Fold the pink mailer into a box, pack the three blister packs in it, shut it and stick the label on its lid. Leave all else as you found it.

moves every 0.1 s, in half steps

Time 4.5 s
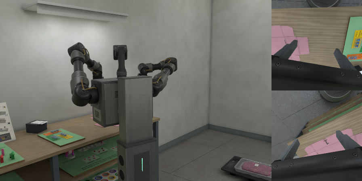C508 R513599737500600500415500448110e573518734 L425595706500600500415500448110e401489655

hold
R500494500 L500494500
R500480500e500482500 L500480500e500482500
R500462500e500464500 L500462500e500462500
R499450498e500450500 L500448500e500450500
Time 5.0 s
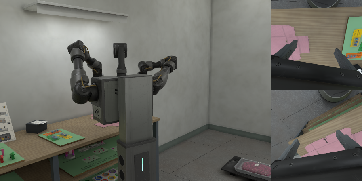C508 R513594737500600500415500448110e573515734 L425589706500600500415500448110e401486655

R500448497e499450498 L500448497e500450497
R499452498e500454500 L499452498e500454497
R500464500e500460503 L500466500e500460503
L500484500e499478506
R500496500
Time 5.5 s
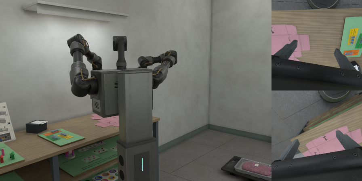C508 R513585737500600500415500448110e573504734 L425581706500600500415500448110e401475655

hold
hold
hold
hold
R500500500 B500500496
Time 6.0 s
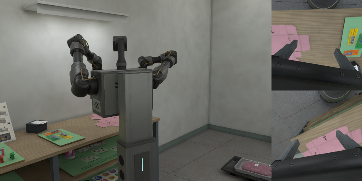C508 R513585737500600500415500448110e573504734 L425581706500600500415500448110e401475655

B500500489
B500500480
L503498500 B500500472
R504500499 B500500465
B500500458
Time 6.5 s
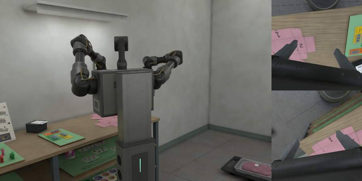C508 R525585734500600500410500456110e583505727 L434581711500600500410500456110e405475661

B500500450
L501500502 B500500444
R502498499 B500500438
B500500433
B500500428
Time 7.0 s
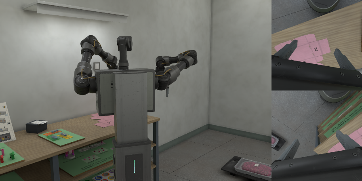C508 R552585721500600500403500477110e606505703 L459581720500600500403500477110e418475677

R502500499 B500500424
B500500420
B500500418
B500500416
B500500416
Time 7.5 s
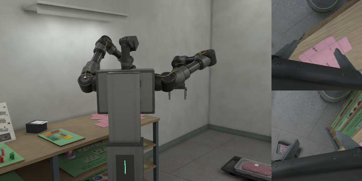C508 R583585696500600500400500507110e628505663 L493581722500600500400500507110e441475694

B500500415
B500500415
B500500415
B500500419
B500500421
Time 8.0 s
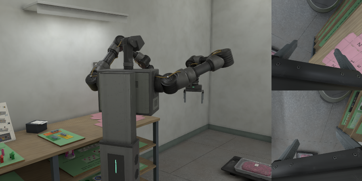C508 R605585662500600500407500537110e638505617 L527581714500600500407500537110e469475703

B500500425
B500500429
B500500434
B500500439
B500500446
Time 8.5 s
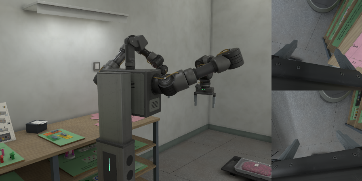C508 R615585631500600500419500559110e635505577 L552581701500600500419500559110e494475704

B500500453
R497498503 B500500459
B500500467
B500500475
R500500503 L497500503 B500500483
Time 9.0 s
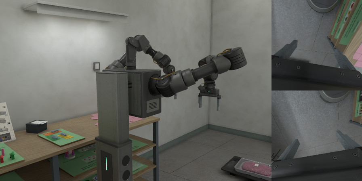C508 R616585614500600500427500569110e629505557 L563581691500600500427500569110e507475701

B500500491
B502500497
B508500500
R500500503 B518500501
B528500501
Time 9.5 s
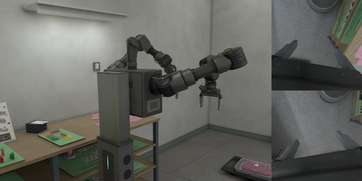C508 R619584616500600500428500569110e631505557 L567580694500600500428500569110e511475704

B537500500
B544500500
B552500500
B558500500
B563500500
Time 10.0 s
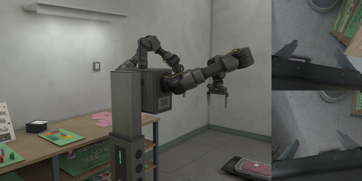C508 R638585636500600500428500569110e648504575 L585581713500600500428500569110e528475721

B567500500
B570500500
B571500500
B571500500
B569500500
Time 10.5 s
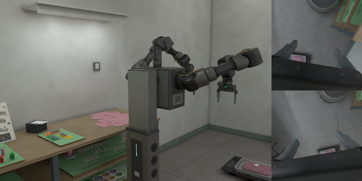C508 R664585663500600500428500569110e674504601 L612581740500600500428500569110e554475748

B567500500
B562500500
B558500500
B551500500
B544500500
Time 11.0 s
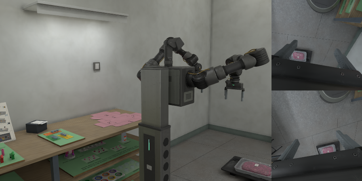C508 R686585685500600500428500569110e696504624 L633581763500600500428500569110e576475771

B535500500
B527500500
B517500500
hold
B501500503
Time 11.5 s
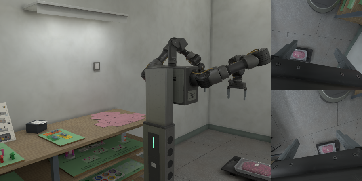C508 R693585692500600500428500569110e705504633 L640581770500600500428500569110e585475780

B499500509
B500500517
B500500524
L499502506 B500500531
B500500538
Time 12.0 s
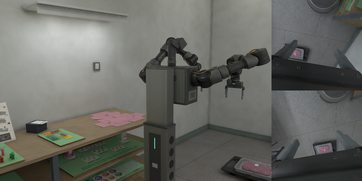C508 R692585703500600500423500563110e708505643 L633581776500600500423500563110e578475781

R497498500 B500500544
R496498501 B500500550
B500500555
R500500503 B500500561
B500500565
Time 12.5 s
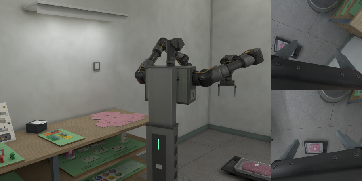C508 R686585729500600500412500547110e713504672 L614581788500600500412500547110e560475783

B500500570
L497498500 B500500575
B500500578
L496500501 B500500580
R498500501 B500500583
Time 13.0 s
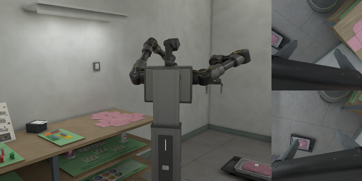C508 R669585762500600500402500520110e711504715 L582581799500600500402500520110e533475779

B500500584
B500500585
B500500587
B500500587
B500500585
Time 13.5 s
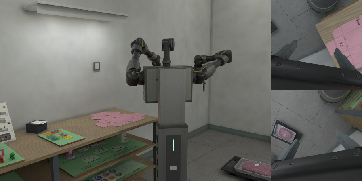C508 R640585792500600500401500488110e695504761 L546581800500600500401500488110e506475766

B500500585
B500500583
B500500581
B500500578
B500500575
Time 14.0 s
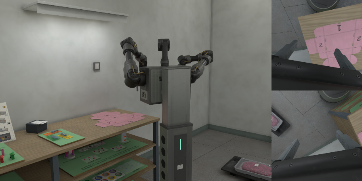C508 R605585811500600500409500459110e667504797 L513581791500600500409500459110e485475746

B500500570
R502500499 B500500565
B500500560
B500500555
L501500502 B500500548
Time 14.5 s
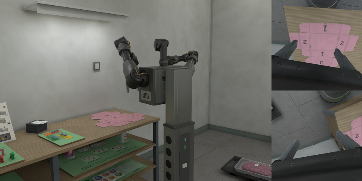C508 R576585818500600500420500440110e638504819 L491581778500600500420500440110e473475727

R502498499 B500500542
B500500537
R503500500 B500500530
B500500523
L503498500 B500500515
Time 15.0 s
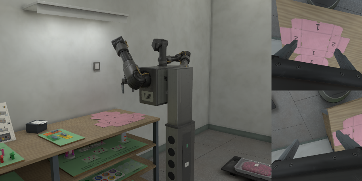C508 R561585819500600500427500431110e621505828 L481581769500600500427500431110e469475715

R503500500 B500500508
hold
hold
hold
hold
hold
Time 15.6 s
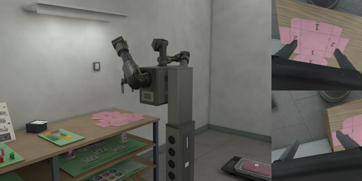C508 R560585819500600500428500431110e619505829 L481581769500600500428500431110e468475714

hold
L497498503502494499500
L491496505503484500500
L482494507506472501500
L476494509507462499500
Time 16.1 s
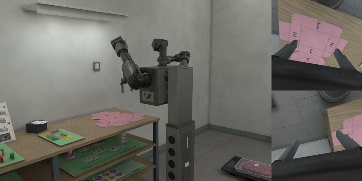C508 R560585819500600500428500431110e619505829 L479580770500600502438502422110e467475713

L468492511510450497500
L459490513512440495500
L449488514513430497500
L441486513515422496500e447516477
L434488511515414493500e440520472
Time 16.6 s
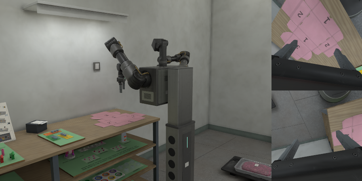C508 R561585819500600500428500431110e619505829 L467577774499599513492513401110e456478709

L428490508515408490500e440522469
L422490503515402490500e442524468
L415490498515396487500
L411492491517396486500
L406496484517394486500
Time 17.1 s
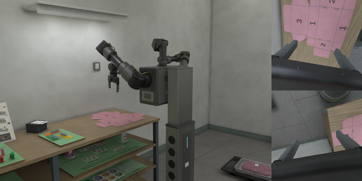C508 R560585819500600500428500431110e619505829 L446575773493597524572521434110e441484700

L407498479517396486500
L407500473516398484500e447534458
L411502468516402484500e449536457
L415506464514408486500e455534459
L421508462514414488500e462530461
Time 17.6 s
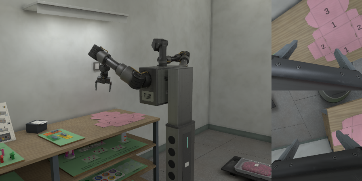C508 R560585819500600500428500431110e619505829 L423575766484595527598512515110e428492689

L430508462514422488500
L438508463512432490500
L448506465509442492500
L459506469508452494500
L471506477506464495500
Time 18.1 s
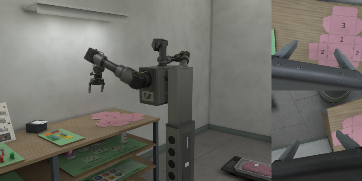C508 R560585819500600500428500431110e619505829 L409577758478594525577501564110e422497681

L480504485503476497500
L489502493
L496500498501496502500
hold
L502498499500500500500
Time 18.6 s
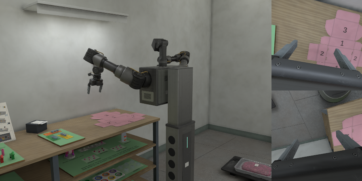C508 R560585819500600500428500431110e619505829 L407578756476594525572500570110e421498680

hold
hold
R500500500500498500500
R497500503500494500500
R493498504501490502500 L500500500
R488498505501484502500
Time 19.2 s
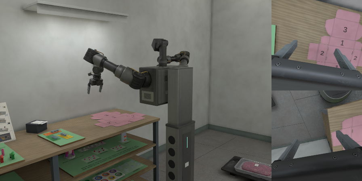C508 R560585819500600500431500428110e619505829 L407578756476594524572500569110e421498680

R484496508501476502500
R479496512501468502500
R475496513504462502500
R470496514505458503500
R467494514505452503500
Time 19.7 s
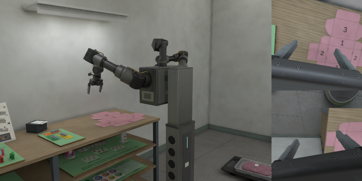C508 R554584822498600502453501412110e615504830 L407578756476594524572500569110e421498680

R464494517505446503500e473488499
R461494519507442502500
R457492520508438501500
R453492521508432501500
R451492523511430501500
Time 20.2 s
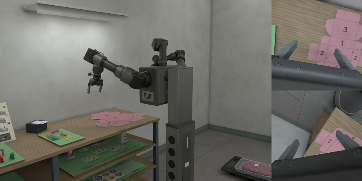C508 R544582827494600506504506400110e607501830 L407578756476594524572500569110e421498680

R451494523511428501500
R448494522513426500500
R445492522513424500500
R444492520514422498500
R444494520516422497500
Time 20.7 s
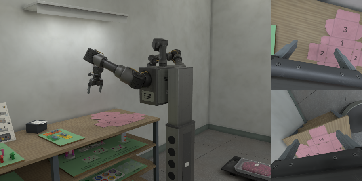C508 R531581833489599511563515424110e598500830 L407578756476594524572500569110e421498680

R444494520517422496500
R446494519517422496500
R446494519517424496500
R446494516519426495500
R448494515519430495500
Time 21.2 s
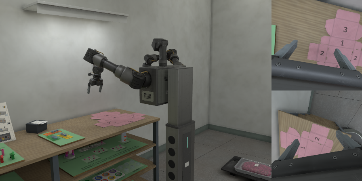C508 R517579838484597517597519483110e587499829 L407578756476594524572500569110e421498680

R452496514518434493500
R453496513518438493500
R456496510516442494500
R461496509516446494500
R464496509516450494500e476506496
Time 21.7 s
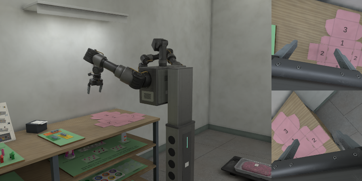C508 R505578841480596521592511537110e579498828 L407578756476594524572500569110e421498680

R468496508513456494500e477508498
R474498506512462495500
R475498505512468495500
R481498503509476495500
R486498502506482498500
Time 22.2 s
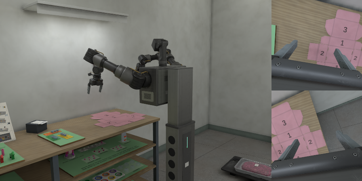C508 R498578843477594524576502565110e574499827 L407578756476594524572500569110e421498680

R491498502504488499500
R496500501
R498500501500498500500
hold
hold
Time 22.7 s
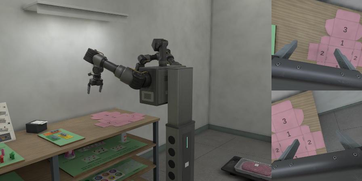C508 R497578843476594524572500569110e573499827 L407578756476594524572500569110e421498680

hold
R487540497496498495460 L502540509495500494460
R473580496491498489460 L504580517490498488460
R462606498487498485460 L502608524486496486460
R459606501486498486500 L499608524486496486460
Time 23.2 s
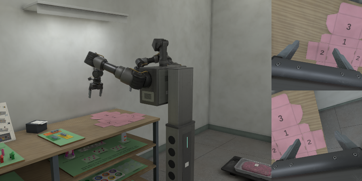C508 R493590842482597519571499570095e564506827 L408590759482597519571500570093e420506687

R463602497486498486460 L502604522486498486460
R468596493487498487460 L508598519488498486460
R470596492487496487460 L510598518488498486460
R466600494487496487460 L505600519487498487460
R466600497488498486460 L502600522487498487464
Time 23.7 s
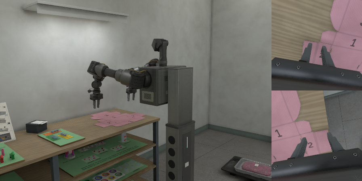C508 R484616841494600506569500572053e545524823 L409616764494600506570500572021e422524703

R469602497488498486460 L503602519487498487500
R479602499492498491461 L503602513492498491500
R489596499 L504598507
R497562500 L503578503
L503556500
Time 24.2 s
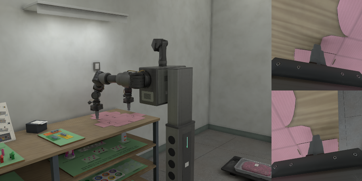C508 R479640841501600500568500573000e530545814 L410641767501600500569500573000e428543715

L502538499
R500498500 L499526498
L499518498
R500504500 L500512500
R500518500
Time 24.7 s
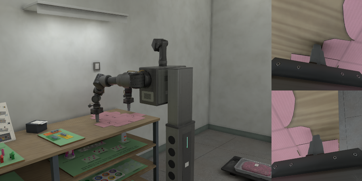C508 R479640841500600501568500573000e530545814 L409648767500600500569500573000e429548715

R500534500 L500506500
R500538500e494538490
R498528501e494534490
R498520501e497526490
R497514500e498516491
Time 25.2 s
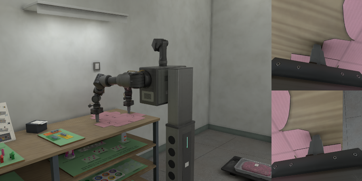C508 R479647841500600500569500573000e529552811 L409648767500600500569500573000e429548716

R500508500e497510497
hold
hold
R497502497 L504502505
R495500494 L506500508
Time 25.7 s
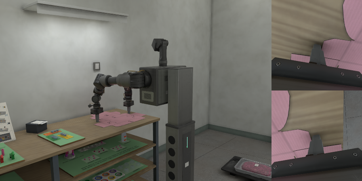C508 R479647841500600501569499573000e528553811 L410647767500600500569500573000e429548716

R492498491 L511500509
R489498491 L509498508
R495492494 L507492505
R496484495 L504484505
R495470494 L506472508
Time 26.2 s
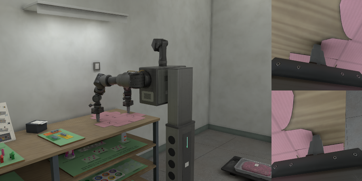C508 R478646840501600501569499573000e528552811 L411646768500600500569500573000e430547716

R491462489 L511462509
R487458485 L514454514
R486460483 L516458516
R495478494 L505478506
R506502508 L492502494
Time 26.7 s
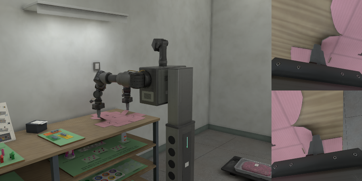C508 R476637838500600501568499573000e528546812 L413637770500600500569500573000e430541717

R514534517 L486534486
R512552514 L487552487
R504546505 L495546494
R497526497 L501524502
R495508494 L505508506
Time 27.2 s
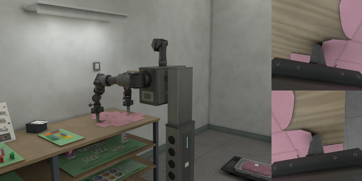C508 R478646840500600500568500573000e528552811 L411646768500600500569499573000e430547716

R496500493498500501500 L507502505
R494490492491500508500 L509490508509500492500
R490480488483500517500 L513480513517500483500
R483470483478500521500 L517470517522500479500
R478466477477500522500 L522466523522500479500
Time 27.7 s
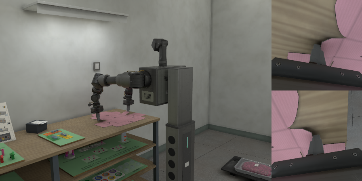C508 R477643838492599492568511572000e533550816 L412643770508599509568488573000e425546711

R473468471480498519500 L530466530520500481500
R468476464482498515500 L534474534517502483500
R463486458491498508500 L538486539509502492500
R466492466502500499500 L531492537498500501500
R467486467514500488500 L532486536488500510500
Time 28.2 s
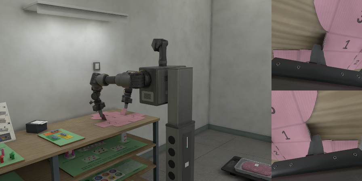C508 R470638831483597482566525571000e535548818 L419638777517597518567475570000e424545709

R469484466520500481500 L533484533480500519500
R469488466525500477500 L533488533475500523500
R470496467525500477500 L530494533475500523500
R472506469517500486500 L528506531484500516500
R473518471508502494500 L526518528494500508500
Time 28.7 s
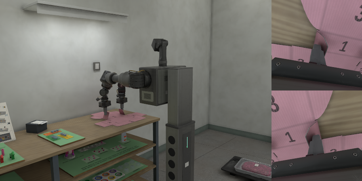C508 R462636823499600499568501573000e517548798 L427636785501600501569499573000e443543729

R481530480 L518530519
R486538483 L513536515
R495534494 L505536506
R499530498 L503530503
R500522503 L500522500
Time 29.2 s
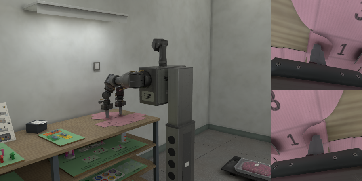C508 R459644820500600500569500572000e512556789 L430644788500600500569500573000e450551733

R501512502 L499512498
R501476502 L497478497
R503438503 L496438495
R505408503 L496406495
R518404503 L497402484
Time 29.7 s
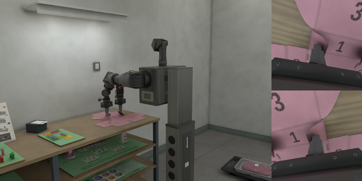C508 R459635820500600500569500572000e514548793 L429635788500600501569500573000e446543731

R541430497 L506430461
R563460492 L514462436
R581482487e589462600 L521484420
R592492483e590466586 L524494407
R604500478e592466577 L528500399
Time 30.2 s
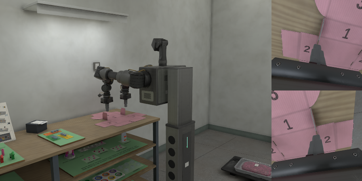C508 R475624818500600501569500573000e533535816 L432625772500600501569500573000e429532715

R609504477e585472562 L529502395
R609504477e580482553 L531502396
R610508476e583494550 L529506395
R604516475e577504542 L533516399
R599532472 L536530405
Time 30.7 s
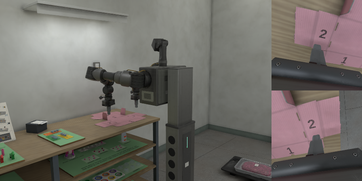C508 R502626812499600501569500573000e554531830 L440626746500600501569500573000e417532696

R588552468 L539550415
R570570465 L539570431
R550570469 L534570453
R530554477e508548504 L524554472
R518532487 L514530486
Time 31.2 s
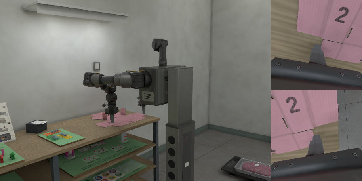C508 R517640805500600500569500572000e562542834 L448640731500600500569500573000e413543690

L506512492
hold
hold
hold
R504518502500498500500 L504518502
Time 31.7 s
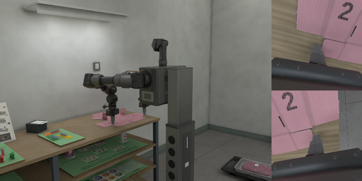C508 R518642804500600500569500572000e563544834 L449642730500600500569500573000e413544690

R507532502 L510532502
R504532499 L511532504
R497518497 L508518509500498500500
R494506492 L508506509
R492500491 L508500506
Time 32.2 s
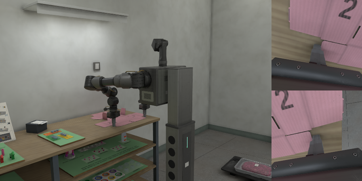C508 R519647804500600500568500573000e562548833 L451647731500600500568500573000e415549692

R494492492 L507492505
R496484495 L504484505
R492472494 L506472508
R491462489 L509462511
R486456483 L514456514
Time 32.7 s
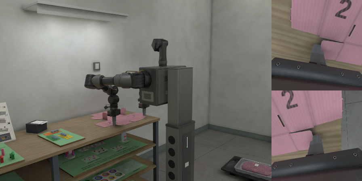C508 R518643803501600501568499573000e561545833 L452643732500600499568501573000e415545694

R483460483 L516460516e506466516
R495478494 L505478506
R506502508 L494502492
R513534515 L486532486
R510552512 L487550487
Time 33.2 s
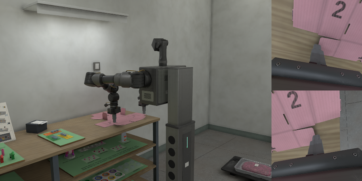C508 R518640803500600500568500573000e562543833 L452640732500600500568500573000e415543693

R505544506 L493544495
R499526498 L501526502
R495510494 L508510506
R496502493498500501500 L507502505
R492488491492500509500 L509490508509500492500
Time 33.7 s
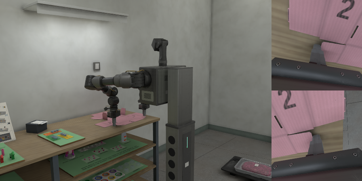C508 R518647803500600500568500573000e561548833 L452647732500600500568500573000e415548693

R487476487484500516500 L510478512518500485500
R483468483478500521500 L517468517522500479500
R478466477477500522500 L522466523523500478500
R473468471478500521500 L527468529522500479500
R469474466483500517500 L532474536517500483500
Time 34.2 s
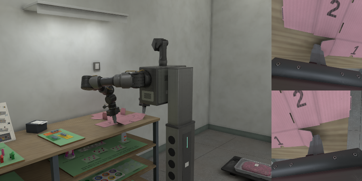C508 R515639800486598485567520572000e574547837 L454640735514598515567479572000e410547680

R464486460491500508500e481498495 L536484540509500492500
R465492464502500499500e447490487 L534490537498500501500
R466488466511500488500 L532488536488500510500
R469484466520500481500 L531484534480500519500e549460621
R470488467525500477500 L530488533475500523500
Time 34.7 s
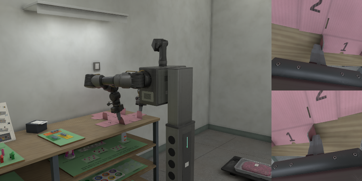C508 R507636791489599488567516572000e559544832 L463636744511599512567484572000e416544696

R470494467526500478500 L530494533475500523500
R472506469517500486500 L528508531484500516500
R474520472 L527520527
R482532478 L521532519
R486536486 L513536513
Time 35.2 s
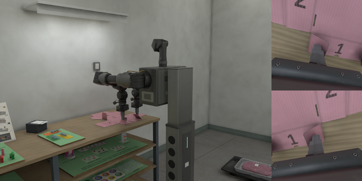C508 R500639784500600500568500573000e539544821 L470639751500600500568500573000e429543715

R494534492 L506534508
R499530498 L503530503
R501522502 L500522500
L497512497
R503476503 L497476497
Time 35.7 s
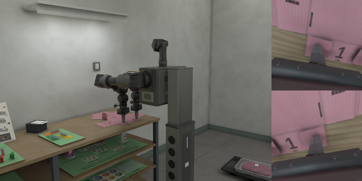C508 R499645783500600500568500573000e538549820 L470645752500600500568500573000e430548716

R503438503e502446506 L497438497
R503410503 L497410497
R504406502e508416504 L496404495e494416490
R504438502e506442501 L496438495e499438493
R501474502 L499474498
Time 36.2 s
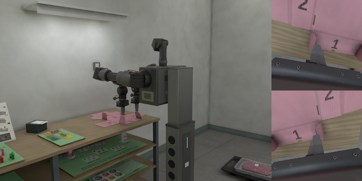C508 R500627783500600500568500573000e540533821 L469627751500600501568500573000e428533714

hold
hold
hold
hold
hold
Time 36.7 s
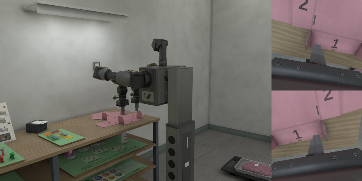C508 R500627784500600500568500573000e540532821 L469627751500600500568500573000e428532714

hold
R521498488500536500540 L495498528500466500540
R545496476500570500540e508486504 L491496555500430500540e519502523
R559494471500588500540e508480504 L488496570500410500540e533490533
R559494474500590500540e508488504 L490496569498408501540e530492533
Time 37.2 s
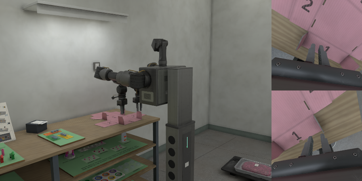C508 R507626780500600500590500543030e541530822 L468627760500600500536500593018e432532718

R555500472500592500540 L488500567500408500540e528508531
R548510473500590500540 L490512563500410500540e528524531
R546530474499590498531 L494536565497410500540e539538540
R546550474499590498500 L501560570496412498528e555546550
R542566475499590498500 L506578573495412497500
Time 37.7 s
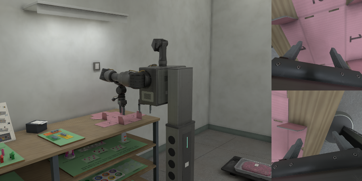C508 R520632773500600500594500466090e542536823 L466633776502600498458503591090e442538728

R535568479500584500500 L505578566495420497500
R520546486500554500500 L504552539496448498500
R508520494500524500500 L502522514
R500502497
hold
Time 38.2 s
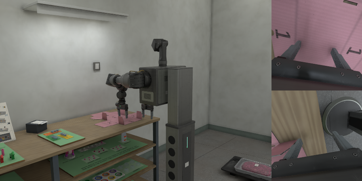C508 R525641770500600500573500431090e541546822 L467643785504600496427506568090e451549735

hold
R494502505500498500500 L496512498501498502500
R489506509500496500500 L495520497
R489504509 L495524497
R489500509 L497520500
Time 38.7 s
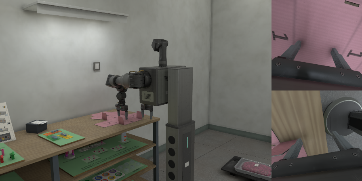C508 R523642771500600500574500433090e542547823 L466646785503600496427505568089e451551734

R489490509 L500516500
R486480512
R483468517
R480460519
R472456523
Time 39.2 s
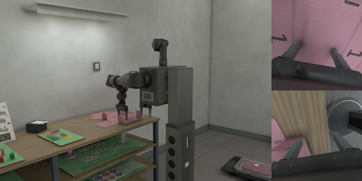C508 R520636774500600500574500433089e543541824 L466646785502600498426503567089e451551734

R465458529
R457462539e510458502
R452470543e509460505
R449480545e506472501
R449490545e504488502
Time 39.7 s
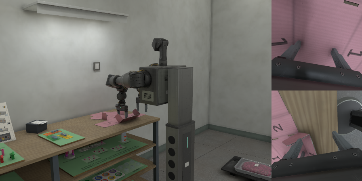C508 R511627782500600500574499433089e545532825 L466647786502600498426502567090e451551734

R455502543
R458510540
R466518534
R474522525 L503506495
R486518514 L503470495
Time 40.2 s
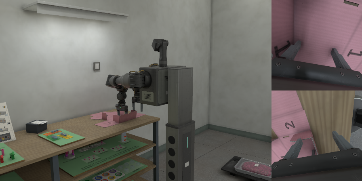C508 R501629791499600500574501433090e545533825 L466647786502600498426502567090e450551734

L503428495
R502510499 L502400499e486426496
L508404494e486416493
L526432478e489434491
L540466464e484466487
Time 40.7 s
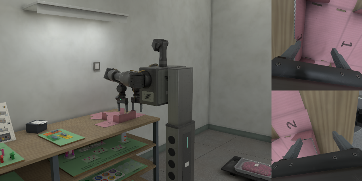C508 R500629792499600501574502433090e544534824 L469627783503600497427504568090e447535732

L537516469e486508493
L523558486e499540506
L510590502e516564513
L502598512e522568513
L495586509
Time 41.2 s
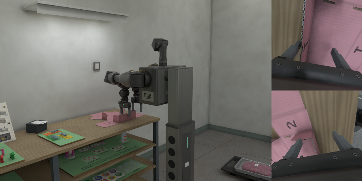C508 R500629792499600501574502433090e544534824 L474641780504600496427505568090e449545733

L495564507
L497534503
hold
hold
hold
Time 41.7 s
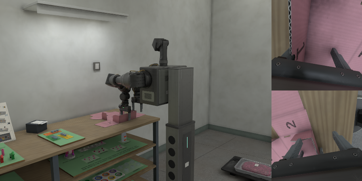C508 R501629791499600501574502433090e544534824 L473647781501600499426502568088e450549733

hold
R501486502
R495468507
R463468534499500498500
R432488562500498500500
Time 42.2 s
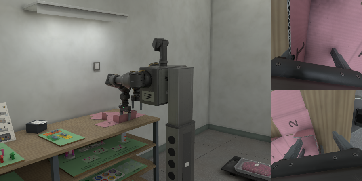C508 R499624793499600501574501433090e545530824 L474647781501600499426501568089e450549733

R413498577501498502500
R412502581503498503500e467496476
R410502580e456496466
R409500581504498505500
R409502581
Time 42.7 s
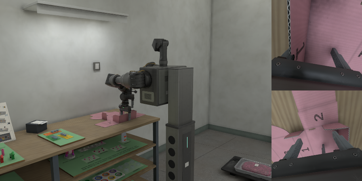C508 R478623812497600502575504434090e535530817 L474647781500600499426501568089e450549733

R415508579504498505500
R426532567505498506500
R443562553508498506500
R467594530509500508500
R489606512508500509500
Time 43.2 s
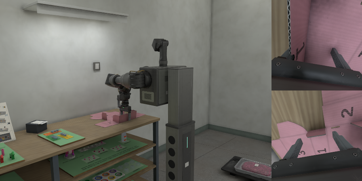C508 R462632826493599507576510435090e523542806 L474647781501600499426501568089e450549733

R504580499505500506500
R510538494503500503500
R511510491
R514500488
R515492487497500497500
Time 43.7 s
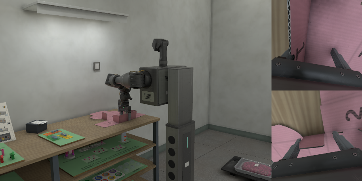C508 R464641825489599510575515435092e527546810 L474647781501600499426501568089e450549733

R517486486495500494500e508476506
R522478482492500491500
R526474478490500488500
R532474476487500485500
R535478473486500483500
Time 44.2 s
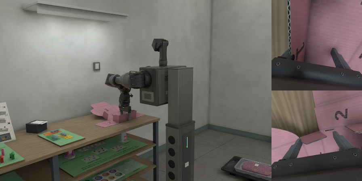C508 R468633821493600507575510435092e529539812 L474647781501600499426501568089e450549733

R537484469487500485500
R538490468490500488500
R541498468
R541504468
R540510470
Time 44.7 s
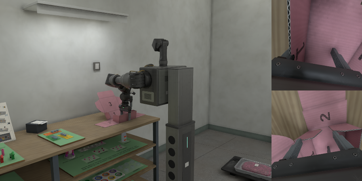C508 R477628814498600503575503434091e534535816 L474647781500600499426501568089e450549733

R534516472
R530520477
R526522478
R523524481
hold
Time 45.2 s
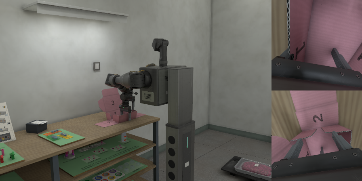C508 R483628808499600502576502435090e537534819 L474647781500600501427499568089e449549733

hold
hold
R501524502
R501524502495498497481 L502502493494500492460
L515468480495498494460
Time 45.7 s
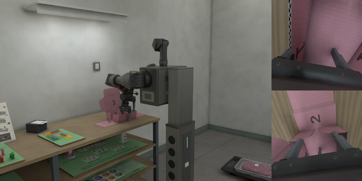C508 R483628808499600502576502435089e538534820 L474647781501600500427501568090e449549733

R503526500 L522432466496498495460
Re498514501 L520404462500500500460e471428480
R503518497e493504495 L505406459501502502460e474414478
L485412460501504502460e469408469
L457434455501520502460e461422457
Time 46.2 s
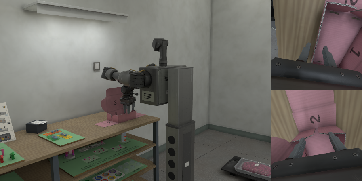C508 R483629808499600501576501435069e537534820 L476627771500600500427500568029e442532728

R503518500 L433464451500544500471e448450444
L417488447498562501500
L408498446497566500500
L407502445500566500500
L407502445500568500500
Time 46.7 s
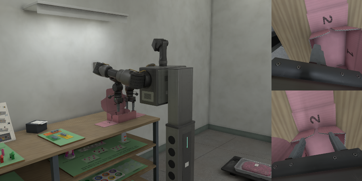C508 R484629808499600500576501435069e538534820 L456622758500600500467499595000e428524712

L407506445500568500500
L407512445498570501500
L407520445498570501500
L411528447500568500500
L414538447500564500500
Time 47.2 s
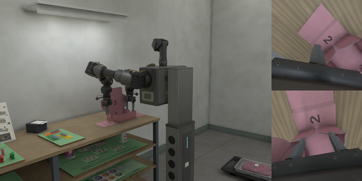C508 R484629808499600500576501435069e538534820 L433625743500600501526499597000e417523694

L417544447500564500500e470530439
L423554455498560501500e471548443
L437566462498550501500e479556463
L458566475498534501500
L481552490500516500500
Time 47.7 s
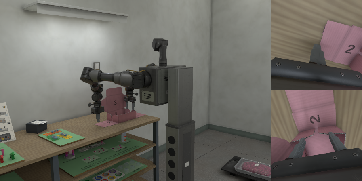C508 R484629808500600501576501435069e538534820 L416639732500600500566500575000e411534683

L496534501
L500516503
hold
hold
hold
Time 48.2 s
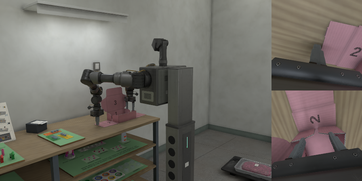C508 R484629808499600500576501435069e538534820 L416643732500600500567500574000e411537683

hold
hold
L498502504
hold
L498502504
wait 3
L498514501
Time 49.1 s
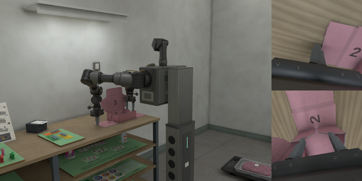C508 R484629808499600500576501435069e538534820 L416644732500600500567500574000e411537684

L500524503e501526502
L501524504e497530500
L501516507e500522500
L505508509e504508505
L509502511e502504509
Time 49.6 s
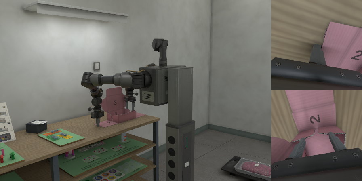C508 R484629808500600500576501435069e538534820 L417647733500600500567500574000e411542684

L507496512
L502488506
L504476507509500492500
L506466510518500485500
L510462515523500478500
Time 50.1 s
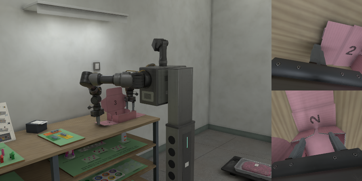C508 R484629808500600501576501435069e538534820 L418642734506600507567491574000e410540680

L514460520526502475500
L519462526528502474500
L522468529526500475500
L524478532519500482500
L525486534512500490500
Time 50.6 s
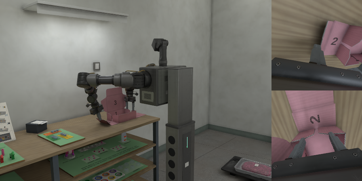C508 R484629808500600501576501435069e537534820 L422634739523594525563466569000e407540667

L527496535498500501500
L528504537487502513500
L527512535477502519500
L523506530475500523500
L520498525478498526500
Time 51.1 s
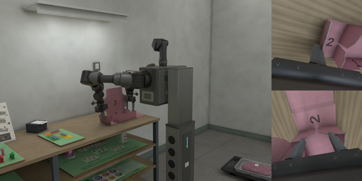C508 R484629808500600500576501435069e538534820 L428634746511599512567484573000e411538682

R502518499 L519486523483498533500
L526470531490500529500e533458574
L536456540498500523500
L545454551503500516500
L551462559507500512500
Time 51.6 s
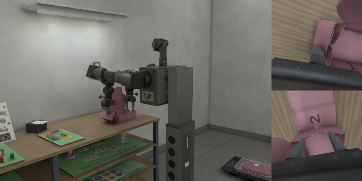C508 R484629808500600501576501435069e537534820 L436625754490599509568500574000e419529699

L555478563509500511500
L557490565511500509500
R503518500 L554502565
L545510554
L528510534500500500500
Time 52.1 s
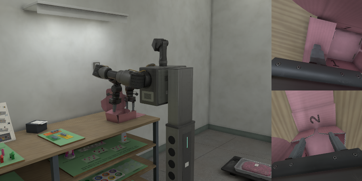C508 R484629808500600500576501435069e537534820 L449624768485598514568500574000e428529713

hold
hold
hold
L497504500500500500540
L496504498500500500540
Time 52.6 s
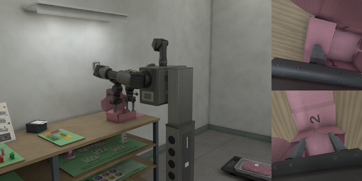C508 R484629808500600500576501435069e538534820 L449624769484598514567500574004e429529715

L492504496500500500540
L489504493500500500540
L489506493500500500530
L492510496501500502500
L493516501503500503500
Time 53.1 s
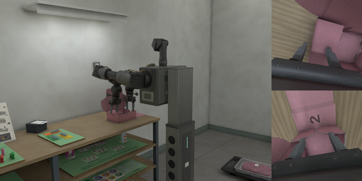C508 R484629808500600500576501435069e538534820 L447625767484597515568500574056e428530713

L491522505504500505500e503506503
L488530507506500508500e505514509
L486536512509500511500
L485544513510500512500
L482550515512500514500
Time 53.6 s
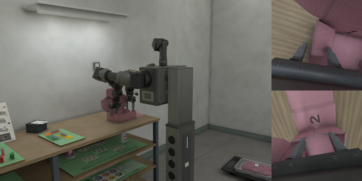C508 R484629808500600500576501435069e537534820 L445633769476595522568500574056e428534714

L478552521513500515500
L477550519513500515500
L483532511
L491514505
hold
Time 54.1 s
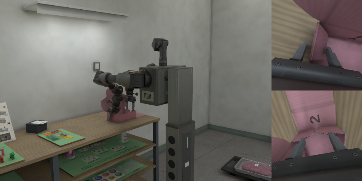C508 R484629808500600500576501435069e538534820 L441641772469591529568500574056e429542715

hold
hold
L495508504498500501460
L491512505498500501460
L490512503500500500460
L490506501500500500460
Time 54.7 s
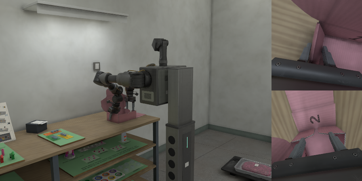C508 R484629808499600500576501435069e538534820 L441642772469591529568500573029e429543716

L486506496
L489506499
L494504502
hold
hold
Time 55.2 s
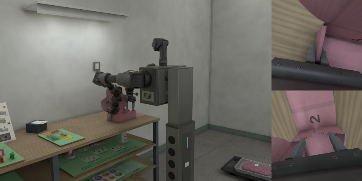C508 R484629808500600500576501435069e537534820 L439642771469591528568500573009e428543714

L495504504
hold
hold
hold
hold
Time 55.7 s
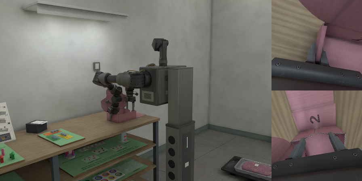C508 R484629808500600500576501435069e537534820 L439643771469591528568500573009e428543714

hold
hold
R503496500499500498460
R505478503499496498460 L494502502
R519472520500470500460 L487502490
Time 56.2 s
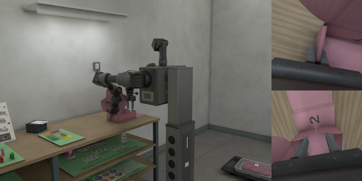C508 R484627808500600500578500437043e538532820 L439643771469591528568500573009e428543714

R538480539500442500460 L481502480
R549490550500424500465 L485502482
R551492551500420500500
R548498551500420500500
R547502550500420500500e537476516
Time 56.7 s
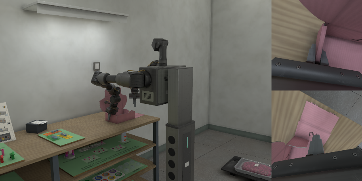C508 R496624821500600500600500498000e549526826 L436643768469591528568500573009e425543711

R547512550500422500500e538486518
R548520551500422500500e542506522
R550538554500420500500e542528525
R548550551500424500500e538544523
R540562542500434500500e528548518
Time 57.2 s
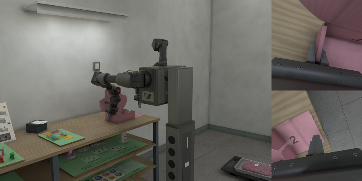C508 R508633833500600500580500560000e559529832 L436643768469591528568500573009e425543711

R528564531500450500500e519550513
R515554518502470499500e509548508
R505538506
R500520500
hold
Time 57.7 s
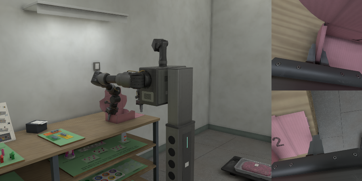C508 R511643836501600500567499574000e562539833 L436643768469591528568500573009e425543711

hold
R500500500
hold
R498508501
R498520504498500501500
R497526503
R497522500
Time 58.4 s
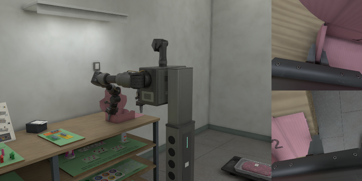C508 R511646837500600500568500574000e561541833 L436643768469591528568500573009e425543711

R493512495
R491504492
R489496491
R495490494
R497480497497500505500
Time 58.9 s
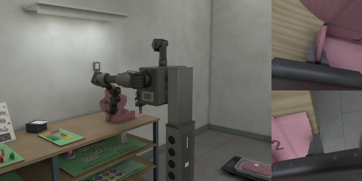C508 R510647836500600500568500574000e560542833 L436643768469591528568500573009e425543711

R495468494487500513500
R492462491480500519500
R487462487474500522500
R482462481472500523500
R478464477472500526500 L501502502
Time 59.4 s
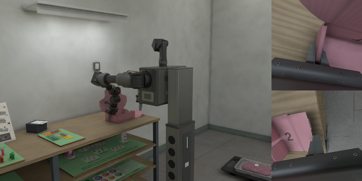C508 R508638834486598484566521572000e571539836 L436643768469591528568500573009e425543711

R475470474477500522500
R474482472484500516500
R472492469495498504500
R472500469508498494500
R473508471517500483500
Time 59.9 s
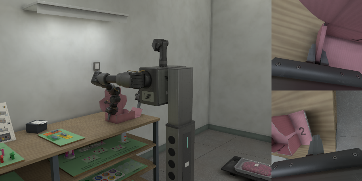C508 R502633828478594476564533570000e573539837 L436643768469591528568500573009e425543711

R475506474523500478500
R480500475528500477500
R481492477531500482500
R477478475531502490500e435466469
R469462466527502498500e447460471
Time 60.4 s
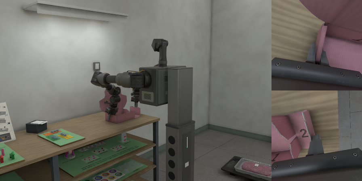C508 R497632822493600499568506573000e555534830 L436643768469591528568500573009e425543711

R459454456521500503500e452460470
R454458448514500507500e454470470
R447468443511500509500e453480469
R442480437510500512500e446490464
R444496440508500509500e445500462
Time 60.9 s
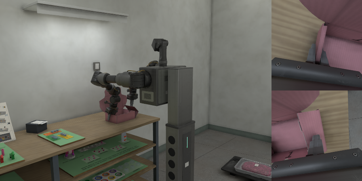C508 R485623809487598513568500573000e543527823 L436643768469591528568500573009e425543711

R450508443
R464512460
hold
R497502497
hold
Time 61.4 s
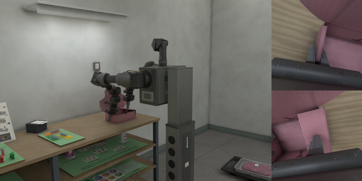C508 R477624800485598514568500573000e535528817 L436643768469591529568500573009e425543711

hold
R503502503500500500540
R504502505500500500540
R506502508500500500540
R509504511500500500540
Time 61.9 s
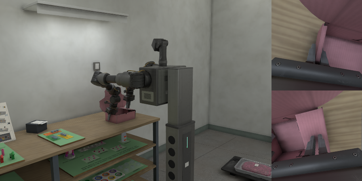C508 R478624801485598514568500573017e536528818 L436643768469591529568500573009e425543711

R507506512501500502539
R506508510503500503500
R499514508503500503500
R495522507504500505500
R491530508508500506500
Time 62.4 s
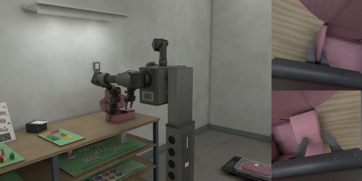C508 R479626803482597516568501574056e538530819 L436643768469591528568500573009e425543711

R491534511509500508500
R487542513512500511500
R484548516513500515500
R480552519514500517500
R481548521514500514500
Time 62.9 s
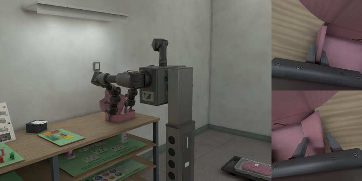C508 R476637806472593525567501574056e537539819 L436643768469591528568500574009e425543711

R487532516509500508500
R495514507
hold
hold
hold
R498506504500500500460
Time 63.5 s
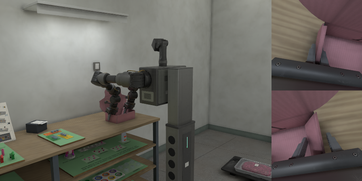C508 R474641808469591528567500574056e536542819 L436643768469591528568500574009e425543711

R496512508500500500460
R498510510500500500460
R501504510500500500465
R503502510
R502502506
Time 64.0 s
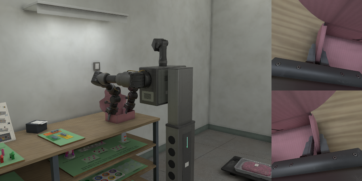C508 R474642810469591528567500574013e537543820 L436643768468591528567500574009e426543711

R500500503
R501500504
hold
R501500502503502500497
hold
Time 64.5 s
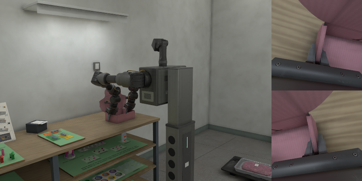C508 R475642811469591528567500574010e538543820 L436643768469591528567500574009e426543711

hold
R498500501500500500500
hold
hold
hold
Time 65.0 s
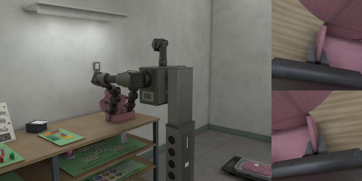C508 R475642811469591528567500574009e538543820 L436643768469591528567500574009e426543711

hold
hold
hold
R500500500505502496500 L498502501495502504500
R501500502509502492500e473492481 L495502504492502506500
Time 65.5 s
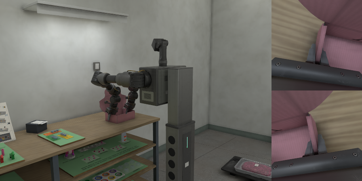C508 R475642811469591529567499574009e537543820 L436643768468591528568501574009e426543712

R503502503512500490500 L495504504489502509500
R501506502512500490500 L496508501489500512500
R501512502509500492508 L497514497491498511508
R500518500 L499520498
R500526500 L499528498492498506508
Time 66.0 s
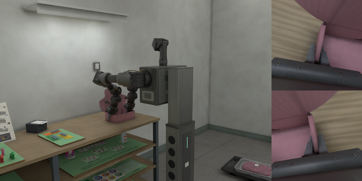C508 R475643811473590533567493574012e534543817 L436643769465590524568507573012e428543715

R500534500506502495508 L499536498494498505508
R500540500505502496508 L497540500497498505508
R500542500 L498542501
R498538501504500499508 L497538503501500507508
hold
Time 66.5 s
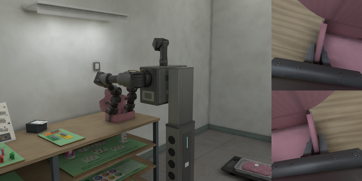C508 R476645811476592532567491573015e533544816 L436645768467592520568508573014e429544716

hold
hold
hold
hold
R494516502507500505526 L495518504505500509540
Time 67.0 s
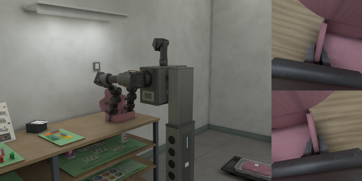C508 R476645811477592532567491574014e532545816 L436645768467592520568509573014e429544716

R494502502505500506500 L497504505506500508500e502496506
R494490502502500512500 L495492507512500505500e496486495
R496476498499500514500 L499476506515500503500e486482486
R508448488491500508500 L510448494509500495500e481464477
R525422477485500497500 L526422481500500487500e483438473
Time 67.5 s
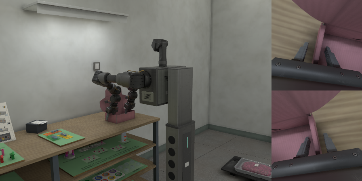C508 R476640810472592528568498574040e537541819 L437640768470592525568503573054e427540713

R536404478484500490500 L528404468492500481500
R540402485484498484500e532418513 L525406458486500480500
R538414508486484486500e544426518 L488434439488500486500
R537430529488468489500 L451468419493498495500
R541440546491456495500 L428492407
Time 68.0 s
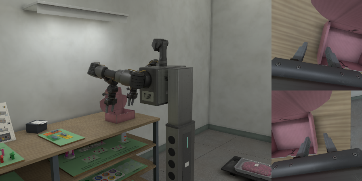C508 R485618810479597514559501580040e547523825 L437622755481596518568500573054e420525700

R543438558490448498500 L422494406
R548438564490446498500 L423494405
R548438567490444498500 L426494405
R548440567490444498500 L426496405500498500500e474500381
R544444562492448499500 L425498407e483498386
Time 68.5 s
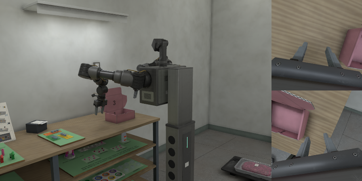C508 R496602825478597496517508598040e570514832 L417620732480596518567500574054e409525670

R528464539494468499500 L425500407499498498500
R513484515 L423500405500498500500
L426502405500498500500
L425502407500498500500e507530390
L425502407498496501500
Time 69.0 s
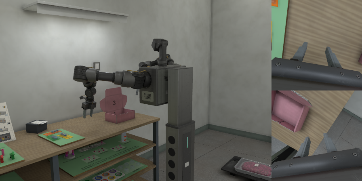C508 R500597830479597490503510599040e574511832 L398620708481597517566500575054e408528641

L428502407
L428500407
L425500407500498500500
L426500408
L425504407500498500500
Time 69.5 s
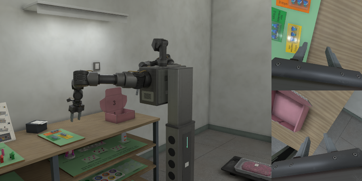C508 R500597830479597490503510599040e574511832 L379621685481597517565500576054e414534619

L429516411
L436536420498498501500
L454570442
L474592469
L491570489
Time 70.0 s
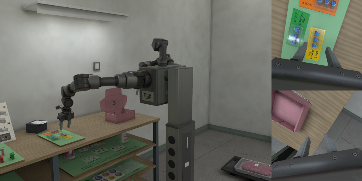C508 R500597830479597491503510599040e574511832 L365633668480597516564500577054e415539614

hold
hold
hold
L503500500
hold
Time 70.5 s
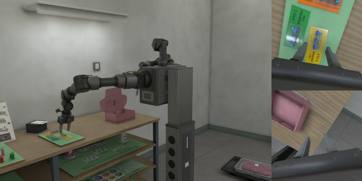C508 R500597830479597491503510599040e574511832 L365636667480597516564501577054e415541615

hold
R498502501 L502500499
hold
hold
hold
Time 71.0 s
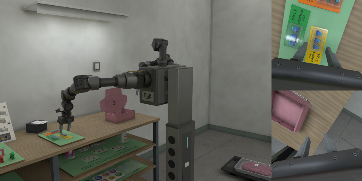C508 R500598830479597490503510599040e574511832 L365636667480597516564500577054e415541615

L502514499
L502526499502498499500
L502532499
L500528500
L500518500
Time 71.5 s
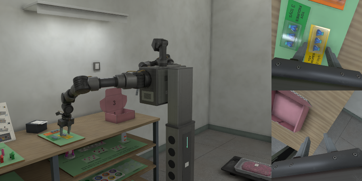C508 R500598830479597491503510599040e574511832 L366642667480597516563500578054e415543616

hold
L501500502
hold
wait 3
L500498500
hold
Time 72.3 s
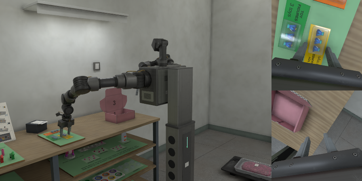C508 R500598830479597491503510599040e574511832 L366643667480597516563500578054e414543617

hold
hold
L500500500500500500497
hold
hold
L500498500500500500497
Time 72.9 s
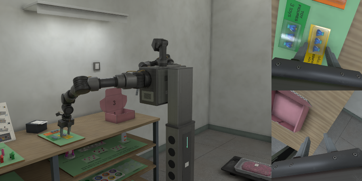C508 R500598830479597491503510599040e574511832 L366643667480597517563500578048e414543617

hold
L500500500501500502497
L502500499
L502500499500500500497
hold
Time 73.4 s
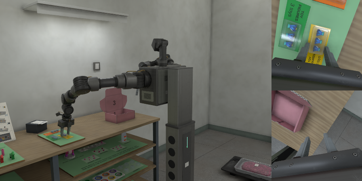C508 R500598830479597491503510599040e574511832 L366643667480597517563500578043e415543616

L500500500500500500497
R500500500
L500500500500500500497
L500476500500500500497
L500432500500502500497
L508400509
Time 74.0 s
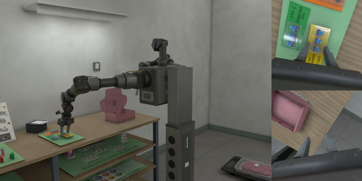C508 R500598830479597490503510599040e574511832 L365637667480596517563500577042e416541614

L520396525500500500497
L537416547
L553450570499502498500
L565480587
L568496591
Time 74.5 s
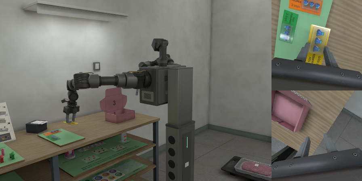C508 R500598830479597491503510599040e574511832 L376620680480597517564500577042e415536616

L571500592500502500500e476486565
L571500592
L571498592500502500500
L571498592
L571498592500502500500
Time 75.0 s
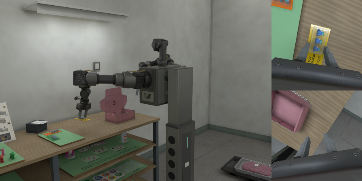C508 R500597830479597491503510599040e574511832 L394620703480597517565500576042e409533634

L570500590e485488598
L571498592500502500500e490484607
L570498590e496486608
L570498590502504499500e503490607
L570500590
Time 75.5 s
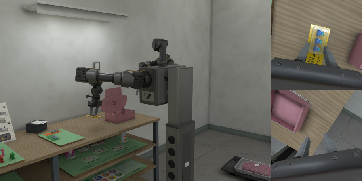C508 R500598830479597491503510599040e574512832 L411620726480596517566500575042e407530660

L570500590
L570502590
L571502589
L573502590
L571502589
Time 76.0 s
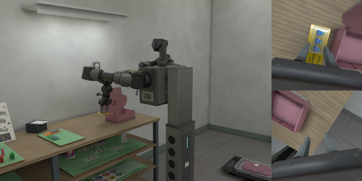C508 R500598830479597491503510599040e574512832 L430620749481597518567500574042e414531689

L571502589e550496604
L571502589500502500500
L571502589
L571502589e572488596
L571502589e581482594
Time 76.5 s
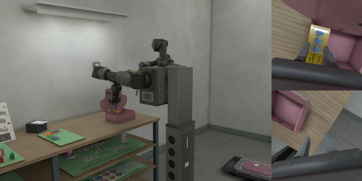C508 R500598830479597491503510599040e574512832 L448621771481597518567500574042e429530714

L569502589
L572504586
L573504588
L571502589
L556500570
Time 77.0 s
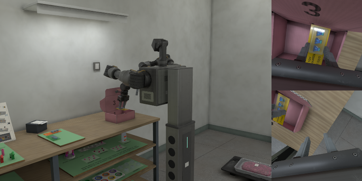C508 R500598830479597491503510599040e574512832 L466622794481597517567500574042e450531734

L531500537
hold
hold
hold
hold
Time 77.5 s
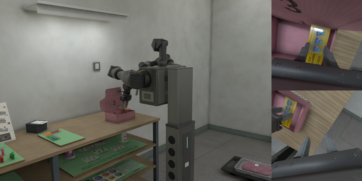C508 R500598830479597491503510599040e574512832 L470622798481597518567500574042e456532737

hold
L501500502
hold
hold
L500498500
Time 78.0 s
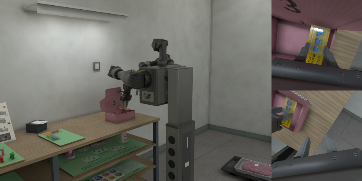C508 R500598830479597491503510599040e574512832 L470622798481597518567500574042e456532737

hold
hold
L502538499
L502578499
L500602497498500501500
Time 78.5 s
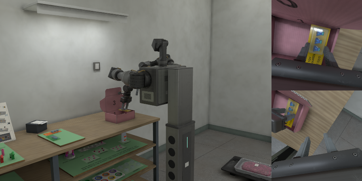C508 R500597830479597491503510599040e574512832 L470629798481597518567500574042e456538738

L498592501
L500570500500500500500
L502544499
L500518500
L499506498
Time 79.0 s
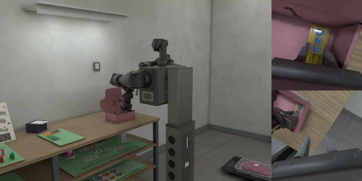C508 R500598830479597491503510599040e574512832 L470645798481597517567500574042e459549739

hold
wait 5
L499500498
hold
hold
hold
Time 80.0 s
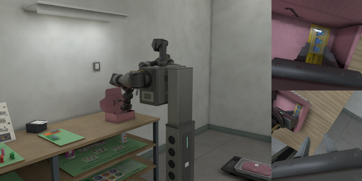C508 R500598830479597490503510599040e574512832 L470645798481597517567500574042e459549739

L500500500500500500510
hold
hold
hold
L502492499
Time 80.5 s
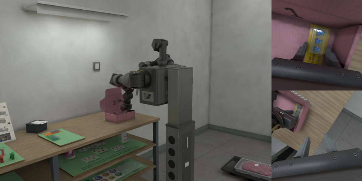C508 R500598830479597490503510599040e574512832 L470645798481597517567500574052e459549739

L502456499
L500416500e487436497
L498392501e491416495
L495396494e485422489
L472432463
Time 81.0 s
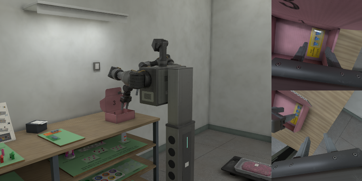C508 R500597830479597490503510599040e574512832 L469624797481596518568500574052e456534737

L445472431
L427494412
L424496409
L427496410
L429496408
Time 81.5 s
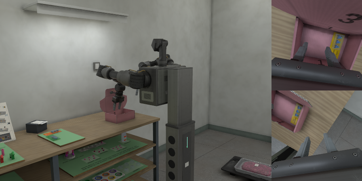C508 R500598830479597490503510599040e574512832 L451622776481596518567500574052e435530721

L430496410e430486416
L427496410e434482409
L426496408500502500500
L429496408
L427494410
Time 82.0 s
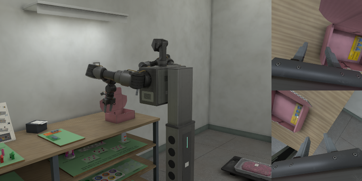C508 R500598830479597490503510599040e574512832 L433621753481596518568500573052e418527698

L427496410
L427496410
L429496411e473494395
L425498414
L425498414497502500500
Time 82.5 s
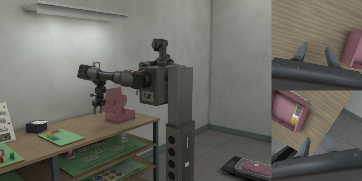C508 R500598830479597490503510599040e574511832 L414620731481597518568500573052e409526670

L424500415
L422500416
L421500415
L423500413500502500500e507506403
L423500413
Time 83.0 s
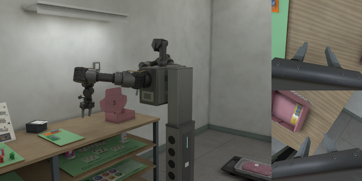C508 R500598830479597490503510599040e574512832 L394620709482597518570500572052e408529643

L422500416
L424500418
L422500416
L421500415501502502500
L422500416
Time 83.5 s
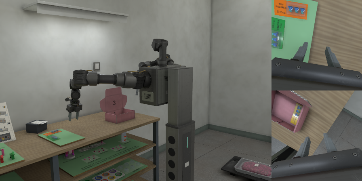C508 R500598830479597490503510599040e574512832 L375620688482597518570500571052e412533625

L422498416
L422498416
L422500416498502501500
L424504415
L428518420
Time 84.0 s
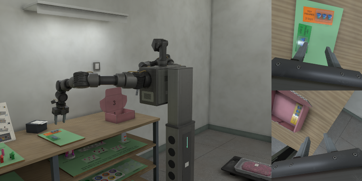C508 R500598830479597491503510599040e574512832 L355620667482597519571500570052e414535618

L434538427
L453570450
L475588474
L492566491
L499528498
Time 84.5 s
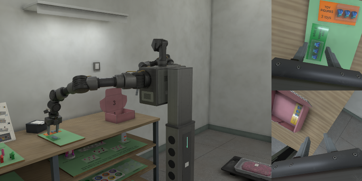C508 R500598830479597491503510599040e574512832 L346636658482597518571500570052e412542623

hold
hold
hold
hold
L501516502
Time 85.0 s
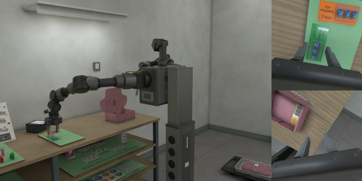C508 R500598830479597491503510599040e574512832 L347636658481597518571500570052e412542623

L504528502
L504534502
L501530502
L498520501
L500508500
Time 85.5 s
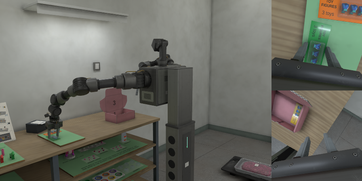C508 R500598830479597491503510599040e574512832 L347643658482597518571500570052e411546625

hold
hold
hold
L500500500500498500497
hold
hold
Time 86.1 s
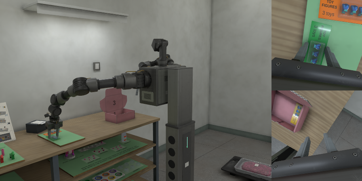C508 R500598830479597491503510599040e574512832 L347643658481597518570500571049e411546625

L500498500500502500497
hold
L500498500500500500497
hold
L500500500500500500497
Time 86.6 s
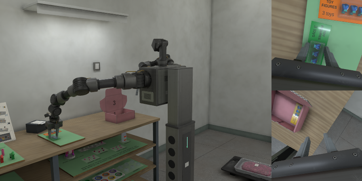C508 R500598830479597491503510599040e574512832 L347643658482597518571500571043e411546625

hold
L501500502500500500497
L501492502500500500497
L500454500500500500497
L503412503
L515394518502500499497
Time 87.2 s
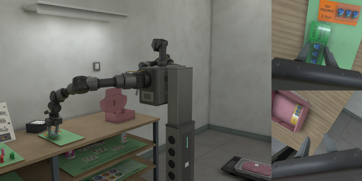C508 R500598830479597490503510599040e574512832 L347634659481597518571500571042e412542622

L533402533e511454473
L553436557e509466482
L567470574499498498500
L577492587
L579496588500498500500
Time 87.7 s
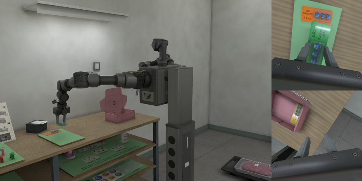C508 R500598830479597491503510599040e574511832 L360620673482597518570500571042e414535618

L582500586
L580500584
L580500587e484488547
L579500585
L580498587
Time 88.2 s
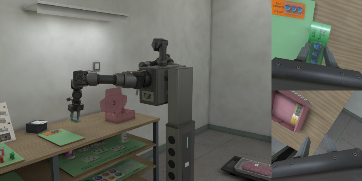C508 R500597830479597491503510599040e574511832 L381620695481597518570500572042e411533627

L579500585500498500500
L579498585
L579498585e486488587
L580498587500500497500e490484591
L579500585e495486600
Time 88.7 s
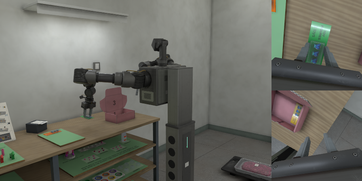C508 R500598830479597491503510599040e574511832 L401620716481597518569500572042e407531647

L580500587500498500500
L579500585500498500500
L580500587
L577500587
L576502588e529494616
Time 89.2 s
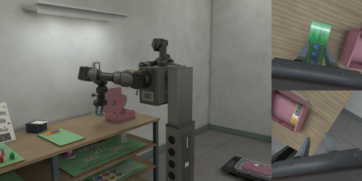C508 R500598830479597491503510599040e574511832 L421620738481597517568500573042e410530675

L574502589
L576502588
L576504588
L577504589
L574504589
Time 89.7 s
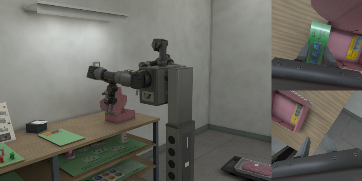C508 R500598830479597491503510599040e574511832 L440621760481597517568500573042e421530703

L576502591e567502595
L574504589e574500592
L577504589e577506587
L569504580
L545502551
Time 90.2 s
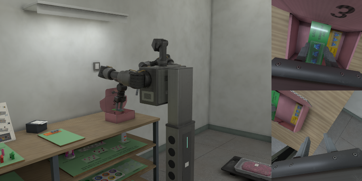C508 R500597830479597491503510599040e574511832 L459622782481597517568500573042e439532725

L517500520502498499500
hold
hold
hold
L500538500501500502500
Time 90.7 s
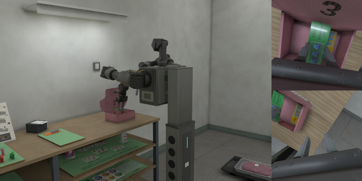C508 R500598830479597491503510599040e574511832 L461622785482597518568499574042e441532727

L500576500
L499600498
L497594500
L499570498
L502542499
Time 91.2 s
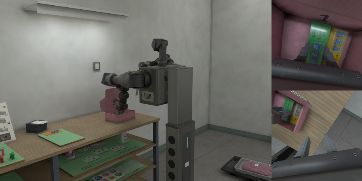C508 R500598830479597490503510599040e574511832 L461643785481597518567500574042e443547729

L500518500
L500506500
hold
hold
L502500499498502501510
hold
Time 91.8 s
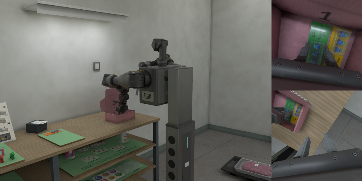C508 R500598830479597490503510599040e574511832 L461645785481597518568500574044e443549729

L500500500500500500500
hold
L500476500
L500436500
Re500500500 L500400500e491424495
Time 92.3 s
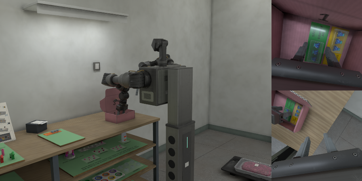C508 R500598830479597490503510599040e574511832 L461640785481597518568500574052e443545729

L502390499
L485410479
L455450446
L431484420
L419496409500498500500
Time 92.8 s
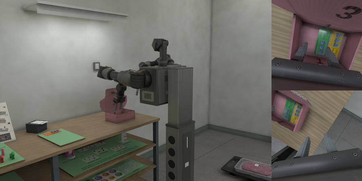C508 R500598831479597490503510599040e574512832 L454622776481596518568500574052e433532720

L420496408501498502500
L427494410e437488409
L427492410e441486401
L424494409e446486394
L422494409
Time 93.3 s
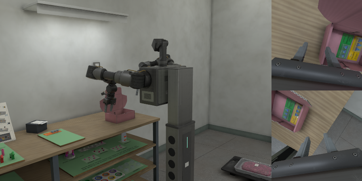C508 R500598830479597490503510599040e574512832 L434621753480596519567500574052e417529695

L420494410501500502500
L418494414
L415496420503498503500
L410498429504498505500
L402500436504498507500e488506401
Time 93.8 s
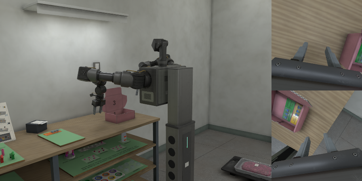C508 R500597830479597490503510599040e574512832 L413619733478595520567499574052e408530666

L395500439504498507500e493508404
L394500442505498506500e498508413
L396500444506498508500
L397500445506498508500
L397498445506496508500
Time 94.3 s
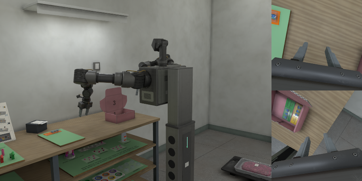C508 R500598830479597491503510599040e574511832 L386620718472593524566500575052e407533645

L396500444506498508500
L397500442506498508500
L397500442506498508500e508506460
L396498444506498508500
L396498444506498508500
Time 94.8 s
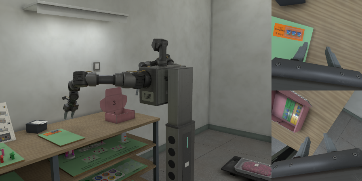C508 R500598830479597491503510599040e574512832 L360620704466590529564500577052e409535633

L400510445505498509500
L402524449505498509500
L424552459505498506500
L453584474
L481584490
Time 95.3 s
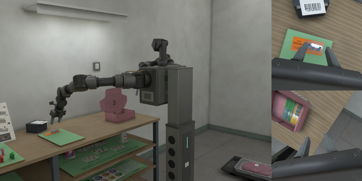C508 R500597830479597491503510599040e574511832 L339629693462587532563500578052e409543634

L496550501
hold
hold
hold
hold
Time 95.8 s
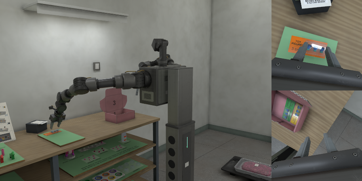C508 R500597830479597491503510599040e574511832 L338635693461586532563500578052e409546636

hold
hold
hold
L503500500
hold
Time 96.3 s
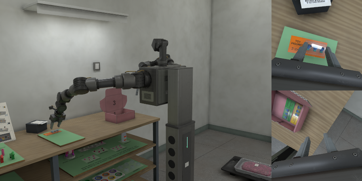C508 R500598830479597491503510599040e574512832 L338636693461587532563500578052e409546636

hold
hold
L500500500500500500537
hold
hold
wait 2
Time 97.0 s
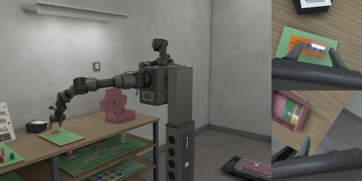C508 R500598830479597491503510599040e574512832 L338636693461587532563500578083e409547636

hold
hold
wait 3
L500506500
L499520498500498500500
L499530498
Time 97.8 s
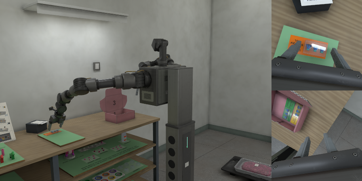C508 R500598830479597491503510599040e574511832 L338638693461587531563500578089e408547637

L497532500
L499524498
L502514499
hold
hold
hold
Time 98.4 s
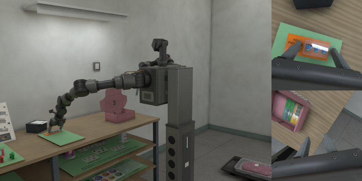C508 R500598830479597491503510599040e574511832 L338642693461587531562500578089e408551638

hold
hold
L500498500
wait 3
L500498500500500500497
hold
hold
L502500499500500500497
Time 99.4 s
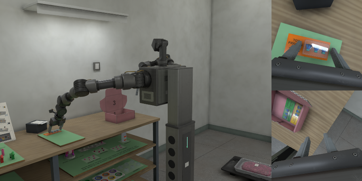C508 R500598830479597491503510599040e574512832 L338642693461587531562500578083e408550638

hold
L500500500500500500497
hold
L500500500500500500497
hold
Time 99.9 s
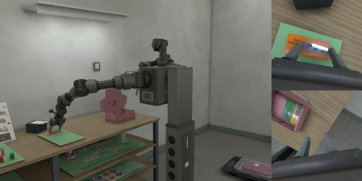C508 R500598830479597491503510599040e574511832 L338642692461587531562500578077e408550638

L500500500500500500497
hold
L500500500500500500497
hold
L500498500500500500497
hold
L500500500500500500497
L502474499500500500497
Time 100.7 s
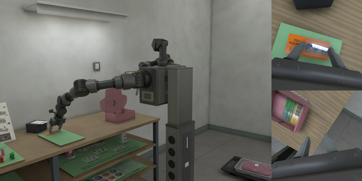C508 R500598830479597491503510599040e574512832 L338642692461587531562500578072e408550638

L502430499500502500497
L512396505500502500497e504436468
L533392517
L561418533497502497497
L585458546493502495500
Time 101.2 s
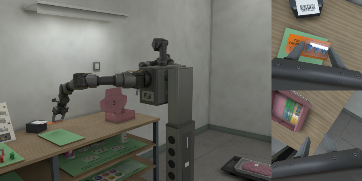C508 R500598830479597491503510599040e574511832 L346620696462587531564500577072e410538631

L600486555492502491500
L607498559492502491500
L607500559494502492500
L610500560494502492500e492484540
L610500560494502492500e491482552
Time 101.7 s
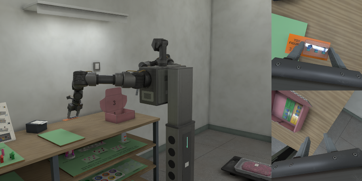C508 R500598830479597491503510599040e574511832 L373620711468591526565501576072e409535636

L608500558494502492500e492482556
L607500557494502492500
L607500557495502491500
L606500558494502492500
L607500557494502492500
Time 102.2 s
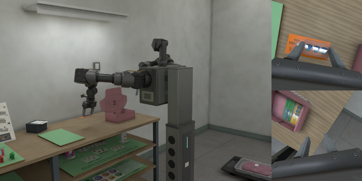C508 R500597830479597491503510599040e574511832 L400620725474594522566501575072e407532652

L608500561494502492500e505484600
L603500565494502492500e511484603
L596500571496502495500e517486608
L589502579503502500500
L583504587507502505500
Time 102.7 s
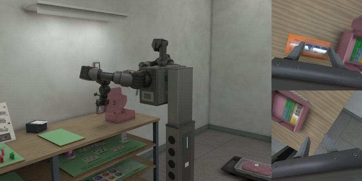C508 R500598830479597491503510599040e574512832 L424620743477595521567500574072e411529679

L578504591506500508500
L572502593508500509500
L575504596509500508500e557500612
L575506596509502508500e570492616
L574502595508502509500e581484612
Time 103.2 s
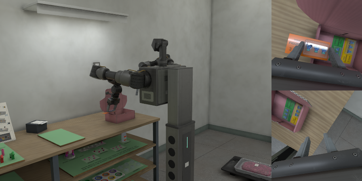C508 R500597830479597491503510599040e574511832 L443621767470592527567500574072e424529708

L572502593508502509500e585490601
L575504593508500509500
L574504595509500508500
L572502593508500506500
L559502573507500505500
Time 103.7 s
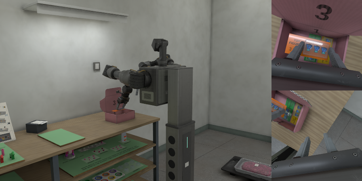C508 R500598830479597491503510599040e574511832 L462622790464587533567500574072e446531731

L532500538504502505500
hold
hold
hold
hold
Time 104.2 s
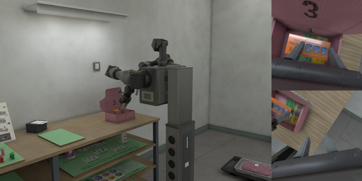C508 R500598830479597491503510599040e574512832 L464622793463586534568500573072e451532734

hold
hold
hold
L498500501
hold
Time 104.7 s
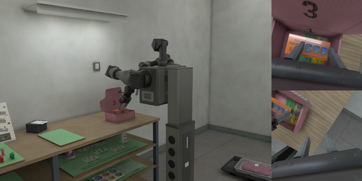C508 R500598830479597491503510599040e574512832 L464622793463586534568500573072e451532734

hold
hold
L502528499500498500500
L500558497
L500578497
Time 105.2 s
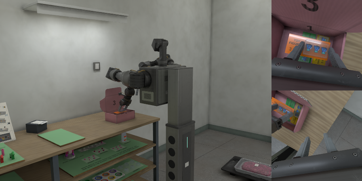C508 R500598830479597491503510599040e574512832 L464630793463587534567500574072e452536735

L500574500
L502558499
L502538499
L502516499
L500506500
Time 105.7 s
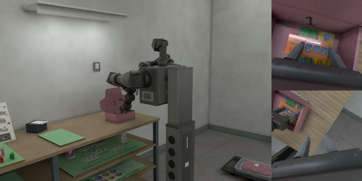C508 R500598830479597491503510599040e574512832 L464641793463586534567500574072e453546736

hold
hold
hold
R490496501498490504488 L499500498500500500510
R481492503498480510500 L499494498
R475490505497474513500 L500466500e498470501
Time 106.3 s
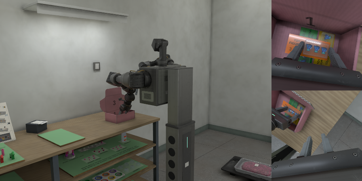C508 R497597831476596488494511599028e574512832 L464640793463587534567500574080e452546735

R475490505497474513500 L500434500e498444501
R477490504499476514500 L501414502
R478490502499476514500 L498416494499502498500
R477490504497476513500 L473428465496512493500
R475490505497476513500 L448444434493524488500
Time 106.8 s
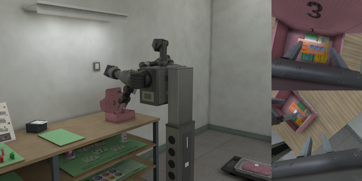C508 R492594832469593480471511595028e573513833 L461621789467588534571499570082e448531732

R473490502497476513500 L431454414492532484500
R473490502497476513500 L429456408490536482500
R477490501497476513500 L433454410492534484500
R480492504497476513500 L434454412492534484500e416470362
R480492504497476513500 L434454412490534482500e432472362
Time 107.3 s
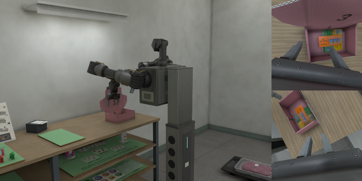C508 R486592833465589471451509586028e571514832 L444609767490594534588493547082e421521701

R480492504497476513500 L431452414490538482500e446474363
R480492501497476513500 L430454428496546485500
R482494500497474513500 L428452451501556489500
R484496500497474513500 L435458481512564495500
R487500500497476513500 L443462506523570502500
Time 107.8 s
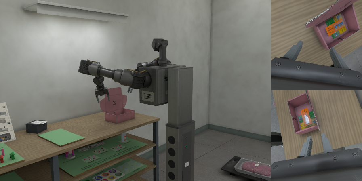C508 R481590833463584461432504573028e566516831 L427598755514593535599484502082e411518672

R484504500499482511500 L450468524529574504500
R479506497499486508500 L453470531531574506500
R475512492 L459476532531574506500e503498513
R477520488 L467484533529570504500
R481528487 L485512541524554504500
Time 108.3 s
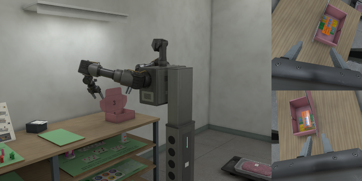C508 R476594831462582457426501567028e561519830 L417592762536583542581495441082e411518671

R484526487 L500536547515534503500
R489520491 L505536535507518502500
L503514516
hold
R503496497
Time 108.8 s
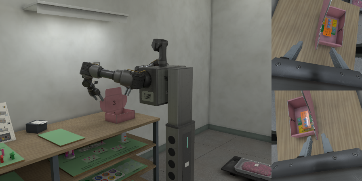C508 R474597830462582457426501567028e559522830 L417597768540582541573499432082e412522679

hold
hold
hold
R501500502
hold
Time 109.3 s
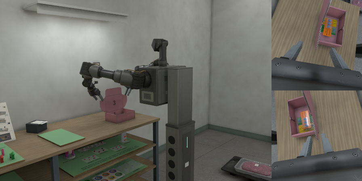C508 R474597830462582457426501567028e559522830 L417597768540582542574499432082e412522679

hold
hold
hold
R492518491499500498494 L509518511499500498460
R485534482 L517536520499500498460
R482540478497500500500 L518540522499500498460
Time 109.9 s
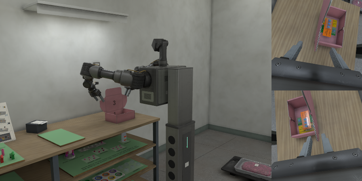C508 R473600828463582457426502567025e557524830 L419600770540582541574498432080e412524681

R486530486 L513530515500500500460
R494514492 L508514506500500500460
R499502496 L506504501500500500471
hold
hold
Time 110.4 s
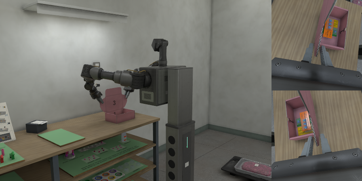C508 R471604826463582456426502567022e556526830 L421604772540582541574498432022e412527684

hold
hold
hold
R502500499
hold
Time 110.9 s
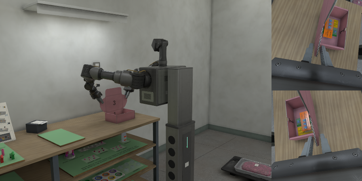C508 R471604826463582456426502567022e556526830 L421604772540582541574498432022e412527684

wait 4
R500498497
hold
hold
hold
R500500500500502500478 L500500500500498500478
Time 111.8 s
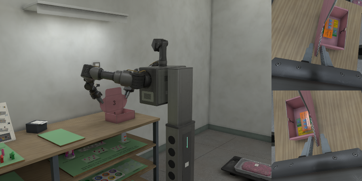C508 R471604826462582456426502567022e556526830 L421604772540582541574498432022e412527684

hold
R502500499502504499500 L500500497500496500500
R503500497502510499500 L503498497500490500500
R508500491502530499500 L509498492498470501500
R513500484502552499500 L517498489498448501500
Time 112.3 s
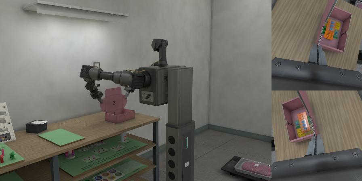C508 R472604825457582463437502578002e560526831 L422604771533582546583498444002e411527680

R515500477502568499500e571504526 L524498488498432501500
R512498474500576500500e554502518 L528498490500426500500
R510498471501578502500 L530500493501422502500
R507500471503580503500 L531502497501420502500
R504502468503580503500 L531504500500420503500e515480555
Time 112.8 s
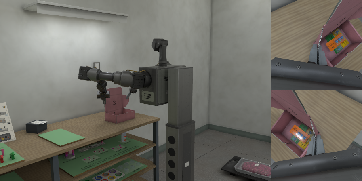C508 R475604818443582499499500600002e572527836 L429604769496582557600499508002e409529673

R500502469503578503500 L532504504503422503500e527470589
R496504470505576506500 L532506507504422505500
R496506470506576508500 L532506507505424506500
R493508470506572510500e371476430 L530508508509428508500e588458653
R494508471505566512500e370470413 L530510508511434507500e611446652
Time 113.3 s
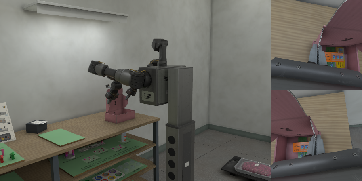C508 R474605811450577539561500579002e549522825 L436605770457577547574500568002e422520702

R506518469501542507500e404472426 L532518494507456502500e598456611
R523530468e450490459 L535530479e556484560
R533544467498502501500 L537544469502500499500e538502539
R531550469501500504500e471522480 L535552471504502502500e543516548
R528556474502498506500e463520471 L529558476505502503500e541530549
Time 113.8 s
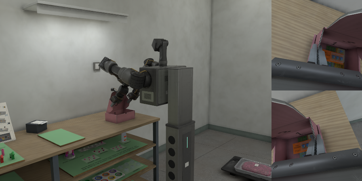C508 R480612803450572548571502570003e533521813 L444612765447571546564498577003e440516722

R522556479501498504500e464526473 L525558480504502502500e543534548
R516554484498498501500e478536487 L518556485502502499500e536528537
R511550488497498500500e490538498 L514552488499502496500e523526525
R506536495 L508536494
R502518499 L502520499
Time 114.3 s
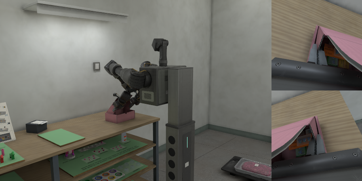C508 R483621800447569549570504571003e526528808 L448621762447569549565496576002e450522732

hold
hold
L500508497494502499534
L503504495493504501500
L513492484493504501500
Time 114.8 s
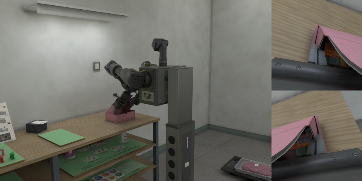C508 R483621800447569548570505571002e526528808 L449621761447570548566498575009e451522732

L525476477493504501500
R500506500 L527462473e550454516
L524462472e551454515
L503476469e524472504
L483492467500500497500e481490487
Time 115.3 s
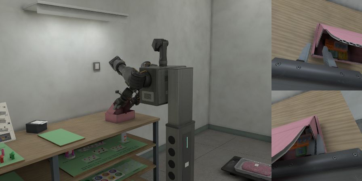C508 R483621800447569548570504571002e526528808 L453614754448571547567500574036e460514735

L476500471502500480500e408488436
L483500480506502464500
L490494485508504454500
L493492488509504451500
L493488488509504448500
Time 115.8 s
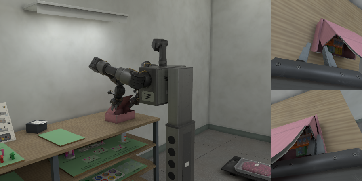C508 R483621800447570548570504571002e526528808 L450613749474582551564475573036e425515704

L494488490510504447500
L495486488511506441500
L494482487514506429500
L494476490517506421500e478564323
L495472497518506415500
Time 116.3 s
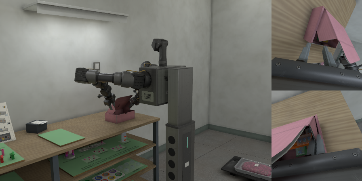C508 R483621800447570548570504571002e526528808 L448609746523577560540437566036e407531655

L499470506518508415500
L500470513518508415500
L500470516518506415500
L500470518515506415500
L501470520515506415500
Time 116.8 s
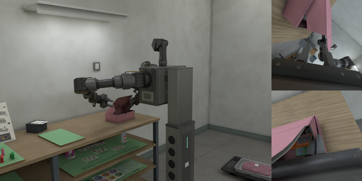C508 R483621800447570548570504571002e526528808 L448601749568534565488418555036e407547643

L502470522515506415500
L506472523514506420500
L518472534513504434500
L530476543510502453500
L536482540
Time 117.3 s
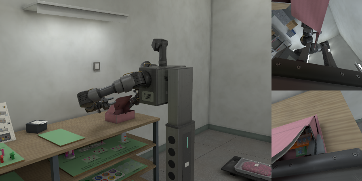C508 R483621800447570548570504571002e526528808 L453594756576486563447431549036e412571649

L531490531501500492500e503512529
L525494521
L518498516
hold
hold
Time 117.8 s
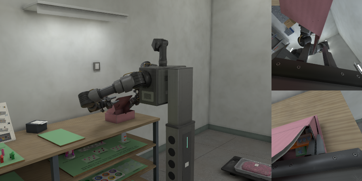C508 R483621800447570548570504571002e526528808 L457593760576485563446432549036e412573654

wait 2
R504506502499496496540 L502504499501500502464
R507502499502492493540 L502506496503500503500
R516490492502492493540 L503504497503500503500
R526474481502496493540e483458470
R531462474500498497540e476446455 L502500499
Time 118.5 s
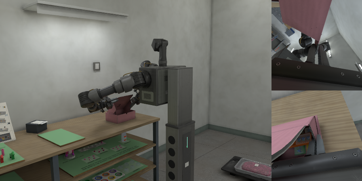C508 R486619798447571547567501574009e525525807 L458594760576485563447430548003e412573654

R530462477502500499540 L500500497
R531476500502500499540
R532492523499498498540
R531500534491492502540 L501502502
R531500531485484504529 L503502500501500502500
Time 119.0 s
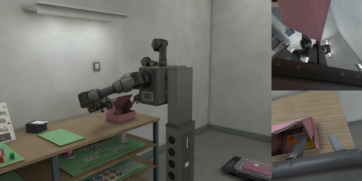C508 R494614798446572544565502576073e529519809 L458594760576485563447430548002e412573654

R533496527482478507500
R532494526482476507500 L504504499501500502500
R529490528481476508500 L504504499503500503500
R520490530478470508500 L505508496504500505500
R508490535475466511500 L508512494505500506500
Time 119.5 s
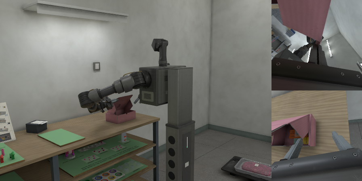C508 R501613805436574521549518586088e581536838 L458595759577485563448428547002e412573653

R502492537473462515500 L509514492506500508500
R488494539469458516500 L515524487512500514500
R466496541462450516500 L522544479520500525500
R446498545457444517500 L529562473528500531500
R433500545454442520500e440528503 L528572474530500533500
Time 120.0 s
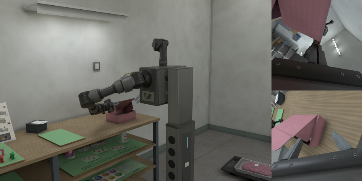C508 R496612815429565473510547588088e605546839 L464603755579489561461415535002e412574653

R424502537456444519500e393530500 L522574479528500534500
R409510519463452515500 L517574483527500532500
R396516501471462512500 L514572486526500531500
R391524482478470508500 L511564488520500525500
R394528466482476507500 L505544493514500517500
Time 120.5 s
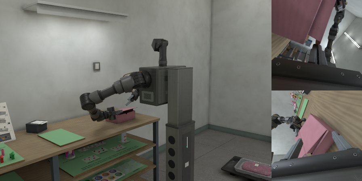C508 R473614819441542431472570566088e571556835 L468620751581496559485402513002e414578656

R409536441491486505500 L500504500500500500500
R427540425 L494462505485500482500
R457530437 L488430510473500471500e491480486
R481518459 L484420516470500467500e491478486
R498508478501502502500 L478422521474500469500e493480488
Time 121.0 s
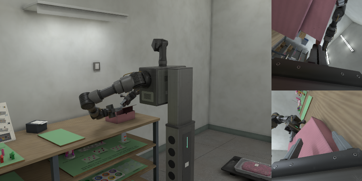C508 R458622805445538426466572561088e553565826 L466611752580493560472408526002e413575654

R505504488503500503500 L477432522481500477500
L482454515497500497500
L489478509517500517500
L497502503536500537500
L502518499549500553500
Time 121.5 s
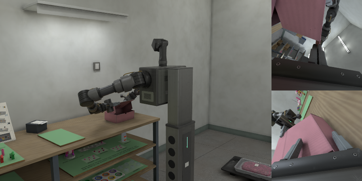C508 R458623804444538426465570562088e555565827 L462602756580493559475406523002e411570655

L503528497557500562500
L503534500561498567500
L500536503559498568500e492466522
L495534507559498568500
L489530512558498566500
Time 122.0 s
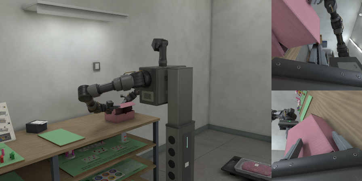C508 R458623804444538426465570562088e555565827 L462610756580508559528407475002e409563659

L486530514559498565500
L483526514557498562500
L486520512545498551500
L495506504513498515500e501506494
L507492496480498475500
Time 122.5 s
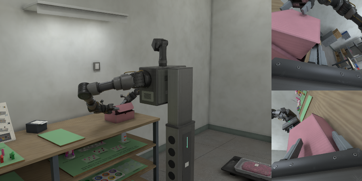C508 R458623804444538426465570562088e555565827 L460615758575518564560442445002e409560662

L512478490452498446500
L514472488446498438500
L509480492461498457500
L505492496
hold
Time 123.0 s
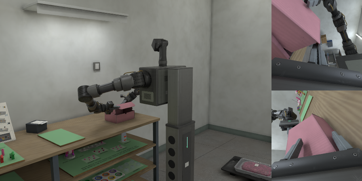C508 R458623803444538426465570562088e555565827 L462611756579510560534411470002e409564658

hold
L501500494492502491512
L502498490483502480500
L501494492478500474500
L495488491478500474500
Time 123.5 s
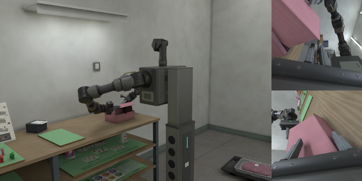C508 R458623804444538426465570562088e555565827 L462610755581507559523405479014e410566657

L475490479485500482500
L461492465487498490500
L473490458465486493500e493460441
L501484457439474489500e491436430
L522480464422466487500
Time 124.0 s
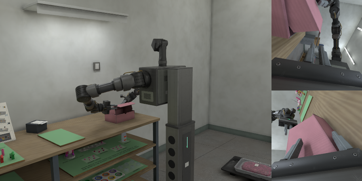C508 R458623803444538426465570562088e555565827 L457608747576514564512401508014e409560646

L534484475418464485500
L543490498418466485500
L551496517418466485500
L557498531418466485500e487440594
Re500500500 L561500533418464485500e493432620
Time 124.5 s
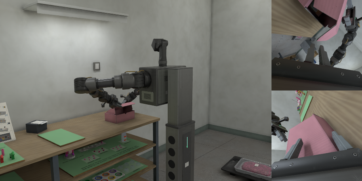C508 R458623803444538426465570562088e555565827 L468605747560552560488431572014e407546649

L564500536418464485500e507426645
L566500541418464485500
L566506551416464487500
L566508560416464487500
L568512566418464485500
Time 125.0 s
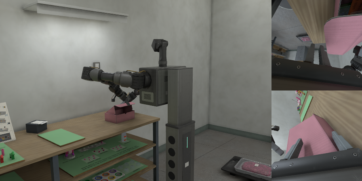C508 R458623803444538426465570562088e555565827 L485606758554579529457496590014e414530689

L569512567418464485500
L570512569418464485500
L565512566424466487500
R502500499501498504500 L534530553453478500500e580514592
R503500497502498506500 L497546537487492513500e554504552
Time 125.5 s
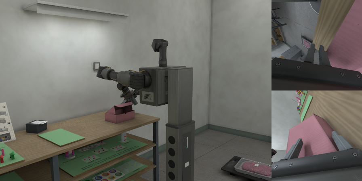C508 R458623804444537426464570562088e555565827 L500611775558581492437550559014e436531723

R502500496504498505500 L472554523511502525500
R501502494503498503500 L467552520518504531500
R502502496503498503500 L465544524521504535500
R505502496501498502500 L465538527524502535500
R506502495 L462530529527500535500
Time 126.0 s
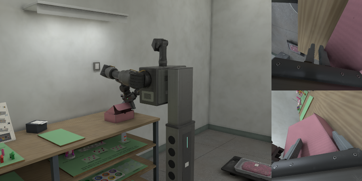C508 R458623804443538427461566564090e555565827 L493622780535594503428524565013e442530727

L461522528529500538500
L467516520531502537500
R508504488499496498500 L478512511533502533500e508484504
L482506513533502530500
L482500513529502528500
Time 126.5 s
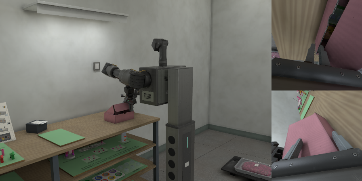C508 R459622804444537426461566564088e556565828 L487627784505595530427483566013e445526729

R503506497 L486496512517502517500
L492496506508500506500
hold
hold
R506510495507496505500
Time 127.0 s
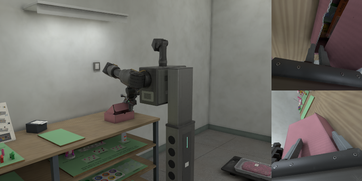C508 R459622804444537426461567563088e556565827 L486627785498593537429473565013e447526730

R508512494512492514500
R512516493518488522500
R516520492525484526500
R519522492528482531500
R518522490528480534500 L499494498503500500500
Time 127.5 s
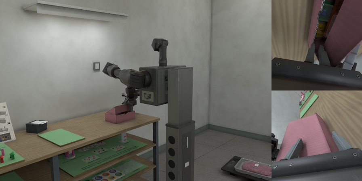C508 R461623803444536426444549567088e557565828 L486627785498593536429473565012e447526730

R516524494528482534500 L508488478507504502500
R518532493530482533500 L510478455508508504500
R519536495530482533500 L474462438501506502500e464456460
R515534496528482531500 L428450430490502498500e440442431
R509532498527484529500 L398446424486498496500e422440406
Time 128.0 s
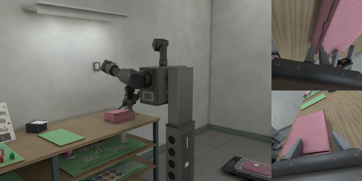C508 R464627802444536425425516564088e559566829 L482621774498593537432472568014e440519723

R501516502521488522500 L395452421486498496500e428450401
R496504508498504488500 L393458428491494505500
R492492522475520458500 L388464440496490511500
R497472547469524453500 L381466451501486517500
R514460564476524462500 L375468450503484519500e465470417
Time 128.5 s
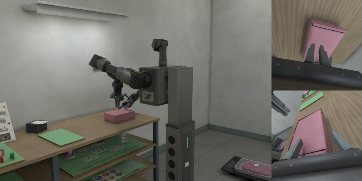C508 R463625806445537425431530566088e558565829 L454611758492595531429472565014e425509700

R532466554492536462500 L374466449504484520500e464484416
R543478532506550454500 L377466449507486520500e461500410
R552486522513560447500 L375468450507486520500e464504407
R552490519515562446500 L383472454505486519500e472506417
R554490520516564448500 L422480472503490513500e482510447
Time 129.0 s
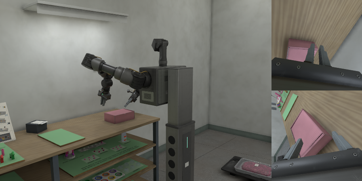C508 R474620816437562453481547586088e576549837 L423603745472590533427457554014e416508677

R555490519516562448500 L467492488
R559490521515562446500
R560488523514564444500
R561486520515562446500e445420481
R561484517516562445500
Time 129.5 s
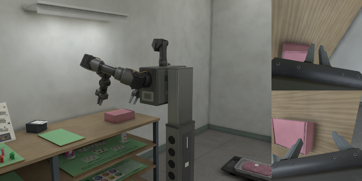C508 R489617821458590492549529582088e574531837 L419602744469589533427455552014e415509675

R562482516516562445500
R560484513513560447500
R539490509507540465500
R517496502503516485500
hold
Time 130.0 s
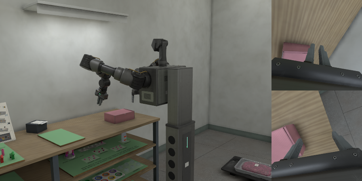C508 R500613823491599511582501558088e560520830 L418602744469589533427455552014e415509675

hold
R499502498
hold
hold
R499502498 L499500498
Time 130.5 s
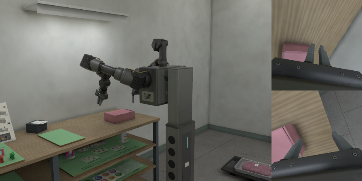C508 R500613823492599511582500558088e560521830 L418602744469589533427455552014e415509675

R499502498
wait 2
R500500500
hold
B500500505
B500500520
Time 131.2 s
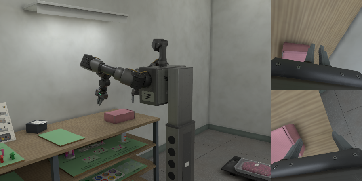C508 R500614823492599511581500558088e559521830 L418602743469589533427455552014e415509674

R499500498 L500500497 B500500538
B500500551
R493498495 L496502493 B500500552
B500500542
B500500524
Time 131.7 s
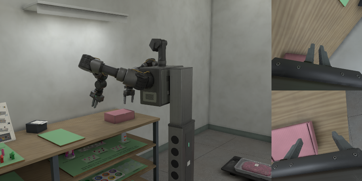C508 R478614811490599510571500570088e536521828 L411602719464589528420455540014e418509651

R507502505 L505498506
R508502506 L505498509
hold
hold
R497498497
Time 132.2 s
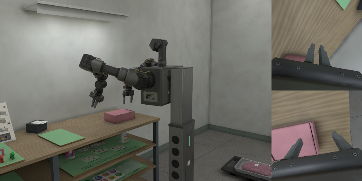C508 R478614811490599509570500571088e535521828 L411602719464589527419455539014e419509649

hold
L500498500
hold
hold
hold
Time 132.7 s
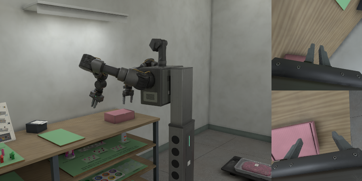C508 R477614811490599510570500571088e535521828 L411602718464589527419455539014e419509649

L492500496500500500518
L456498485501496504500
L417496473501492510500e490528454
L391496463502490514500e488538442
L386498460502492514500
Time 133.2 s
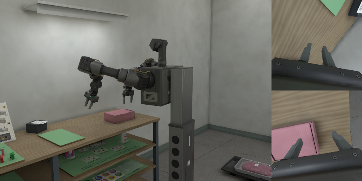C508 R477614811490599510570500571088e535521828 L397601714458587526420451535032e417514642

L384496461502492514500
L388494463502490514500
L388492463502490514500
L388494463502490514500
L390496462503490513500
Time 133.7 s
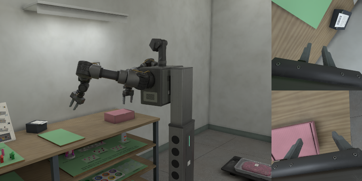C508 R477614811490599510570500571088e535521828 L368600705446581523424441529032e416520633

L387496461502490514500
L389502467503492516500
L391514476503492519500
L402542488504494520500
L416566505505498522500
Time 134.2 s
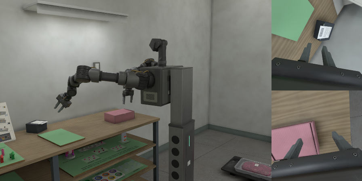C508 R477614811490599510570500571088e535521828 L341603697434572521431431522032e415528633

L426584515508500522500
L439582520508500522500e494588534
L463556515506500516500e497568518
L488522507
hold
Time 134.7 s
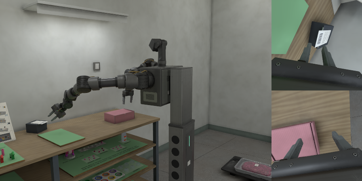C508 R477614811490599510570500571088e535521828 L328619700425562523441421518032e413544639

hold
hold
hold
L500502503
L501502504
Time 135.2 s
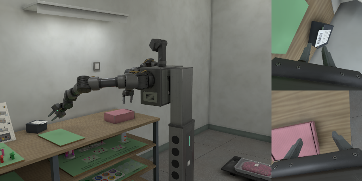C508 R477614811490599510570500571088e535521828 L328619700425562523441421518032e413544639

hold
hold
hold
L490514503504500517497
L481526508511500535500
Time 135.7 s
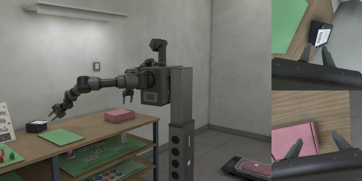C508 R477614811490599510570500571088e535521828 L327619701423559524444419517032e413546639

L478532508514500545500
L474528506514500545500e512584514
L464530509513500544500e519602539
L453530513513500541500e530618564
L453520516509500529500e532600572
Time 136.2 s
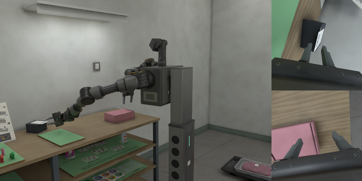C508 R477614810490599510570500571088e535521828 L319627703407525529476403507029e417568647

L459512513506500516500
L468500511502500506500
L478502508
L487498503
hold
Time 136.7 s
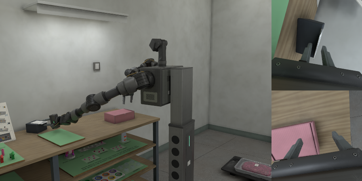C508 R477614811490599510570500571088e535521828 L311629706406518529483402505029e423581660

hold
hold
hold
hold
L500496500
hold
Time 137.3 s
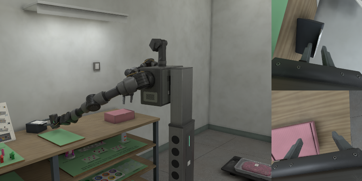C508 R477614811490599510570500571088e535521828 L311629706406518529483402505029e423580660

hold
L502500499
hold
hold
L500498500500500500471
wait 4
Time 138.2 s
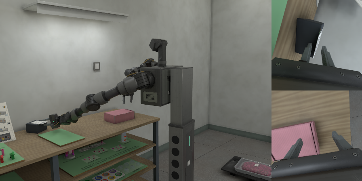C508 R477614811490599510570500571088e535521828 L311628706406518529483402505029e423580659

hold
hold
hold
hold
hold
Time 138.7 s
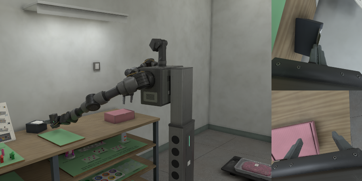C508 R477614811490599510570500571088e535521828 L311628706406517529484401505000e423580659

L500500500
L500490500
L500472500
L497452500
L504430499
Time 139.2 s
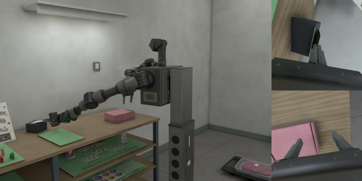C508 R477614811490599510570500571088e535521828 L311623706406518529483402505000e419574655

L517402496499500496500
L541394487497500490500e471380402
L571406479495500481500e484382391
L598430483493504480500e500406393
L609448503495514481500
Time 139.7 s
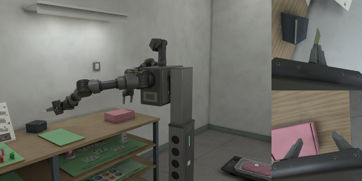C508 R477614811490599510570500571088e534521828 L324601703408528529473404508000e414548631

L606472527497528487500
L601492549501548494500
L602506566503562497500
L612512576506570501500e510506465
L622512581507572502500e506508482
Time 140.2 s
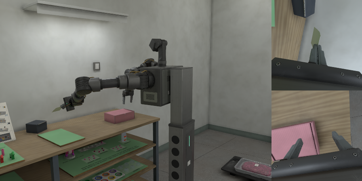C508 R477614810490599510570500571088e535521828 L351598714428532562474405519000e417544617

L626512582507572502500
L628512581506572501500e501524502
L629516580506572501500e497528515
L629516577507572502500e491520533
L631514576507572502500
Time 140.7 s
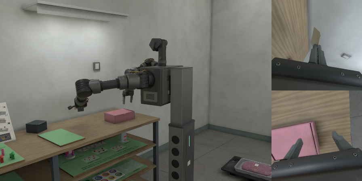C508 R477614810490599510570500571088e534521828 L382601734477527593489404526000e417548619

L628512573506572501500
L633512572506572501500
L632514567506572501500
L630514566506570501500e490512600
L622514559504570502500
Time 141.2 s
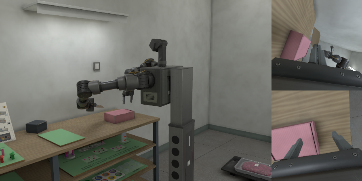C508 R477614810490599510570500571088e535521828 L415604751535523591505403522000e414552637

L606510549505570503500
L592510545504562502500
L592512554503542500500
L599516569502522499500
L601518580
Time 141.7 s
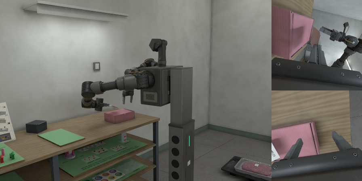C508 R477614811490599510570500571088e535521828 L440608765570521568515402515000e416557663

L588516575500502500500
L550510544
hold
hold
hold
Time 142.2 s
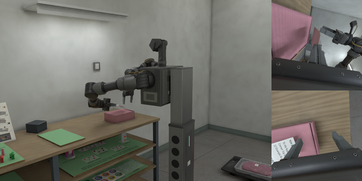C508 R477614811490599510570500571088e535521828 L452610775571521567515402514000e419560671

hold
hold
R501500502500500500460 L505512506
R498500494499500498460 L508528509500502500500
R484504462495502494460 L511538509
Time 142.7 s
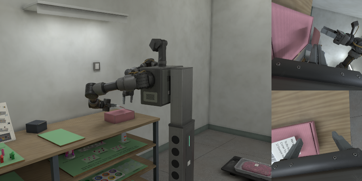C508 R477614810490599509570500571086e534521828 L453612776571521567515402514000e420562673

R465510427489504491460 L508540506
R455514405487504487460 L503538503
R455520405487504487465 L497538497
R463544427492504491500 L495532494
R472570451496502495500 L496530495
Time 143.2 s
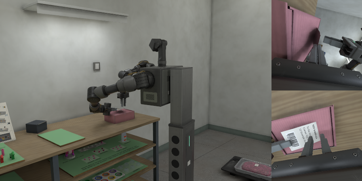C508 R467619791500600501573500569022e518527816 L453622776571520567515402514000e422569675

R484566477 L497518497
R494544492 L500508500
R500518500
hold
L501498502500500500500
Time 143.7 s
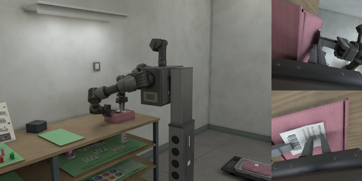C508 R465628788499600500573501569022e515533813 L453624776571521567516402514000e423570675

hold
hold
L500494500500500497514
L500490500
L492492494
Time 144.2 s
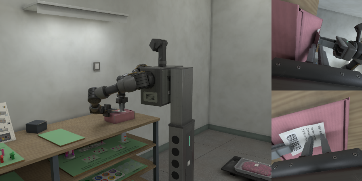C508 R465628788500600500573501569022e515533813 L453623776571521567515402514014e423570675

L483496486498500501500
L475498476494500505500e488472489
L468494472491500511500
L457482461489500512500
R501502502 L446468448491500511500
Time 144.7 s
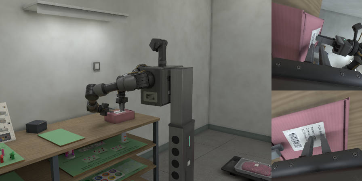C508 R465628788499600500573500569022e514533813 L446621770570528566521404519014e419562671

R500492500 L439456442491500511500
R493480495 L440450443491500511500
R470474473e476480468 L445440450487500513500e484424453
R450482453e457490445 L453434453486502514500e487424456
R444498442e451502434 L454426455484502516500
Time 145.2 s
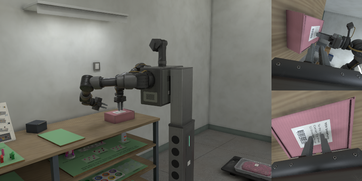C508 R460625783500600500573500569022e510531808 L432608757566542563530409528014e414544659

R453512453 L457432458486500514500
R474522475 L474456475489500509500
R492520494
R503490503 L503498503
R503460503
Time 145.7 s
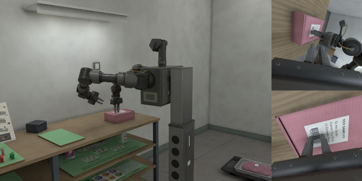C508 R454627777500600500573500569022e505533800 L426599751563550559536414535014e414532655

R501462502
R502484499
hold
hold
hold
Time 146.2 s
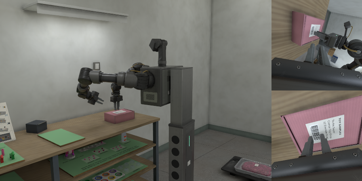C508 R454623777500600500573500569022e505530801 L426598751563550559536414535014e414532655

hold
hold
R504498502
hold
R503498503
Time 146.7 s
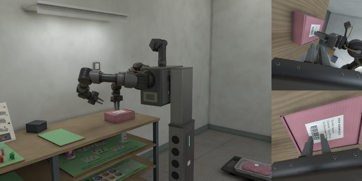C508 R454622777500600500573500569022e506530801 L426598751563550559536414535014e414532655

hold
hold
hold
R535482526501500502540 L500500500500500500540
R568464553504500505540 L500500500500500500540
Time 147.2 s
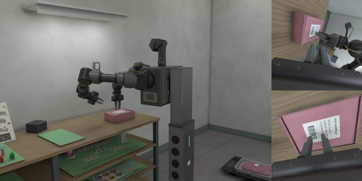C508 R458620780499600501573500569034e507529804 L425599751563550559536413534014e414532655

R587454570505500506540 L503500500500500500540
R590454571505500506539 L504498502500500500540
R586456569507500505500e586452569 L503498500500500500540
R583454569507500505500e587436555 L499500498500500500532
R583456566505500503500e591442549
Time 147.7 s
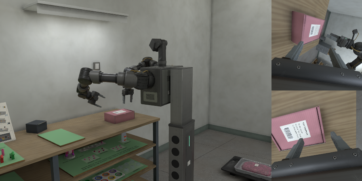C508 R480609798493600506573500569080e529517823 L426599751563550559536413535080e414532655

R586456566505500503500e598454549
R588456568505500503500e604466546
R581458566505500503500e601472540
R552472540
R521488516
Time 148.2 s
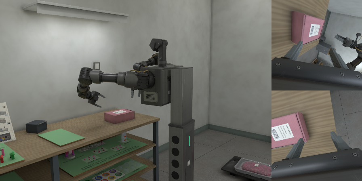C508 R498599812490599510573500569080e553509833 L426598751563550559536414535080e414532655

R500500500500500500500
hold
hold
hold
hold
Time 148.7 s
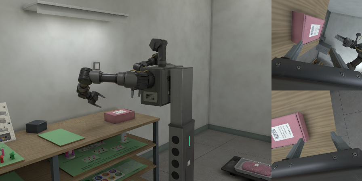C508 R498600812490599510573500569080e553509833 L426598751563550559536413535080e414532655

hold
hold
hold
hold
hold
hold
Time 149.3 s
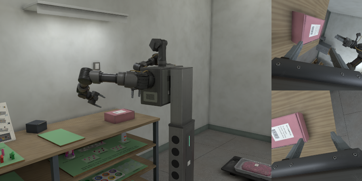C508 R498600811490599510573500569080e553509833 L426599751563550559536413535080e414532655

hold
hold
hold
hold
hold
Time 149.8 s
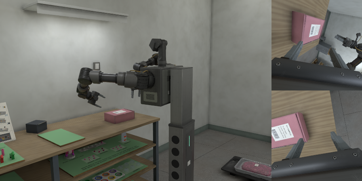C508 R498600811490599510573500569080e553509833 L426599751563550559536413535080e414532655

done
